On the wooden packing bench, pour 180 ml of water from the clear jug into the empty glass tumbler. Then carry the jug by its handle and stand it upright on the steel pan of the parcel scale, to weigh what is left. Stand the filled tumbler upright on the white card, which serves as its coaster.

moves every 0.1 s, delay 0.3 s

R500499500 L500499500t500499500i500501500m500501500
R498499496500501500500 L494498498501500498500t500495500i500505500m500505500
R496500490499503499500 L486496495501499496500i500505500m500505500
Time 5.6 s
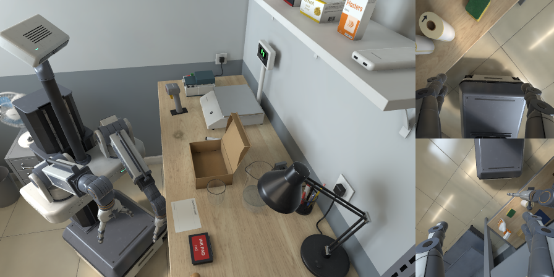C542 R407751391501600501558499582126t500425646i512574647m488574647e388700405 L440848442499600500442500419126t500575645i512426647m488426647e426775459

R493500480498506498500 L480488490503499494500t500495500i500505500m500505500
R491501471498508497500 L478476483504500492500t500496500i500504500m500504500
R488501463497510496500 L480463478504500493500t500492503i500506502m500506502
R484502458496512496500 L485454478504500495500t500499500i500501500m500501500
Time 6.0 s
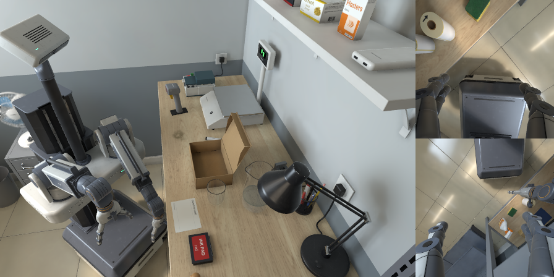C542 R406751389501600500560499580126t500425646i512574647m488574647e388700403 L436847441503600502442503418122t500570646i512431647m488431647e422774458

R480502456496513496500 L490448480504501496500t500494501i500506501m500506501
R478502456496512497500 L492446482504501497500t500486502i500512502m500512502
R478502460496511497500 L493445485503500497500t500498500i500501500m500501500
R478501465496510498500 L494445487503500497500t500506498i500494498m500494498
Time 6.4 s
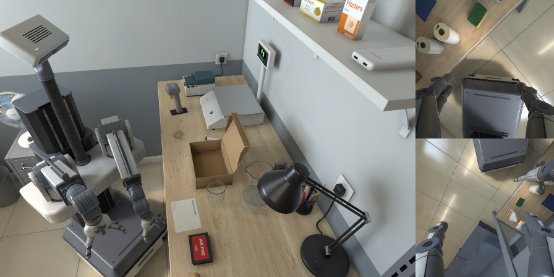C542 R399752370507600495573498568126t500425646i512574647m488574647e380701391 L429829432513599509443515419112t500565647i512436648m488436648e410760449

R481500473496509498500 L495444490503499497500
R486500480497506499500 L496444492503499497500t500506498
R492500489498504499500 L496443495502499497500
L496443496501498496500
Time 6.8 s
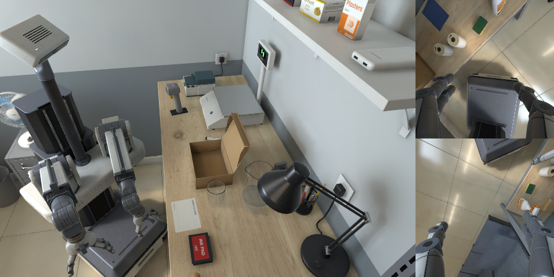C542 R391753357509599490581499558126t500425646i512574647m488574647e374702383 L426809427517598512443520420109t500563647i512437647m488437647e407747444

L498443498500497495500
L499443499499496494500
L502442501499494492500
L505443501497493491500
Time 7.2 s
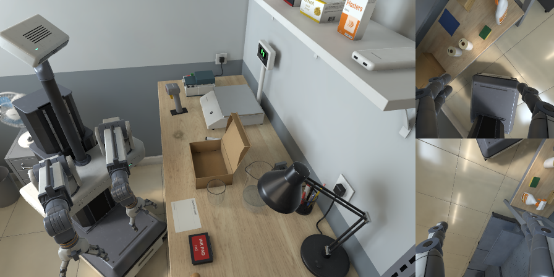C542 R389754352510599487584499554126t500425646i512574647m488574647e371703380 L424783425523596514448525419115t500567645i512434646m488434646e402726440

L510445500496491489500
L516448499494490488500
L521453497493489486500
L525458495493489486500
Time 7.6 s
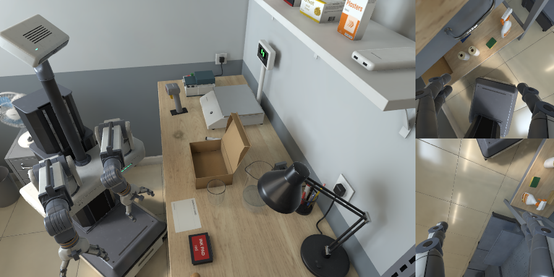C542 R389754352510599487584499554126t500425646i512574647m488574647e371703380 L426760425534593513459527413116t500567645i512434646m488434646e399710441

L529463493493489485500
L533467491492489485500
L537469490492490485500
L540470489492490485500
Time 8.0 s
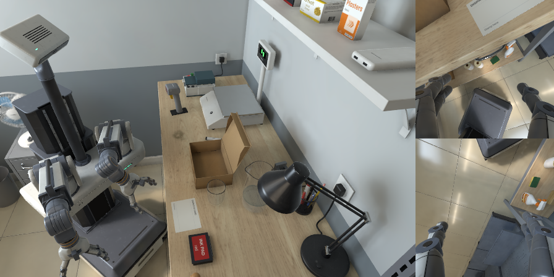C542 R389754352510599487584499554126t500425646i512574647m488574647e371703380 L436742422549586510478523405116t500567645i512434646m488434646e400699439

L542471489493491484500
L545473489494491484500
L547475489494492485500
L549476489495493485500
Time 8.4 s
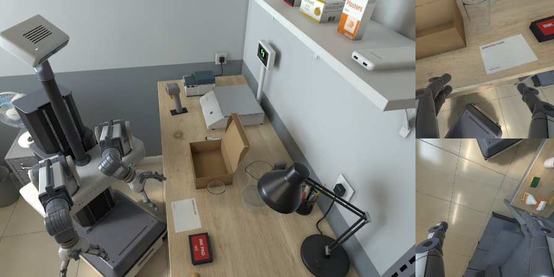C542 R389754352510599487584499554126t500425646i512574647m488574647e371702380 L450731418563577509495516401116t500567645i512434646m488434646e404695436

L550477491496493486500
L550478492497494487500
L551480494498494487500
L552481496499495488500
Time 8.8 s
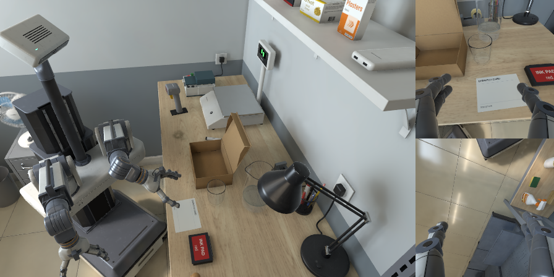C542 R389754352510599487584499554126t500425646i512574647m488574647e371702380 L473720413578562512510507401116t500567645i512434646m488434646e417692427

L553482498499495489500
L553483500500495489500
L554485502500495490500
L554486503501495491500
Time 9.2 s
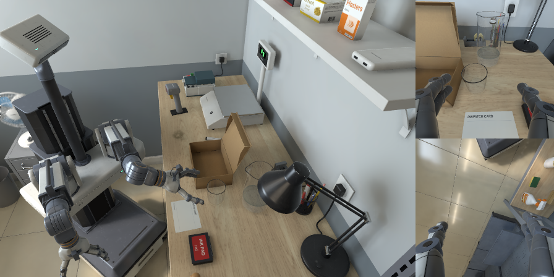C542 R389754352510599487584499554126t500425646i512574647m488574647e371703380 L492713410585550517518503402116t500567645i512434646m488434646e427691422

L552487504501496492500
L548488504502496492500
L540490505501497494500
L529492504501498495500
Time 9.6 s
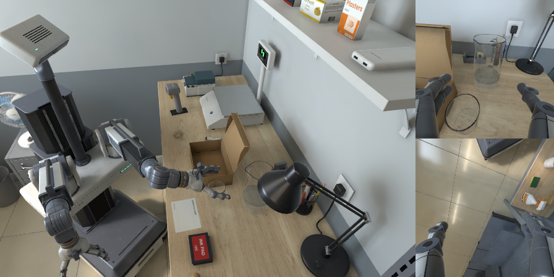C542 R389754352510599487584499554126t500425646i512574647m488574647e371702380 L517706411589538525527501404116t500567645i512434646m488434646e449691416

R499498500 L517495503
hold
hold
hold
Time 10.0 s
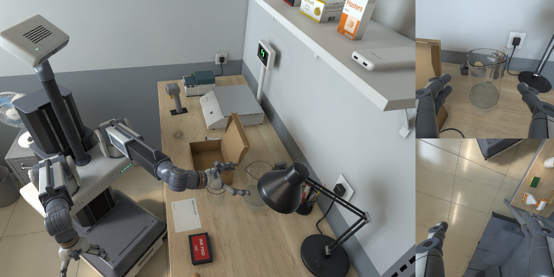C542 R389754352510599487584499554126t500425646i512574647m488574647e371702380 L531703412591531529530500405116t500567645i512434646m488434646e461692414

hold
hold
L499498501
R499498502 L499497501
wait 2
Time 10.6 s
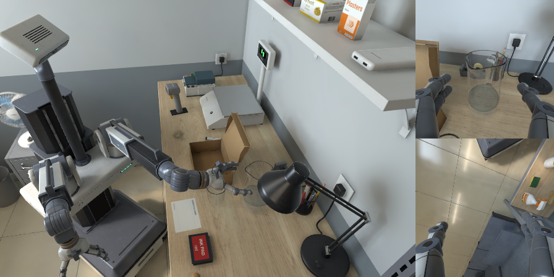C542 R389753352510599487584499554126t500425646i512574647m488574647e371702380 L531703412591531528530500405116t500567645i512434646m488434646e461692414

L499498501
hold
L500499501
L503504502
L507510502
L512517503
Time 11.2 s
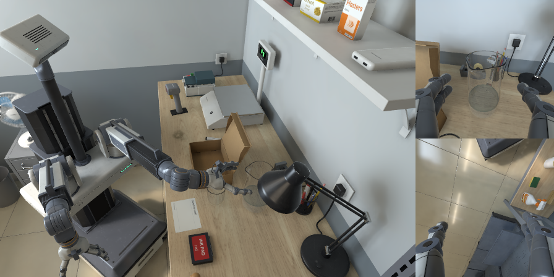C542 R388753352510599487584499554126t500425646i512574647m488574647e371702380 L531703412591531528530500405116t500567645i512434646m488434646e461691414

L517521505
L523519508
L526515509
L524510509
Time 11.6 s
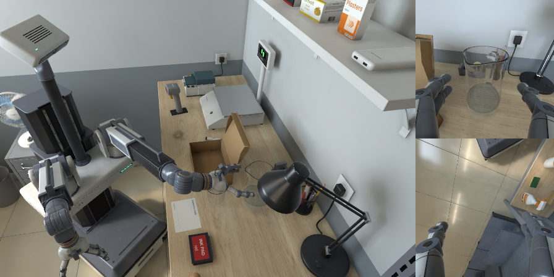C542 R388753352510599487584499554126t500425646i512574647m488574647e371702380 L536709413591531529530500405116t500567645i512434646m488434646e465697415

L519506508
L514504506
L510502505
L507501503
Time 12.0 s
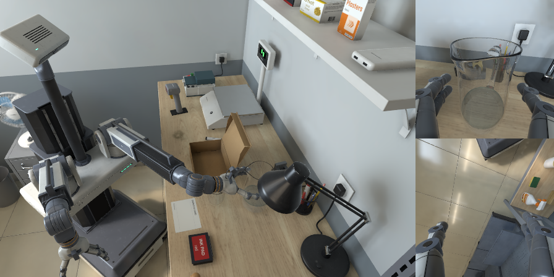C542 R389753352510599487584499554126t500425646i512574647m488574647e371702380 L545714416591531529530500405116t500567645i512434646m488434646e472701416

L505500503
hold
hold
hold
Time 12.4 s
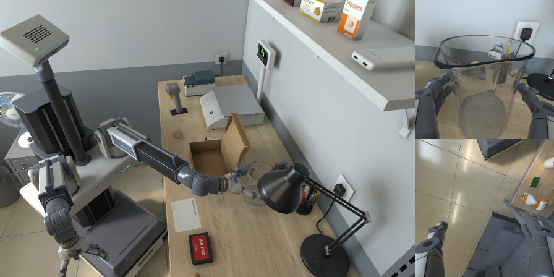C542 R389753352510599487584499554126t500425646i512574647m488574647e371702380 L549716417591531529530500405116t500567645i512434646m488434646e477702418

Lt500494500i500506500m500506500
Lt500487500i500513500m500513500
Li500513500m500513500
Lt500492500i500513500m500513500
Lt500498502i500503501m500507502
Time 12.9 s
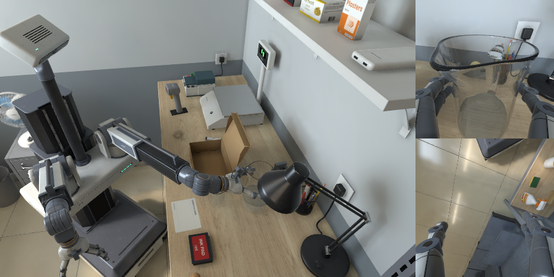C542 R389753352510599487584499554126t500425646i512574647m488574647e371702381 L549716417591531528530500405104t500561645i512439646m488439646e477702418

L499497500t500483503i500512502m500516502
L500495500t500469501i500522501m500525501
L500494500t500467499i500524500m500528500
Lt500465497i500527499m500532499
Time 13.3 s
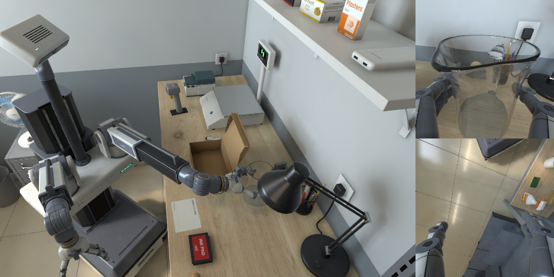C542 R389753353510599487584499554126t500425646i512574647m488574647e371702381 L549716417591531528530500405099t500559646i512445647m488442646e477702418

hold
L499495501
Li500528499
hold
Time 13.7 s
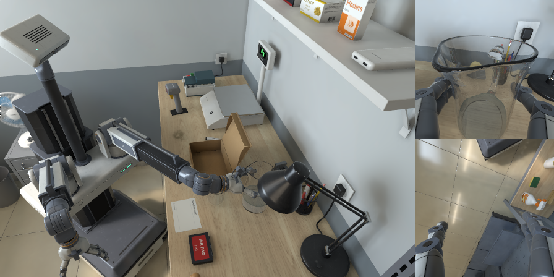C542 R389753352510599487584499554126t500425646i512574647m488574647e371702380 L550715417591531528530500405096t500557646i512445647m488442646e477702418

L497496500500503499500
L494496498500507499500
L491497496500511500500
L489497494500515500500
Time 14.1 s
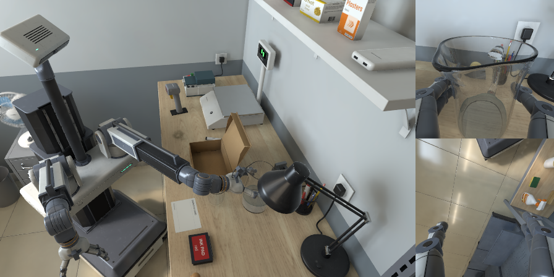C542 R389753352510599487584499554126t500425646i512574647m488574647e371702381 L550715417591531528530500405096t500557646i512445647m488442646e477702418

L487497494500518500500
L486497494500519500500
L486496493500520500500
L487497493500520499500
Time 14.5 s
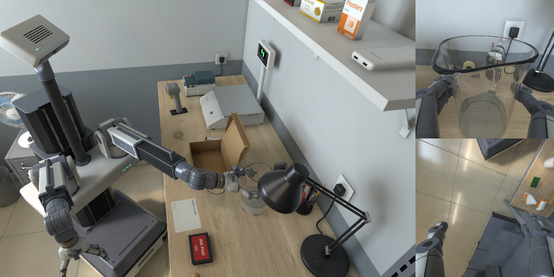C542 R389753353510599487584499554126t500425646i512574647m488574647e371702381 L546715414595531509509500400096t500558646i512446647m488442647e471702427

L487497494499519499500
L487497494499519500500
L488497493500520500500
L489497493500520500500
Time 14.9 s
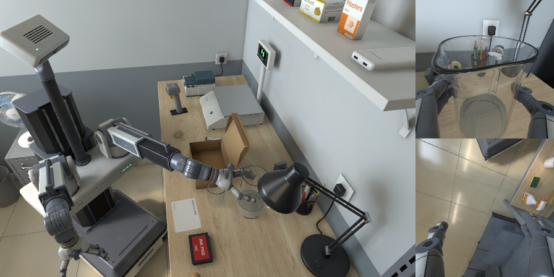C542 R389753353510599487584499554126t500425646i512574647m488574647e371702381 L542716411594531483482500402096t500558646i512446647m488442646e466703438

L489498494500519500500
L489498494500519500500
L489498494500519500500
L489498494500519500500
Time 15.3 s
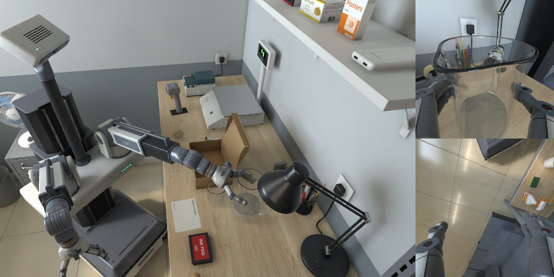C542 R389753353510599487584499554126t500425646i512574647m488574647e371702381 L537716407585531457455500411096t500558646i512446647m488442646e466703448

L489498494500520500500
L489499493500520500500
L489498493500520500500
L490498492500520500500
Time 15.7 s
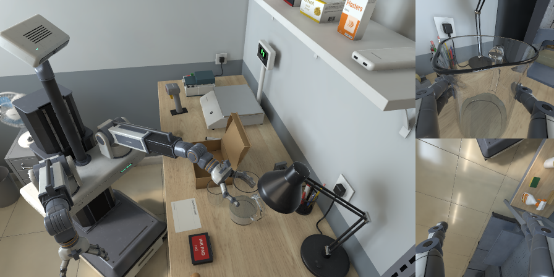C542 R389753353510599487584499554126t500425646i512574647m488574647e371702380 L534716404572531439435500424096t500558646i512446647m488442646e469703455

L490499491500520500500
L490498492500519500500
L490498492500518500500
L491497493500517500500
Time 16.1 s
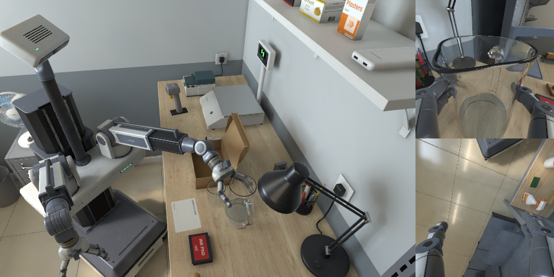C542 R389753353510599487584499554126t500425646i512574647m488574647e371702380 L529716399550531419415500448096t500558646i512445647m488442646e478703461

L492497494500513500500
L494497496500509500500
hold
hold
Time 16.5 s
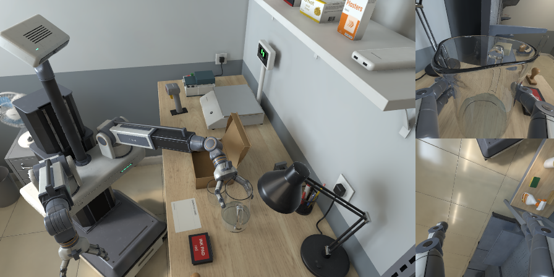C542 R389753353510599487584499554126t500425646i512574647m488574647e371702380 L525715396529531410405500469096t500558646i512446647m488442646e485702463

hold
L498499501t500476500i500519500m500523501
L498500501t500493501i500506501m500507501
L498499502t500501500i500499500m500499500
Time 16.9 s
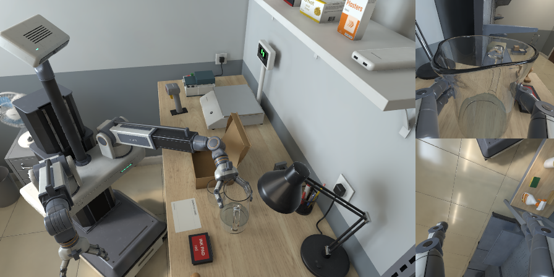C542 R389753353510599487584499554126t500425646i512574647m488574647e371702381 L525715395526531409404500473096t500558646i512446647m488442646e487702463

L497498505t500502500i500498500m500498500
L496496512t500504500i500498500m500498500
L494493519500500500500t500505499i500497500m500497500
L493492521t500507499i500493500m500495500
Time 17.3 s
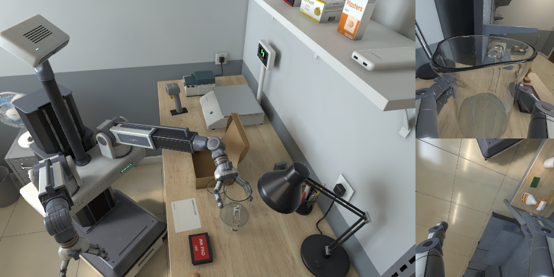C542 R389753352510599487584499554126t500425646i512574647m488574647e371702380 L525715396526531409404500473100t500559646i512443647m488440646e487703463

L494493520i500494500m500497500
L497495512t500503500m500498500
L498497505
hold
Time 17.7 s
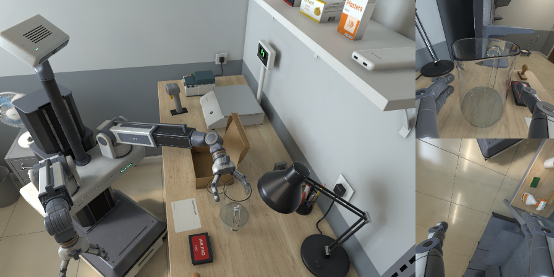C542 R389753353510599487584499554126t500425646i512574647m488574647e371702380 L522713404526531409404500473112t500566645i512436647m488435646e484701470

hold
L498499503498499499500t500494500i500503500m500505500
L496500507496497497500t500487500i500511500m500513500
L493501511494494494500i500511500
L491501513492492492500t500492500i500511500m500512500
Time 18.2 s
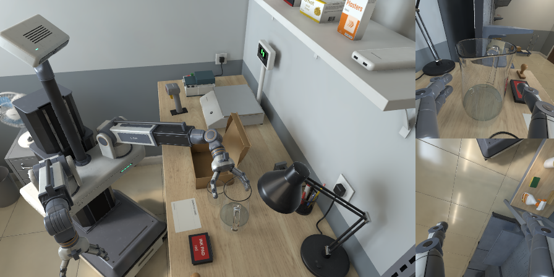C542 R389753353510599487584499554126t500425646i512574647m488574647e371702380 L522712405526531408404500473114t500567646i512435647m488435646e483701471

L488501514492490491500t500496500i500511500m500513500
L485501513492489489500t500496500i500511500m500513500
L481500509493489488500t500495500i500511500m500512500
L478498503494488487500t500492500i500511500m500512500
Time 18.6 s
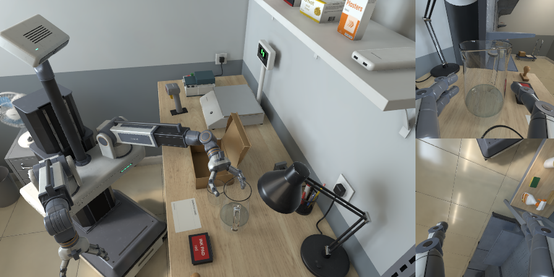C542 R389753353510599487584499554126t500425646i512574647m488574647e371702380 L520713408534521409406504466090t500554646i512446647m488448646e477706474

L477497496496488486500t500491500i500512500m500512500
L476496489498488486500t500491500i500512500m500505500
L478494483500488486500t500491500i500505500m500505500
L480494479502488486500t500489500i500505500
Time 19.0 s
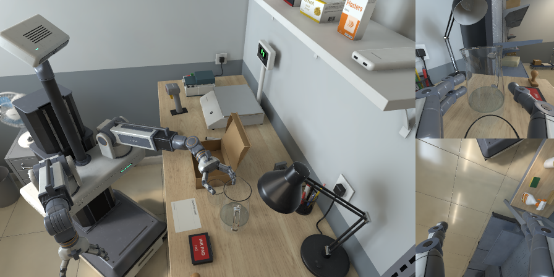C542 R389753353510599487584499554126t500425646i512574647m488574647e371702380 L512713412553503415416516448068t500547646i512461647m488464646e456716475

L483495477503487487500t500499500i500502500m500501500
L484496477503486488500t500493499i500509499m500508499
L487499477504485490500t500496500i500501500m500501500
L490502478505484492500t500495500
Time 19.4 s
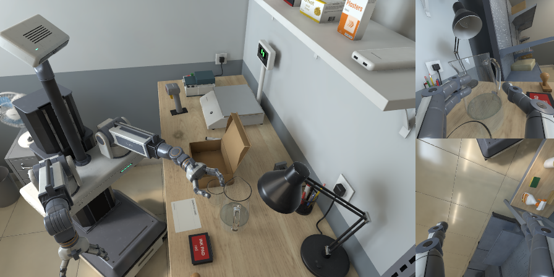C542 R389753353510599487584499554126t500425646i512574647m488574647e371702381 L504711405566492425431532435049t500536646i512469647m488470646e443720464

L494506478506482495500t500495499i500502499m500502500
L496508479507482497500t500498500i500499500m500499500
L498510479507482499500i500499500
L500511479507481500500
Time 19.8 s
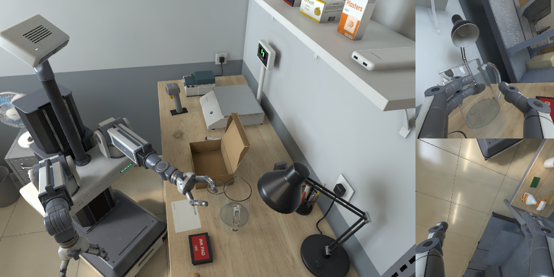C542 R388753353510599487584499554126t500425646i512574647m488574647e371702381 L500711397577486438449543426042t500532646i512472647m488472646e436722453

L502512476507481502500
L505512474507482503500
L509510471505483505500
L511507470503485505500
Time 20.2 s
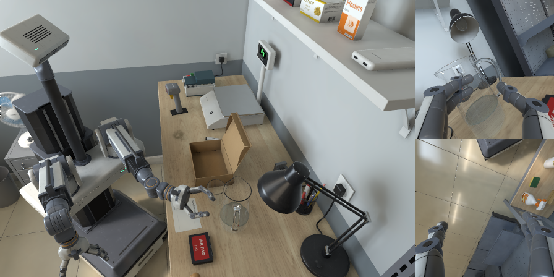C542 R388753353510599487584499554126t500425646i512574647m488574647e371702381 L500715388591489459470552420041t500530645i512472647m488472646e431724434

L512503473502488505500
L510501480501492504500
L506499489500496502500
hold
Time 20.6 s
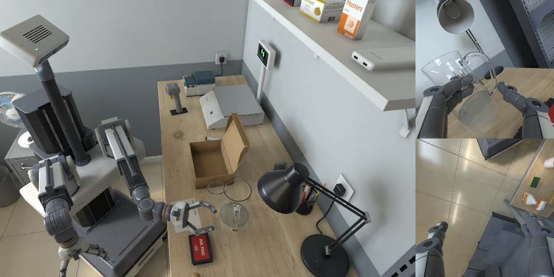C542 R388753352510599487584499554126t500425646i512574647m488574647e371702381 L504721375599497483488557419041t500530646i512472647m488472646e433724406

hold
hold
hold
hold
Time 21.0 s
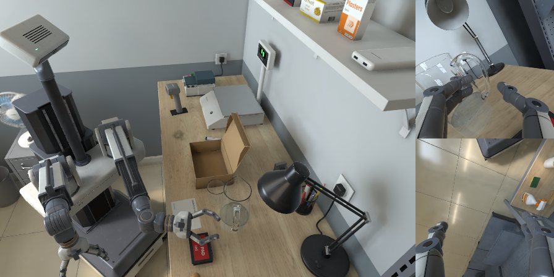C542 R388753352510599487584499554126t500425646i512574647m488574647e371702380 L506721371599500489491557419041t500530646i512472647m488472646e435723401

L500498501
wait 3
L505498500
L512498498
L520498497
L525498496
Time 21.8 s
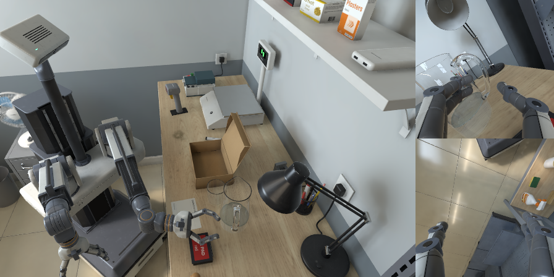C542 R388753352510599487584499554126t500425646i512574647m488574647e371702380 L506721371599500489491557419041t500530646i512472647m488472646e435723401

L524498496
L520498497
L515498500
L511498500
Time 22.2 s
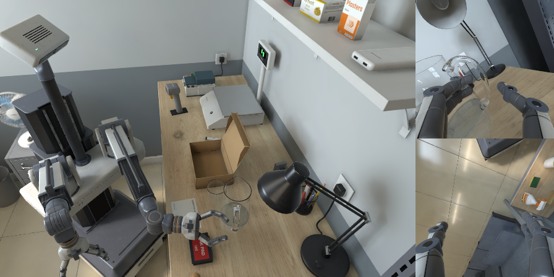C542 R389753352510599487584499554126t500425646i512574647m488574647e371702380 L516720368599500489491557419041t500530646i512472647m488471646e443722398

L507498500
L505499501
hold
hold
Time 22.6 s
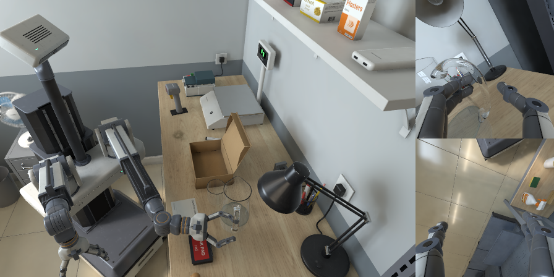C542 R388753352510599487584499554126t500425646i512574647m488574647e371702380 L521720368599500489491557419041t500530646i512472647m488471646e448722397

hold
Lt500495500i500505500m500504500
hold
Lt500495500i500505500m500504500
Lt500495500i500505500m500504500
Lt500495500i500505500m500504500
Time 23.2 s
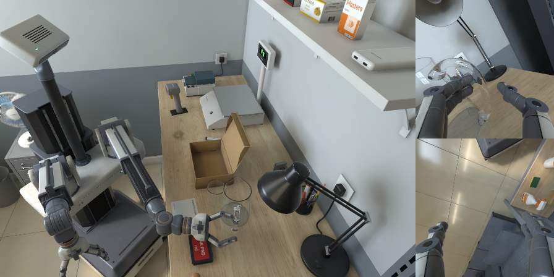C542 R388753352510599487584499554126t500425646i512574647m488574647e371702380 L522720368599500489491557419037t500528646i512473647m488473646e449722397

Lt500495500i500501500m500504500
Lt500495500i500499499m500504500
Lt500495500m500504500
Lt500495500m500504500
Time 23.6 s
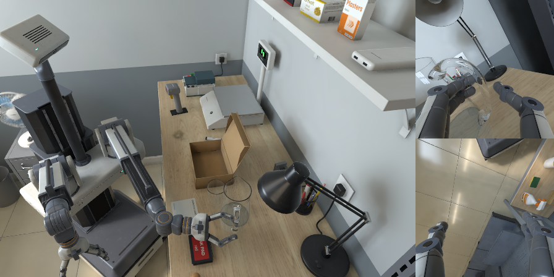C542 R388753352510599487584499554126t500425646i512574647m488574647e371702381 L522720368599500489491557419028t500523646i512477647m488477646e449722397

Lt500495500m500504500
Lt500495500m500504500
Lt500495500i500499500m500504500
Lt500495500m500504500
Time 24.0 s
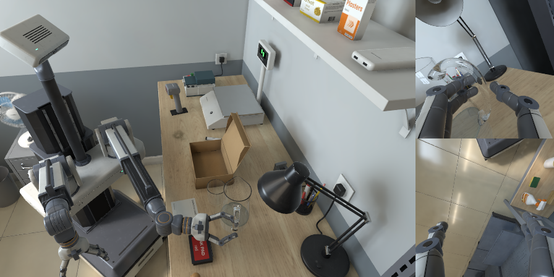C542 R389753352510599487584499554126t500425646i512574647m488574647e371702380 L522720368599500489491557419020t500516645i512475646m488482646e449722397

Lt500500499m500504500
L500498501t500494497i500505499m500504498
Lt500483491i500514496m500513494
Lt500473485i500521493m500520491
L499498501t500472483i500522492m500521490
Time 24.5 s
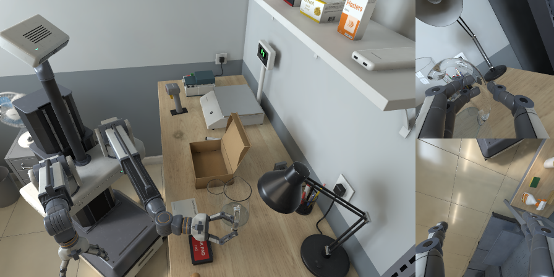C542 R388753352510599487584499554126t500425646i512574647m488574647e371702380 L522720368599500489491557419014t500512645i512475646m488486647e449722397

L499498501501500500500m500522490
L498497501503500500500
L498496501505500499500
L499495501507500499500
L499492501509500499500
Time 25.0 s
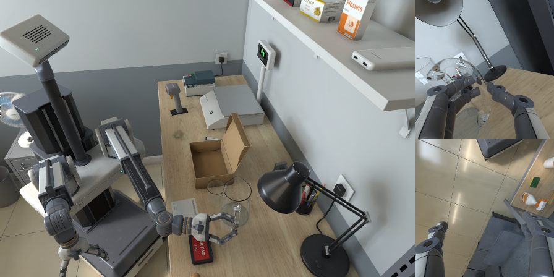C542 R389753352510599487584499554126t500425646i512574647m488574647e371702380 L522721368599500489491558419010t500510644i512478646m488487646e449722397

L499488501511500499500
L498483501509500499500i500522492m500519491
L499481501506500499500
L499482502t500471483m500516492
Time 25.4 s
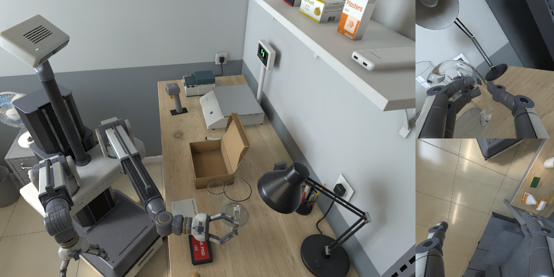C542 R389753352510599487584499554126t500425646i512574647m488574647e371702381 L522720368599500489491565424011t500511645i512477646m488489645e449721397

L499484502504500499500
L499488501
L499492501505500499500
hold
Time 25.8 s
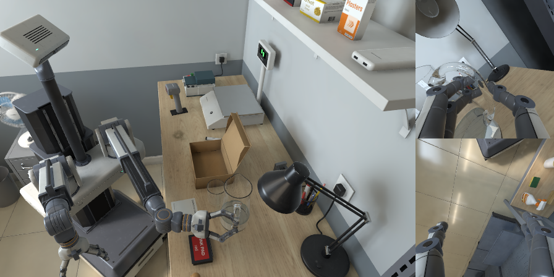C542 R389753352510599487584499554126t500425646i512574647m488574647e371702381 L522715368599501489491567427011t500512645i512476646m488490645e448717397

L499496501505500499500
L499495501506500499500
hold
L499496501505500499500
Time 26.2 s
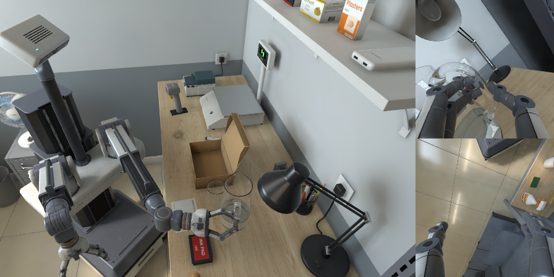C542 R389753352510599487584499554126t500425646i512574647m488574647e371702381 L522713368599500489492568427011t500512645i512476646m488490645e448716397

hold
L498495500503500499500
L496492499500500499500
L492488497497499500500
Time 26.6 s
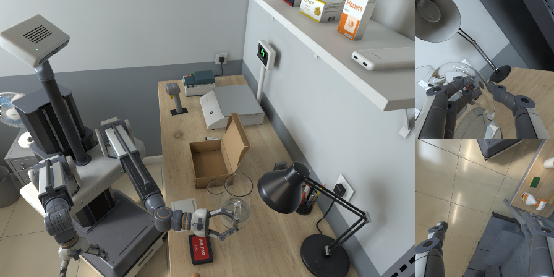C542 R389753352510599487584499554126t500425646i512574647m488574647e371702381 L522713368599500489492570429011t500512645i512476646m488490645e449716397

L489485494493499500500
L487482492490499500500
L486480493488499501500
L486479494487498501500
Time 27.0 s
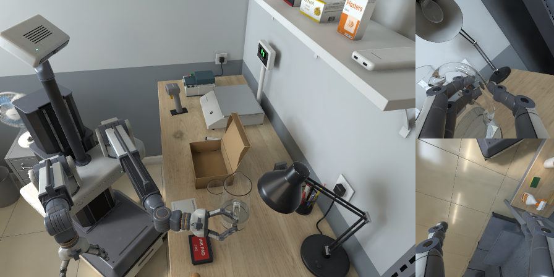C542 R389753352510599487584499554126t500425646i512574647m488574647e371702381 L521712367599500490492566425011t500512645i512476646m488490645e448715396

L487478496486498500500
L488480496486499500500
L489480499486499500500
L490480501486499500500
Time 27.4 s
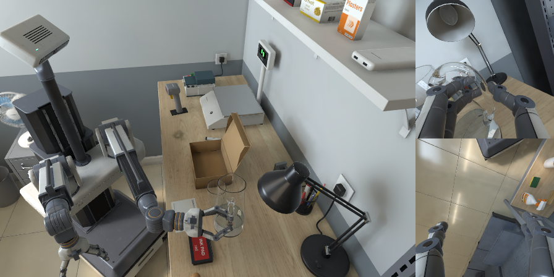C542 R389753352510599487584499554126t500425646i512574647m488574647e371702381 L515704364600500492493546411011t500511645i512476646m488489645e442708391

L491482503486498500500
L491484505486498500500
L492484506486499500500t500472484i500524491
L492486508486499500500
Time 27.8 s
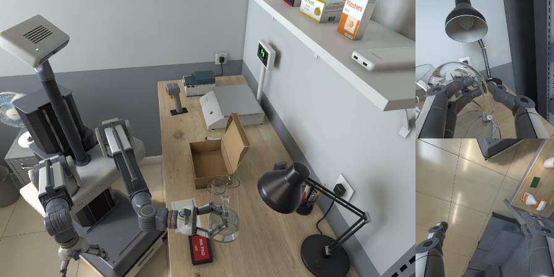C542 R389753352510599487584499554126t500425646i512574647m488574647e371702381 L511698363600500493494522403011t500511645i512476646m488489645e439702390

L494489510486498500500
L494491511485498500500m500519491
L495491512484498499500
L495492513484499499500
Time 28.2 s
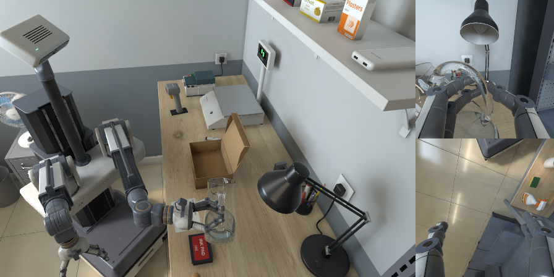C542 R389753352510599487584499554126t500425646i512574647m488574647e371702381 L508693365600500495495502400011t500510644i512476646m488488646e437699391

L496492514484499499500
L497492515483498500500
L498491516483498500500t500475485m500522490
L499492514484498499500
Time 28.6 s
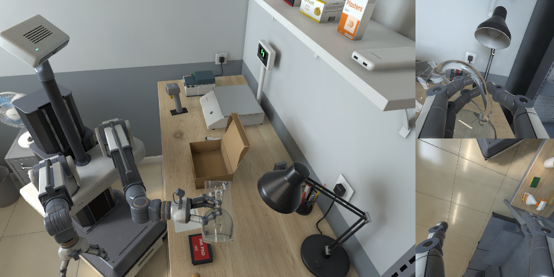C542 R389753352510599487584499554126t500425646i512574647m488574647e371702381 L506692370600500497497474403010t500509644i512476646m488487646e435698395

L499492513485499499500
L499493510487499499500
L499493508490499499500
L499495504494499500500t500477486m500524489
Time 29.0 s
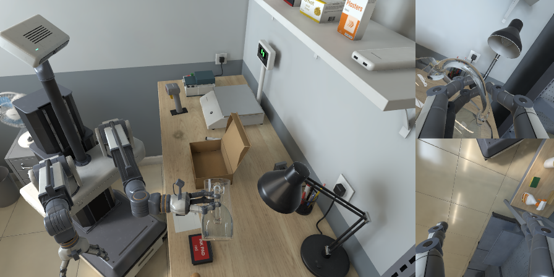C542 R389753352510599487584499554126t500425646i512574647m488574647e371702381 L506690375600500500500451413010t500508644i512477646m488486646e434696398

hold
L499496502
L499496502500500499500m500525488
hold
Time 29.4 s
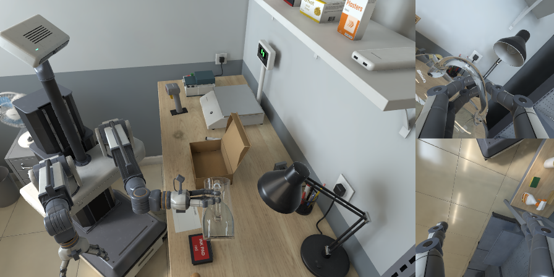C542 R389753352510599487584499554126t500425646i512574647m488574647e371702381 L506689378600500501501440420009t500508644i512478646m488485646e434696399

L499496501
hold
hold
hold
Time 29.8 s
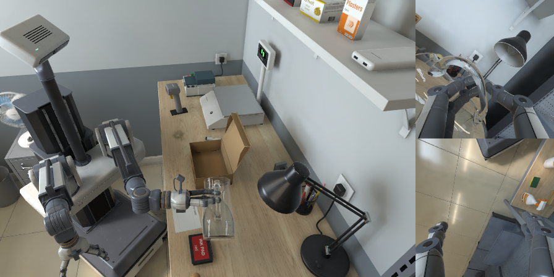C542 R389753352510599487584499554126t500425646i512574647m488574647e371702381 L506689378600500501501440420009t500508644i512478646m488485646e434696399

hold
hold
hold
hold
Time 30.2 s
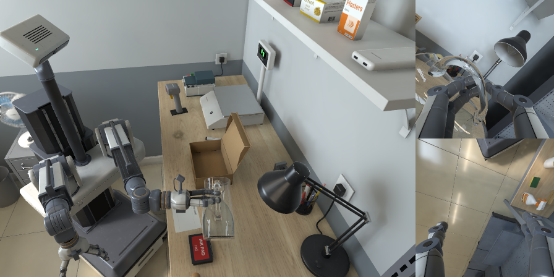C542 R389753352510599487584499554126t500425646i512574647m488574647e371702381 L506689378600500501501440420009t500508644i512478646m488485646e434696399

Lt500478488m500526488
hold
hold
hold
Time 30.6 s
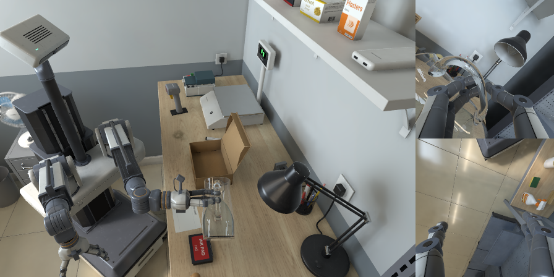C542 R389753352510599487584499554126t500425646i512574647m488574647e371702381 L506689378600500501501440420009t500508644i512478646m488485646e434696399

hold
hold
hold
hold
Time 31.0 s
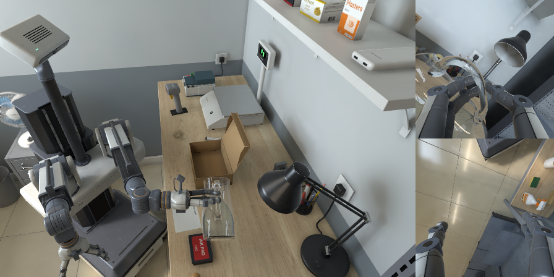C542 R389753352510599487584499554126t500425646i512574647m488574647e371702381 L506689378600500501501440420009t500508644i512478646m488485646e434696399

hold
hold
hold
R500498501t500501500i500499500m500499500
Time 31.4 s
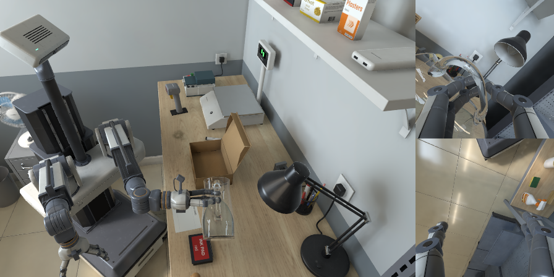C542 R389753352510599487584499554126t500425646i512574647m488574647e371702381 L506689378600500501501440420009t500508644i512478646m488485646e434696399

R502496500499497499500t500509500i500491500m500491500 Lm500526487
R505493500498494498500t500512500i500488500m500488500 L499496502499500500500
R509489499497491496500t500511500i500489500m500489500 L499495503497500500500
R513486499496488494500t500508499i500490499m500490499 L499494505495500499500
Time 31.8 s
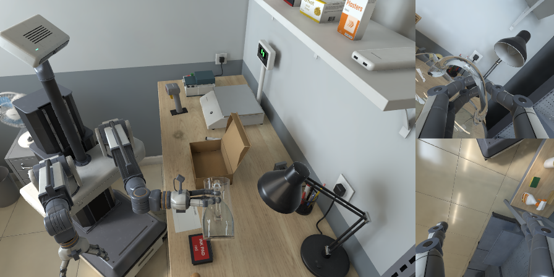C542 R389753352510599487584499554126t500425646i512573647m488573647e371702381 L506689378600500501501440420009t500508644i512478646m488485646e434696399

R515483498494486493500t500507500i500496500m500496500 L499493506493500499500
R516482497494485493500i500496500m500496500 L499492508491500499500
R517482497494484493500t500503502i500494501m500494501 L500492508490500499500
R518482497494483492500t500498500i500499500m500499500 L500493508490500499500
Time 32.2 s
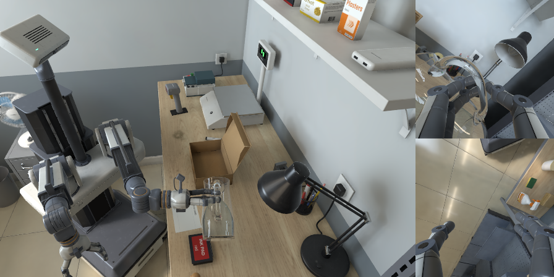C542 R393749351518597484575497566101t500440646i512558647m488558647e371699381 L506688379600500501501436423009t500508644i512478646m488485646e434695400

R517483497494483492500t500503500i500497500m500497500 L500493508490500499500t500479488m500528486
R517482497494484492500t500515500i500489500m500489500 L499493508490500499500
R516483497494485493500t500503500i500498500m500498500 L499492508490500499500
R514485497495487493500t500496499i500504499m500504499 L499491508491500499500
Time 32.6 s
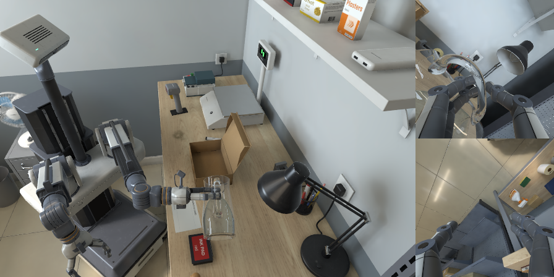C542 R400743350530594482560497580094t500442647i512554647m488554647e370696381 L506687381600500501501428431008t500507644i512479645m488484646e435694402

R510488498496490495500 L499491508492500499500
R507491499497493496500 L499492507493500500500
R504495501498496498500i500502500m500502500 L499493504495500500500
hold
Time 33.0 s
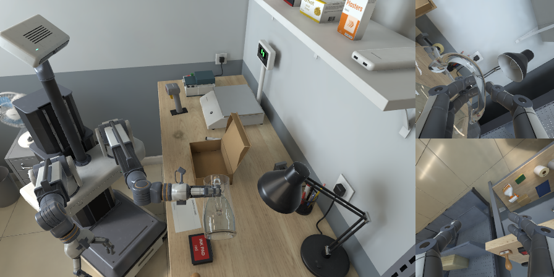C542 R408737348543589482541499591086t500447647i512551647m488551647e370694379 L506685384600500501500419441008t500507644i512480645m488484646e434693405

L499496501i500518493m500530485
R499498501
hold
hold
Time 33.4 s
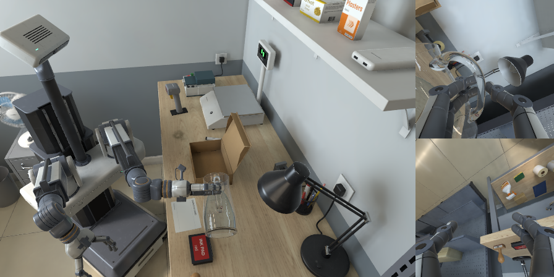C542 R410735348547587482535500594096t500443646i512556646m488556646e370693378 L506684385600500501501415447008t500507644i512481645m488483647e435692406

L498496502
hold
R499498502
hold
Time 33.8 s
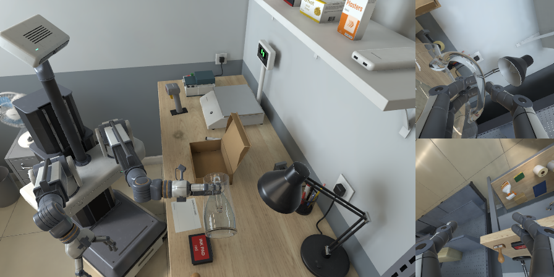C542 R410735348547587482535500594096t500443646i512556647m488556647e370693378 L506684385600500501501416446008t500507644i512481645m488483647e435692406

hold
R499498501
Lt500480489m500531484
hold
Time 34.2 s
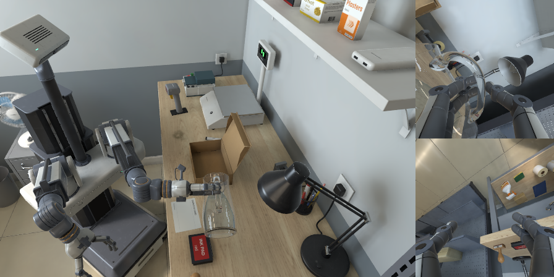C542 R410735348547587482535500594096t500443646i512556647m488556647e370693378 L506684385600500501501416446008t500507644i512481645m488483647e434692406

hold
hold
hold
hold
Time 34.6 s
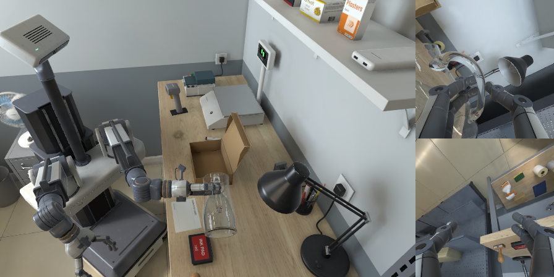C542 R410734348547587482535500594096t500443646i512556647m488556647e370693378 L506684385600500501501416446008t500508644i512481645m488483646e434692406

hold
hold
hold
hold
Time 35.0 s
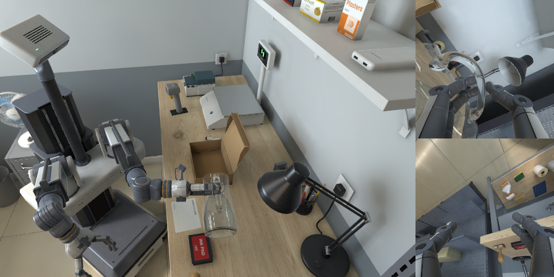C542 R410734348547587482535500594096t500443646i512556647m488556647e370693378 L506684385600500501501416446008t500508644i512481645m488483646e434692406

hold
hold
hold
hold
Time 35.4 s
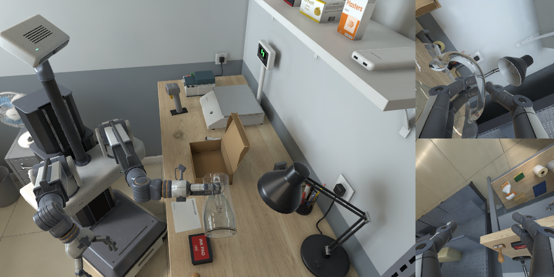C542 R410734348547587482535500594096t500443646i512556647m488556647e370693378 L506684385600500501501416446008t500508644i512481645m488483646e434692406

hold
hold
hold
L499494503497500499500
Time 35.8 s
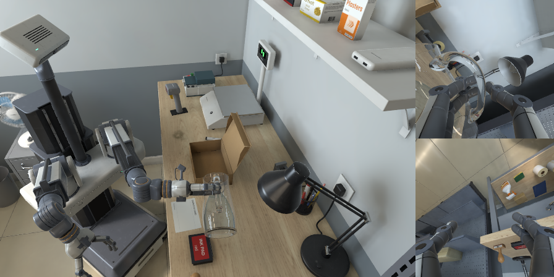C542 R410734348547587482535500594096t500443646i512556647m488556647e370693378 L506684385600500501501416446008t500508644i512481645m488483646e434692406

L499493504495500499500t500480490m500531483
L499492505494500499500
L498493505494500499500
L498494504495500500500
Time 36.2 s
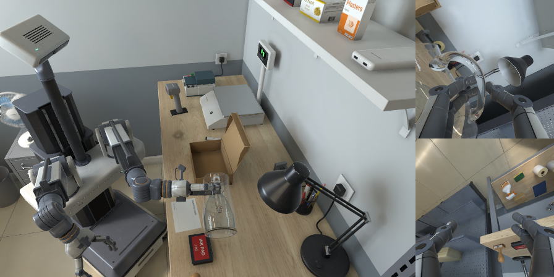C542 R410734348547587482535500594096t500443646i512556647m488556647e370693378 L506684385600500501501415447008t500508644i512481645m488483646e434692407

hold
hold
hold
hold
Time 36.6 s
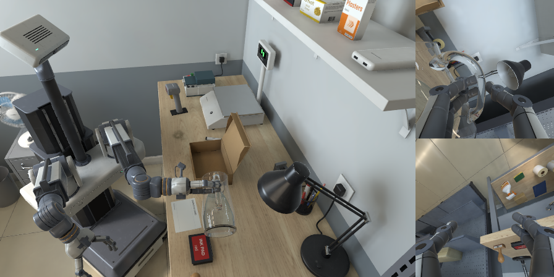C542 R410734348547587482535500594096t500443646i512556647m488556647e370693378 L506683387600500501500412453008t500508645i512482645m488483646e434691408

hold
hold
hold
hold
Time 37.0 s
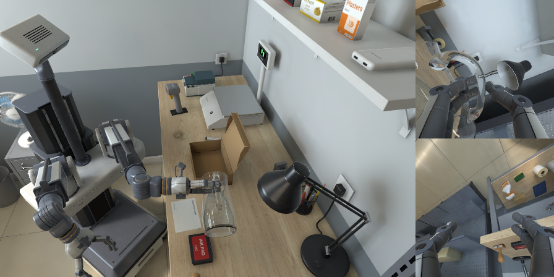C542 R410734348547587482535500594096t500443646i512556647m488556647e370693378 L506683387600500501501411454008t500508645i512482645m488483646e434691408

Lt500479489i500516494m500532483
hold
hold
hold
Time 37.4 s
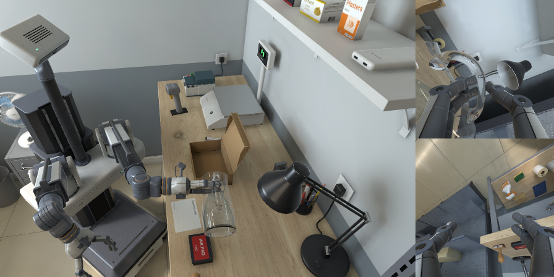C542 R410734348547587482535500594096t500443646i512556647m488556647e370693378 L506683387600500501501411454008t500508645i512482645m488483646e434691408

hold
hold
hold
hold
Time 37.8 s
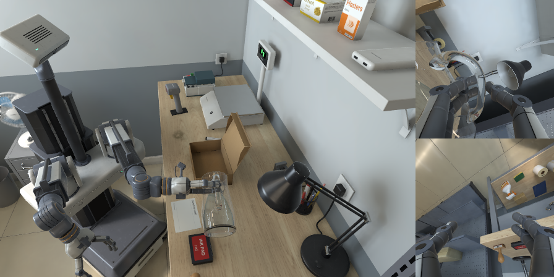C542 R410734348547587482535500594096t500443646i512556647m488556647e370693378 L506683387600500501501411454008t500508645i512482645m488483646e434691408

hold
hold
hold
hold
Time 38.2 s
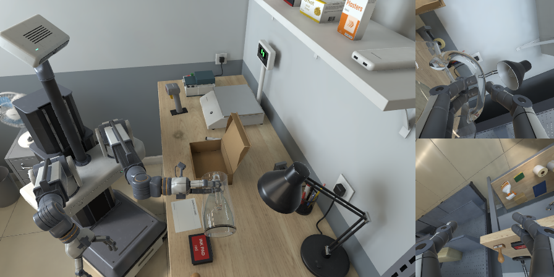C542 R410734348547587482535500594096t500443646i512556647m488556647e370693378 L506683387600500501501411454008t500508645i512482645m488483646e434691408

hold
hold
hold
hold
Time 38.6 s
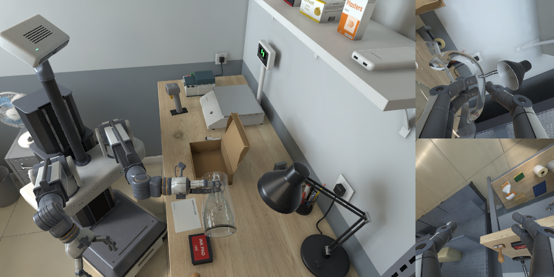C542 R410734348547587482535500594096t500443646i512556647m488556647e370693378 L506683387600500501501411454008t500508645i512482645m488483646e434691408

Li500515494m500532482
hold
hold
hold
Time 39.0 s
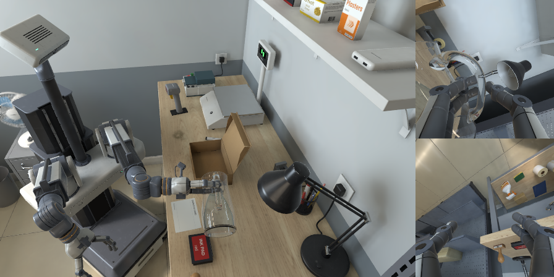C542 R410734348547587482535500594096t500443646i512556647m488556647e370693378 L506683387600500501501411454008t500508645i512482645m488483646e434691408

hold
hold
hold
hold
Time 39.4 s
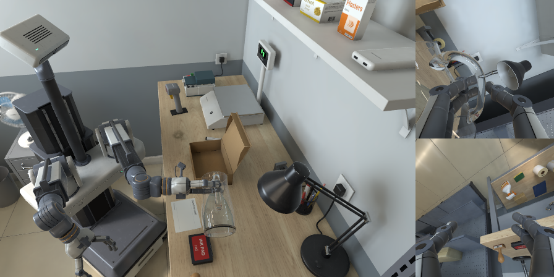C542 R410734348547587482535500594096t500443646i512556647m488556647e370693378 L506683387600500501501411454008t500508645i512482645m488483646e434691408

hold
hold
hold
hold
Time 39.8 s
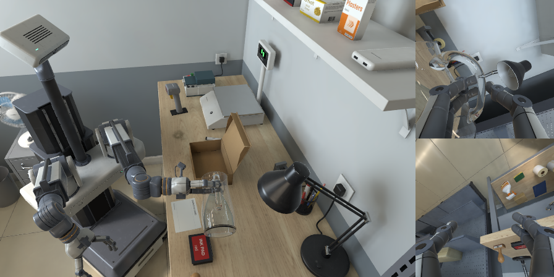C542 R410734348547587482535500594096t500443646i512556647m488556647e370693378 L506683387600500501501411454008t500508645i512482645m488483646e434691408

hold
hold
hold
hold
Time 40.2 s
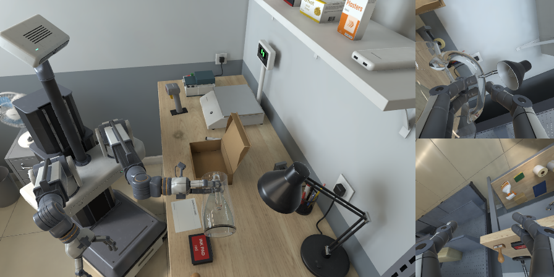C542 R410734348547587482535500594096t500443646i512556647m488556647e370693378 L506683387600500501501411454008t500508645i512482645m488483646e434691408

hold
hold
hold
Lm500533481
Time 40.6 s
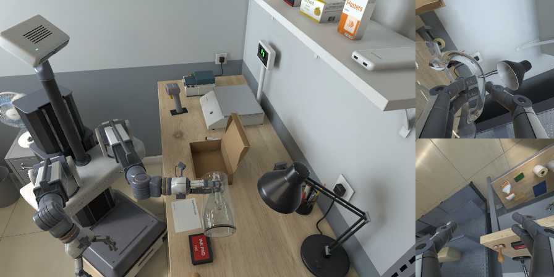C542 R410734348547587482535500594096t500443646i512556647m488556647e370693378 L506683387600500501501411454008t500508645i512482645m488483646e434691408

hold
hold
hold
hold
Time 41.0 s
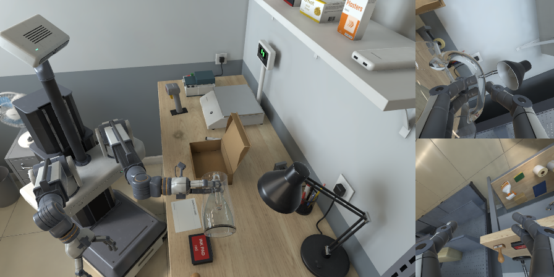C542 R410734348547587482535500594096t500443646i512556647m488556647e370693378 L506683387600500501501411454008t500508645i512482645m488483646e434691408

hold
hold
hold
hold
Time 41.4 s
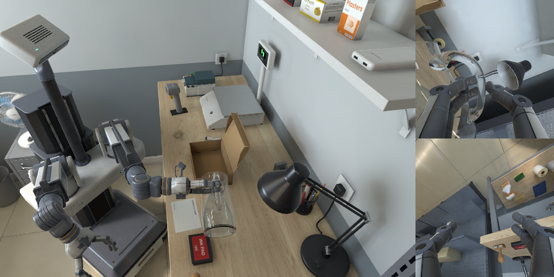C542 R410734348547587482535500594096t500443646i512556647m488556647e370693378 L506683387600500501501411454008t500508645i512482645m488483646e434691408

hold
hold
hold
hold
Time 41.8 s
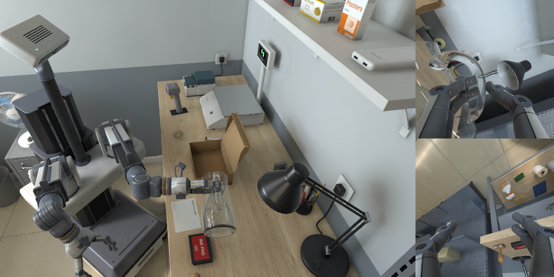C542 R410734348547587482535500594096t500443646i512556647m488556647e370693378 L506683387600500501501411454008t500508645i512482645m488483646e434691408

hold
Li500514495
hold
hold
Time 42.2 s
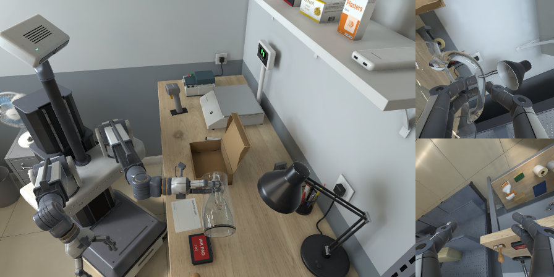C542 R410734348547587482535500594096t500443646i512556647m488556647e370693378 L506683387600500501501411454008t500508645i512482645m488483646e434691408

hold
hold
hold
hold
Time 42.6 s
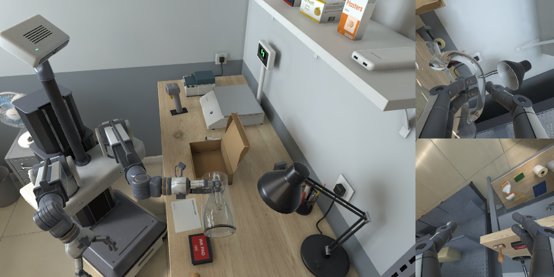C542 R410734348547587482535500594096t500443646i512556647m488556647e370693378 L506683387600500501501411454008t500508645i512482645m488483646e434691408

hold
hold
hold
hold
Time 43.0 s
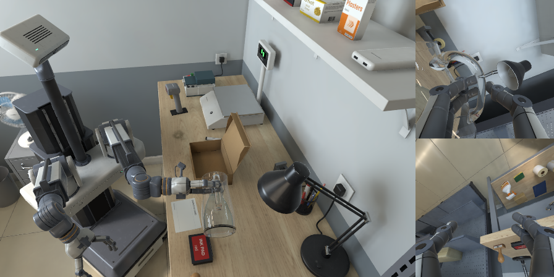C542 R410734348547587482535500594096t500443646i512556647m488556647e370693378 L506683387600500501501411454008t500508645i512482645m488483646e434691408

hold
hold
hold
hold
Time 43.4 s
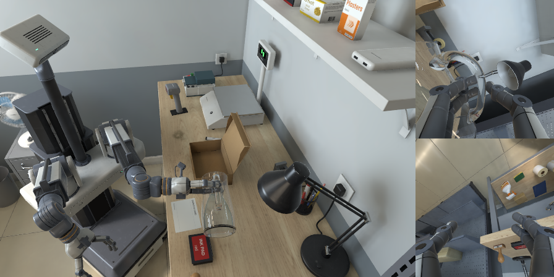C542 R410734348547587482535500594096t500443646i512556647m488556647e370693378 L506683387600500501501411454008t500508645i512482645m488483646e434691408

hold
hold
hold
hold
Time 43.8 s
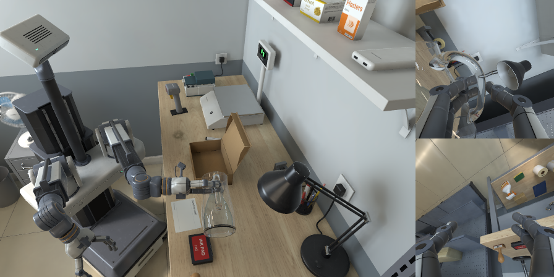C542 R410734348547587482535500594096t500443646i512556647m488556647e370693378 L506683387600500501501411454008t500508645i512482645m488483646e434691408

hold
hold
hold
hold
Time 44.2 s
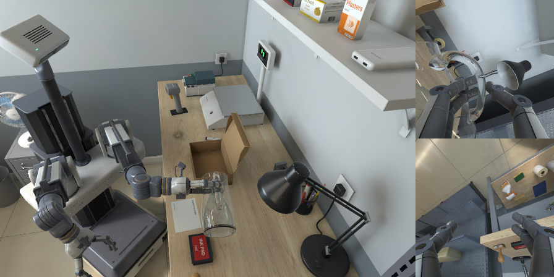C542 R410734348547587482535500594096t500443646i512556647m488556647e370693378 L506683387600500501501411454008t500508645i512482645m488483646e434691408

hold
hold
hold
hold
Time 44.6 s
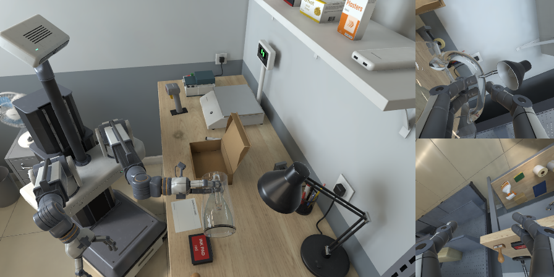C542 R410734348547587482535500594096t500443646i512556647m488556647e370693378 L506683387600500501501411454008t500508645i512482645m488483646e434691408

hold
Lm500534480
hold
hold
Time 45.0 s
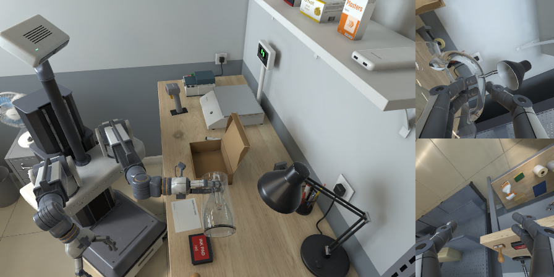C542 R410734348547587482535500594096t500443646i512556647m488556647e370693378 L506683387600500501501411454008t500508645i512482645m488483646e434691408

hold
hold
hold
hold
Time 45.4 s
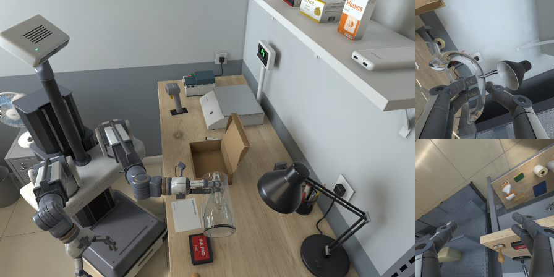C542 R410734348547587482535500594096t500443646i512556647m488556647e370693378 L506683387600500501501411454008t500508645i512482645m488484646e434691408

L499500498504500499500
L499503494509500500500
L499505491513500500500
L498504490516500500500
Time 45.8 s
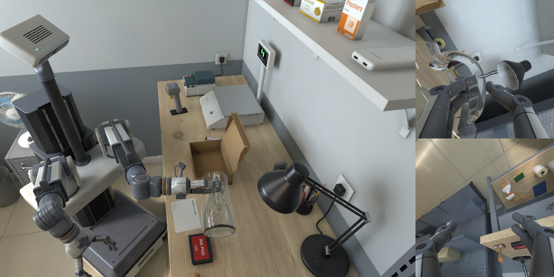C542 R410734348547587482535500594096t500443646i512556647m488556647e370693378 L506683387600500501501412453008t500508645i512482645m488484646e434691407

L497504489517500500500
L496503489517500501500
L497502489518500501500
L497502489518500500500
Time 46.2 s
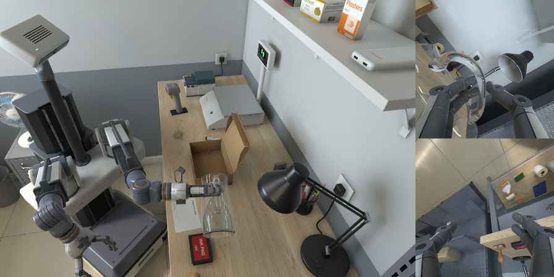C542 R410734348547587482535500594096t500443646i512556647m488556647e370693378 L506686382600500501501423436008t500508645i512481645m488484645e434694403

L498501489518500500500
L499500489518500501500
L500500489518500501500
L500501487519500500500t500478488m500531482
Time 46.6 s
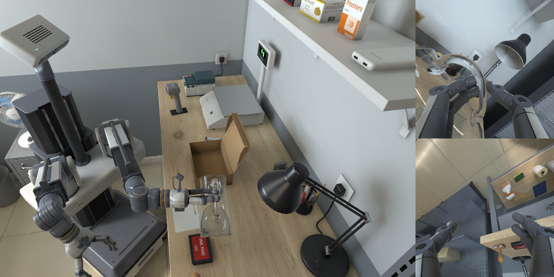C542 R410734348547587482535500594096t500443646i512556647m488556647e370693378 L505689377600500501501442419008t500508645i512480645m488485645e434696398

L500501486519501500500
L500500486519501501500
L501499487519500501500
L501499487519500501500
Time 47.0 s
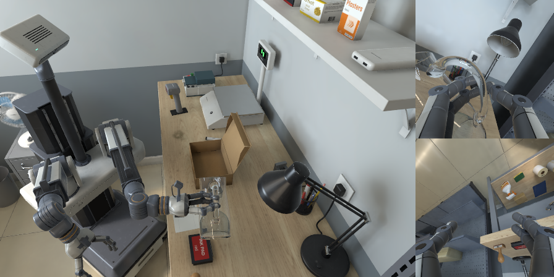C542 R410734348547587482535500594096t500443646i512556647m488556647e370693378 L505690372600500501501465406008t500509645i512480645m488486645e434697393

L500499490517500500500
L499499493514500500500t500477487i500517495m500528483
L499498497509500500500
hold
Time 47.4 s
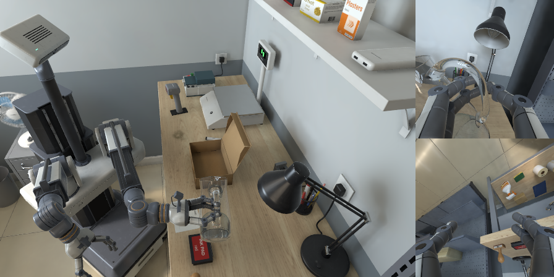C542 R410734348547587482535500594096t500443646i512556647m488556647e370693378 L506692366600500501501486401009t500509645i512479645m488487645e435698388

hold
hold
hold
hold
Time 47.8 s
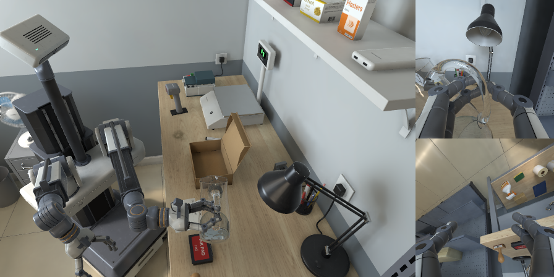C542 R410734348547587482535500594096t500443646i512556647m488556647e370693378 L506692364600500501501498400009t500510646i512479646m488488644e435698386

Lt500476486i500518494m500526485
L499496502503500500500
L496492507505500501500
L491487514508500501500
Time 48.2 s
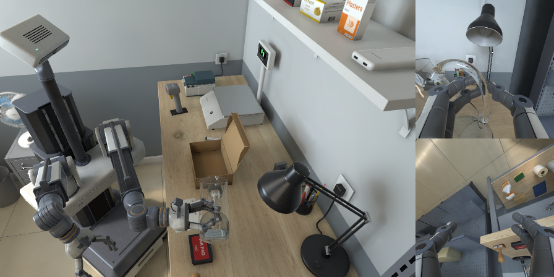C542 R410734348547587482535500594096t500443646i512556647m488556647e370693378 L506692364600500501501498400009t500510646i512479646m488488644e435698386

L485480524513500500500
L480474532517499500500
L478470539519498501500
L479468543520497502500
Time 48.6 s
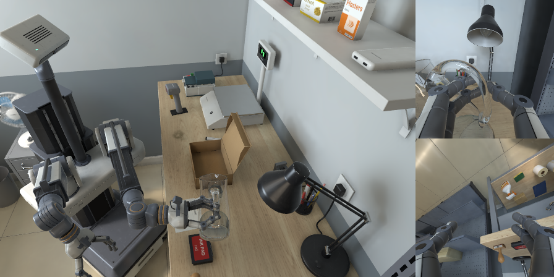C542 R410734348547587482535500594096t500443646i512556647m488556647e370693378 L504691366600500501501502400009t500510646i512479646m488489644e434697389

L481469546521496502500m500524486
L484470547522496501500
L487471549522496501500
L491471550522496502500t500473485m500522487
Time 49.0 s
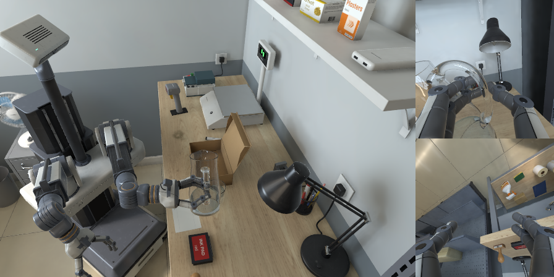C542 R410734348547587482535500594096t500443646i512556647m488556647e370693378 L496680381600500503503524403009t500511646i512479646m488490644e426689402

L495473551522496503500
L497474552521496503500
L500476553516496502500m500521489
L503478554511496501500
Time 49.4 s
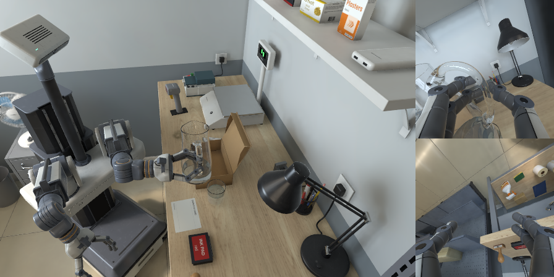C542 R410734348547587482535500594096t500443646i512556647m488556647e370693378 L491668403600500509508553415010t500512646i512479646m488491643e421678421

L506481554507496501500
L508483554505496501500
L511484554503496500500t500472484m500519489
L513486555503496500500
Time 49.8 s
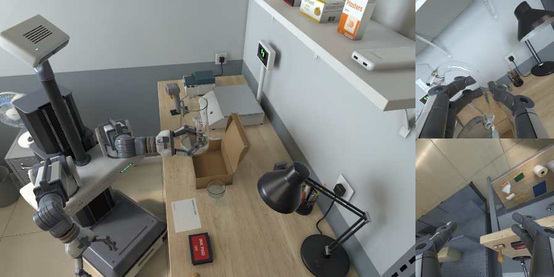C542 R410734348547587482535500594096t500443646i512556647m488556647e370693378 L492661422599500514510565425010t500513646i512479646m488491643e422674433

L514488555503496501500
L515490554503496501500
L516492553503496500500
R500498501500499500500 L518494553503496500500t500471483m500518490
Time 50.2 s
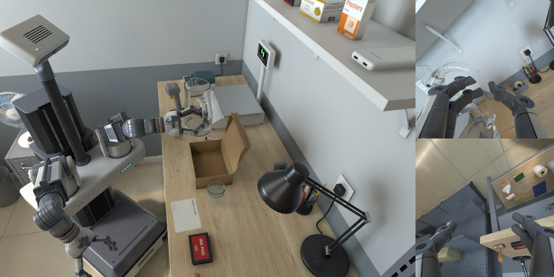C542 R410734348547587482535500594096t500443646i512556647m488556647e370693378 L498655448598500520515566427010t500513646i512479646m488492643e427670454

R505497505501497499500 L519495553503496501500
R512495510501495498500 L520496553503496501500
R522493516502491498500 L520498553504496501500
R530491521503487497500 L520500552504496501500
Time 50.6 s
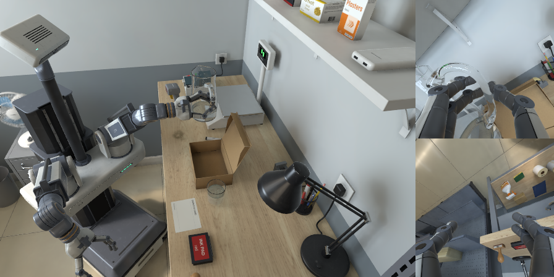C542 R410734348547587483535500594096t500443646i512556647m488556647e370693378 L505653467597499524519566427010t500513646i512479646m488492643e431670466

R537490525504483497500 L521502551503496501500m500517491
R540490528504482496500 L522504551503496501500
R543490529503482496500 L523505551503496501500
R543491530503482495500 L523507550503496501500
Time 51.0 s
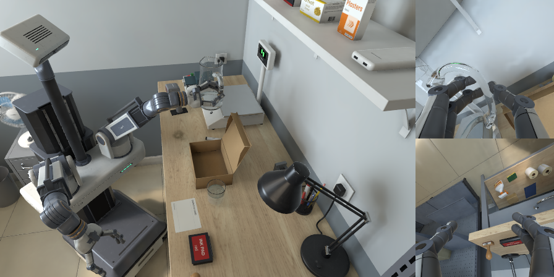C542 R421732355552585493520496598096t500443646i512556647m488556647e378691378 L515654491595499530523566429010t500513646i512479646m488492643e441671484

R543492531503481495500 L523509549503496501500
R543492531503481495500 L523511548503496502500
R543491531502482494500 L523513548503496502500t500470483m500516492
R543492531502483494500 L523515547503496501500
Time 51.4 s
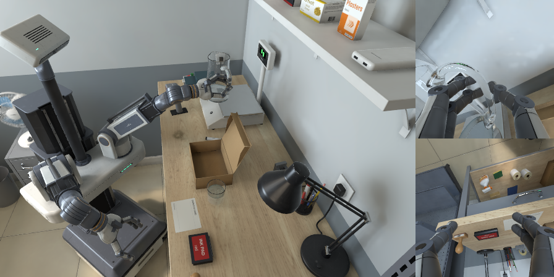C542 R439728367555582511494491599096t500443646i512556647m488556647e392689378 L526657512594499535527566430010t500513646i512479646m488492643e450674498

R544492531501483494500 L523518545503496501500
R544492531501483494500 L524520543503496502500
R544492531501483494500 L524524541503497502500
R544493531501484493500 L523528538503497501500
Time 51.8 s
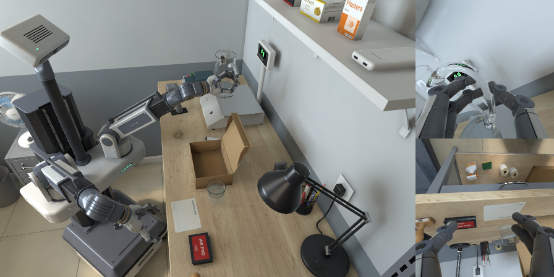C542 R455726379556579525471490595096t500443646i512556647m488556647e404688379 L535663530592499540530566431010t500513646i512479646m488492644e458678508

R543492532501485493500 L521531533503497501500
R542492532500485493500 L519531526
R539492531500486493500 L513526518
R535493529501488493500 L508519511t500470482i500519493m500515493
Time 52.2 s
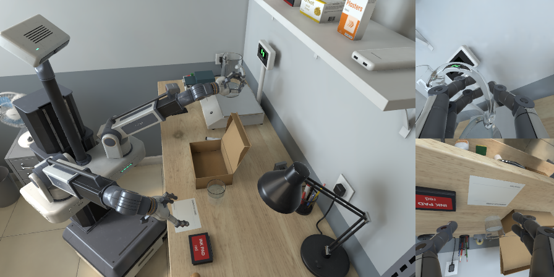C542 R477723393554573541446493584096t500443646i512556647m488556647e427687383 L547676549590499544534566433010t500513646i512479646m488492644e470689522

R527494522501491495500 L504511505
R519495516501493496500 L502506503
R509496508 L500501501
hold
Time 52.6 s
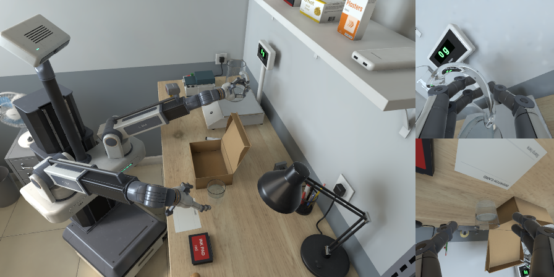C542 R491720405552569550432498573096t500443646i512556647m488556647e439687386 L553687556589499545535566433010t500513646i512479646m488492644e474696526

hold
hold
R498498500 L498496499503500503500
hold
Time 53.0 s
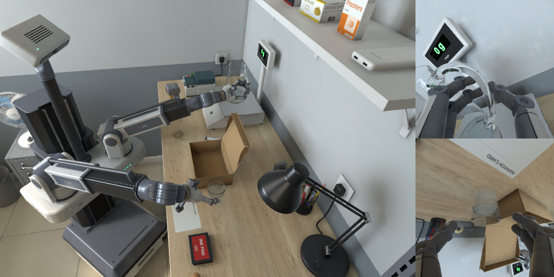C542 R497719409551567554427500569096t500443646i512556647m488556647e445687388 L554690557589499545534566433010t500513646i512479646m488491644e475698527

hold
R497498498 Lt500469481m500514493
hold
L498495500504500502500
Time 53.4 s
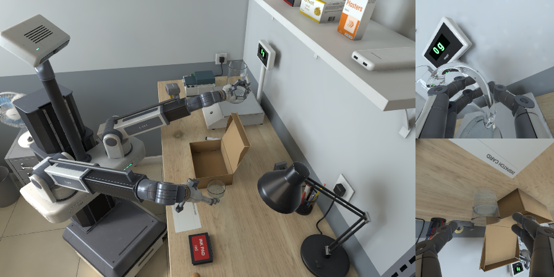C542 R497719409551567554428499569096t500443646i512556647m488556647e445687388 L554690556589500545534566433010t500513646i512479646m488491644e475698527

L498496500
hold
hold
L498499499i500520493m500514494
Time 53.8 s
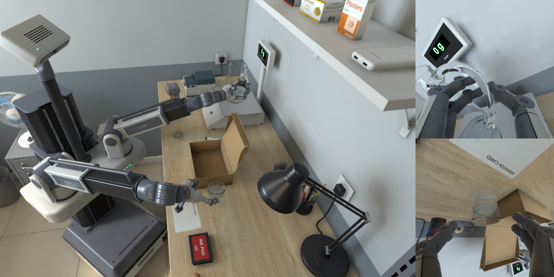C542 R497719409551567554428499569096t500443646i512556647m488556647e445687387 L554690557589500545533567434010t500513646i512478646m488491644e475698527

L498501499
L498503499
L497502500
L497502500
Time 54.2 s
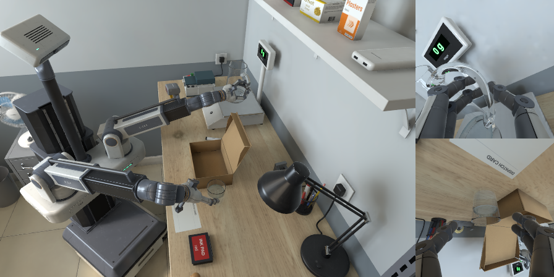C542 R497719409551567554428499569096t500443646i512556647m488556647e445687387 L554690557589500545533567434010t500512646i512478646m488491644e475698527

L498502500
L498502499
L498502499
L498496500
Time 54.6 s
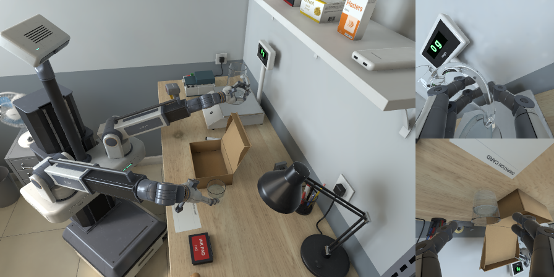C542 R497719409551567554428499569096t500443646i512556647m488556647e445687387 L554693557589500545533567434010t500512646i512478646m488491644e475701527

hold
hold
L498496500
hold
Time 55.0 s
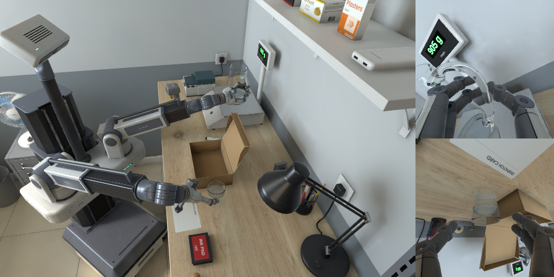C542 R497719409551567554428499569096t500443646i512556647m488556647e445687387 L554694556589500545533567434010t500512645i512478646m488490645e475701527

hold
L498496500500500500500t500470481i500521492m500514494
L498496500497500498500
L498497499496500497500
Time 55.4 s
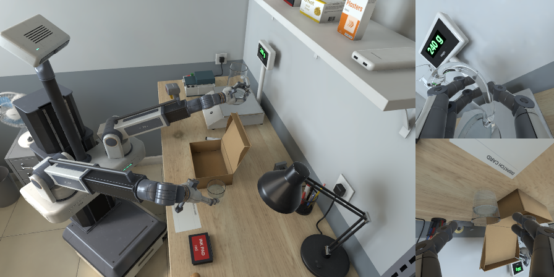C542 R497719409551567554428499569096t500443646i512556647m488556647e445687387 L554693556589501545533567434010t500512645i512478646m488490645e475701527

L498498499497500498500
L499497499498500499500
L499497500
hold
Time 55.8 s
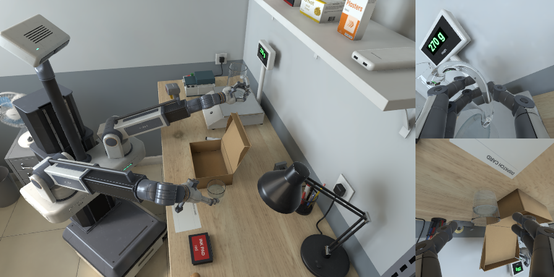C542 R497719409551567554428499569096t500443646i512556647m488556647e445687387 L554693556589500545536561430010t500511645i512479645m488490645e475701527

hold
R501501503 L498499499499500499500t500484492i500510497m500508497
R504505507 L497499499t500499500i500501500m500501500
R508511512 L497499499t500502500i500499500m500499500
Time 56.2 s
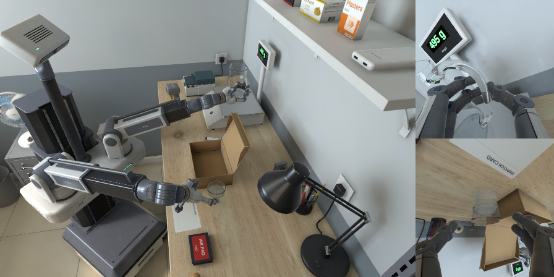C542 R497719409551567554428499569096t500443646i512556647m488556647e445687387 L554693556589500545536560428009t500511645i512479645m488489645e475701527

R511515515 L497499499t500503500i500497500m500498500
R513517517 L497499499t500503500i500496500m500497500
R513517517 L497498499t500511499i500492500m500490500
R511515514 L495498498t500518500i500485501m500483501
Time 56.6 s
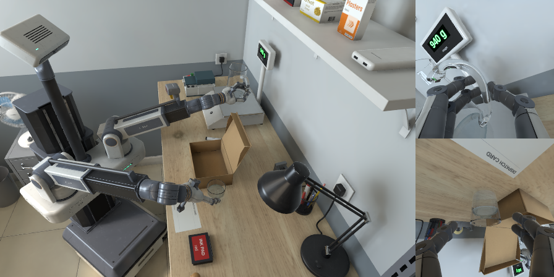C542 R499723412551567554428499569096t500443646i512556647m488556647e448691391 L553693556589500546537558428014t500514646i512477646m488487646e475701527

R508511510 L493499497t500515500i500488501
R505507507 L490499496i500494500
R504505506 L486498494i500502500
R503503504 L478496489i500505500
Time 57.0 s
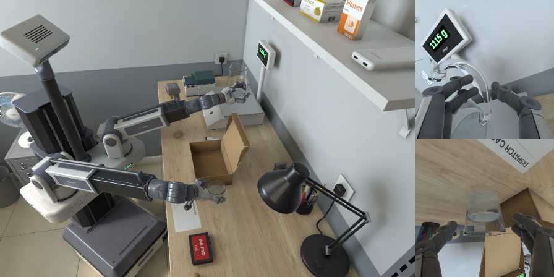C542 R505730418551567554428499569096t500443646i512556647m488556647e452697396 L552693556589500545537559428038t500527645i512467646m488476646e473701526

R501502503 L472494485i500505500
R500500501 L469492484
L471490485i500502500
L476491488
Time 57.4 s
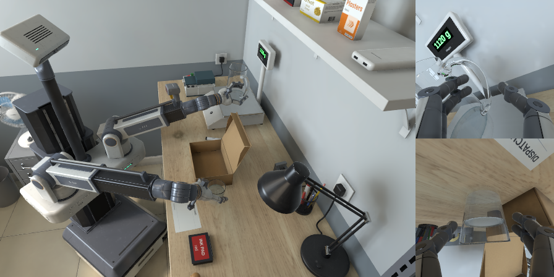C542 R507732420551567554428499569096t500443646i512556647m488556647e454699397 L546693552589500545537559428046t500532645i512466646m488469647e465701523

L483493492
L491496496
hold
L499498500
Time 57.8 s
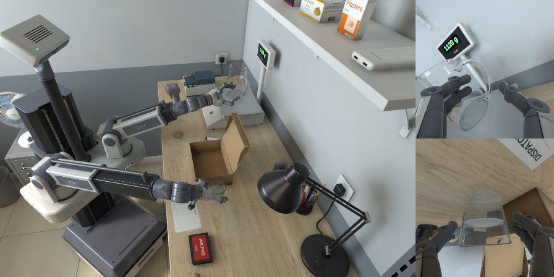C542 R507733420551567554428499569096t500443646i512556647m488556647e454699397 L536690547589500545537559428045t500532645i512469646m488469647e458700519

hold
hold
hold
R499499500 L499498499
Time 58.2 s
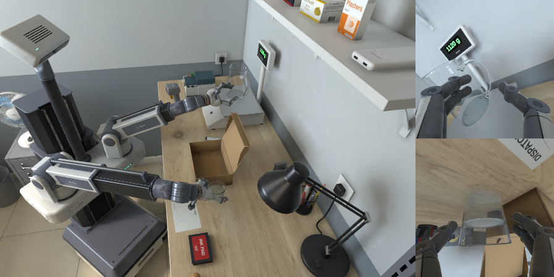C542 R507732420551567554428499569096t500443646i512556647m488556647e454699397 L534690546589500545537559428045t500532645i512469646m488469647e456699519

R500499500
hold
hold
hold
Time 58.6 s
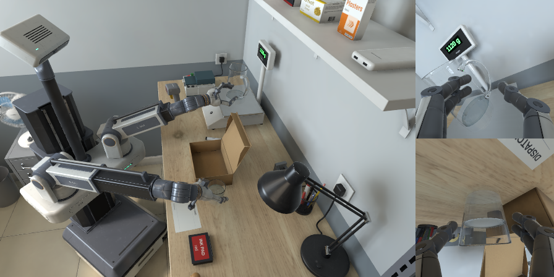C542 R507733420551567554428499569096t500443646i512556647m488556647e454699397 L534690546589500545537559428045t500532645i512469646m488469647e456699518

Rt500510500i500491500m500491500
Rt500514500i500488500m500488500
Rt500512500i500488500m500488500
Ri500489500m500489500
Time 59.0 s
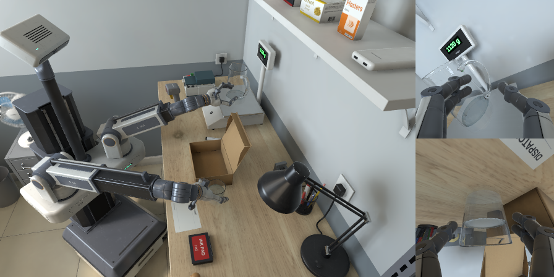C542 R507733420551567554428499569096t500443646i512556647m488556647e454699397 L534690546589500545537559428045t500532645i512469646m488469647e456699518

Rt500496500i500495500m500495500
Rt500497500
Rt500512499i500489499m500488499
Rt500526497i500479497m500478497
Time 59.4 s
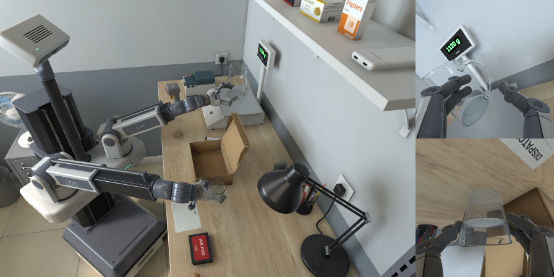C542 R507733420551567554428499569072t500454646i512543647m488544647e454699397 L534690546589500545537559428045t500532645i512469646m488469647e456699518

R499497500t500529495i500476496m500476496
R498495499t500530494i500472494m500472494
R495491498t500533493i500472494m500471494
R491486495
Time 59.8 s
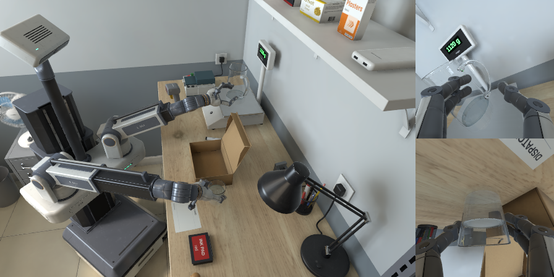C542 R507733421551567554428499569069t500455646i512540646m488541647e454699397 L534690546589500545537559428045t500532645i512469646m488469647e456699518

R482484490m500473494
R472485484 L498499500
R464488480
R461492478t500532493i500474494
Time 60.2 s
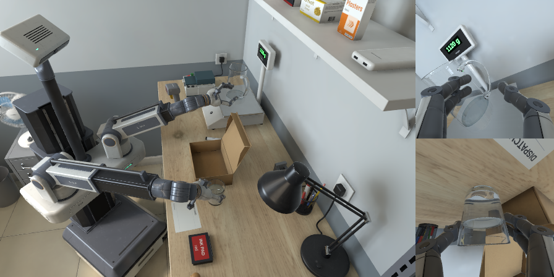C542 R506730420551567554428499569068t500454646i512539647m488540647e453697397 L534690546589500545537559428045t500532645i512469646m488469647e456699518

R460497478
R460501478
R464505480
R471508484
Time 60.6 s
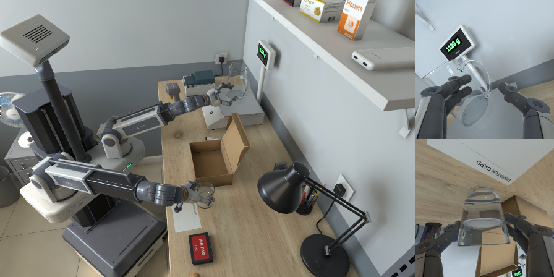C542 R493726412551567554428500569068t500454646i512539646m488540647e441694391 L534690546589500545537559428045t500532645i512469646m488469647e456699518

R480509489
R489508494t500531494i500475495m500474495
R495506497
R497504499
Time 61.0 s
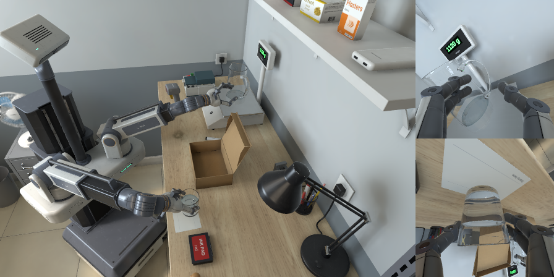C542 R479729404551567554428500569068t500454646i512539646m488540647e428696385 L534690546589500545537559428045t500532645i512469646m488469647e456699518

hold
hold
R499499500
hold
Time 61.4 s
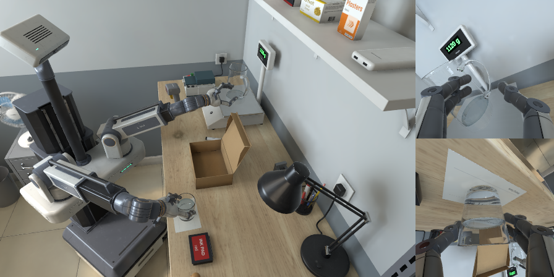C542 R476733403551567554428500569068t500454646i512539646m488540647e425699384 L534690546589500545537559428045t500532645i512469646m488469647e456699518

hold
Rt500516498i500487498m500487498
Rt500500501i500499500m500500501
R498498499t500499500i500501500m500502500
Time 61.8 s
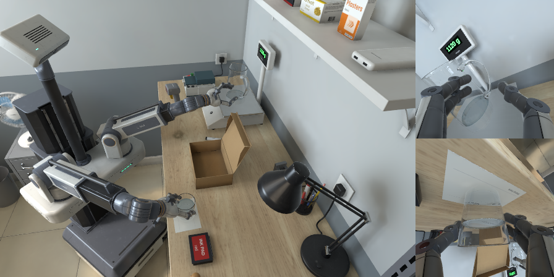C542 R476733403551567554428500569068t500454646i512539646m488540647e425700384 L534690546589500545537559428045t500532645i512469646m488469647e456699518

Rt500498500i500503500m500503500
R498496498t500497500i500504500m500503500
R496493497t500493500i500511500m500509500 L499498500
R494489494t500485500i500518500m500517500
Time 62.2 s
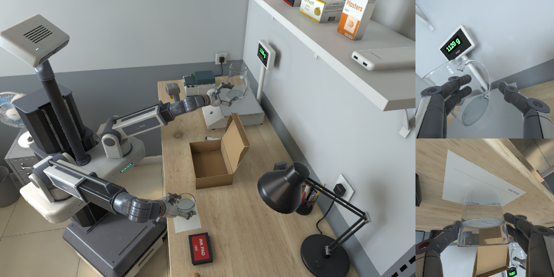C542 R475733403551567554428500569072t500452646i512541647m488541647e425699384 L534690546589500545537559428045t500532645i512469646m488469647e456699518

R492485492t500485500i500518500m500518500
R488477487t500490500
R484470483m500506499
R482464481
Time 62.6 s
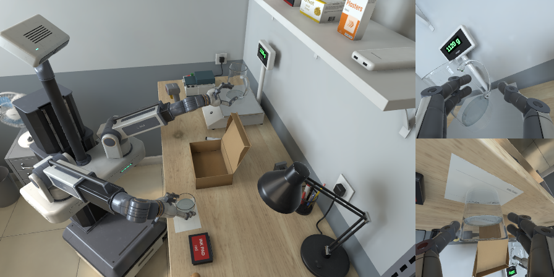C542 R474730401551567554428500569089t500445646i512551647m488550647e424698382 L534690546589500545537559428045t500532645i512469646m488469647e456699518

R482462481t500501500
R484464483
R486468485
R489475489
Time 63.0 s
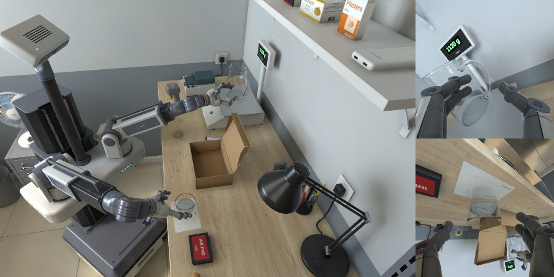C542 R468717394551567554428500569110t500435646i512562647m488563647e418685375 L534690546589500545537559428045t500532645i512469646m488469647e456699518

R492482492
R496490496
hold
hold
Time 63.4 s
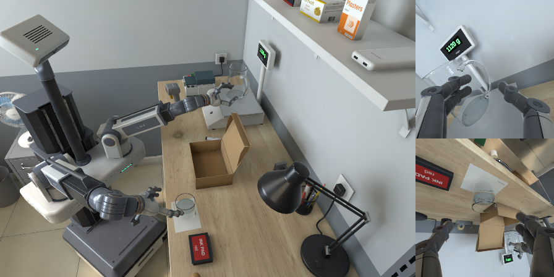C542 R463707389551567554428500569110t500436646i512563647m488563646e415677371 L534690546589500545537559428045t500532645i512469646m488469647e456699518

hold
hold
hold
hold
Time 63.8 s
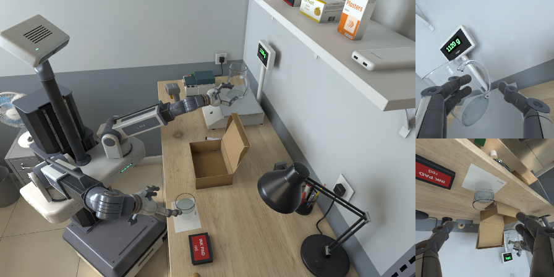C542 R462704388551567554427500569110t500436646i512562647m488563646e415675370 L534690546589500545537559428045t500532645i512469646m488469647e456699518

hold
hold
hold
hold
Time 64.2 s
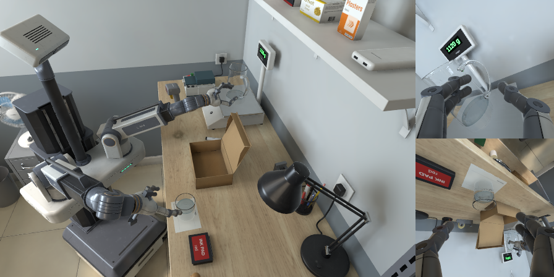C542 R462704388551567554427500569110t500436646i512562647m488563646e415675370 L534690546589500545537559428045t500532645i512469646m488469647e456699518

hold
hold
hold
hold
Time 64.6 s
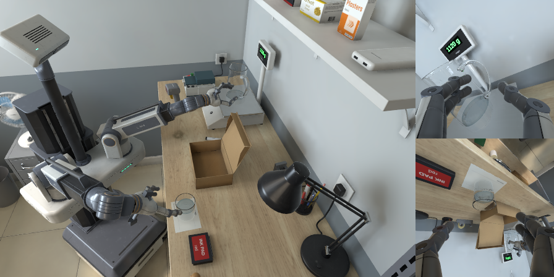C542 R462704388551567554427500569110t500436646i512562647m488563646e415675370 L534690546589500545537559428045t500532645i512469646m488469647e456699518

hold
hold
hold
hold
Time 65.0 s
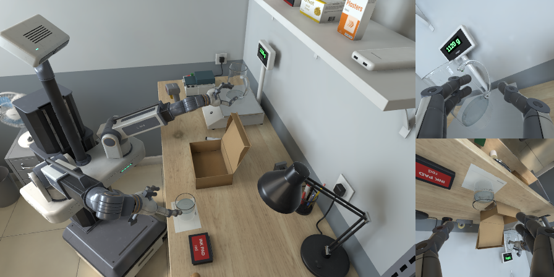C542 R462704388551567554427500569110t500436646i512562647m488563646e415675370 L534690546589500545537559428045t500532645i512469646m488469647e456699518

done
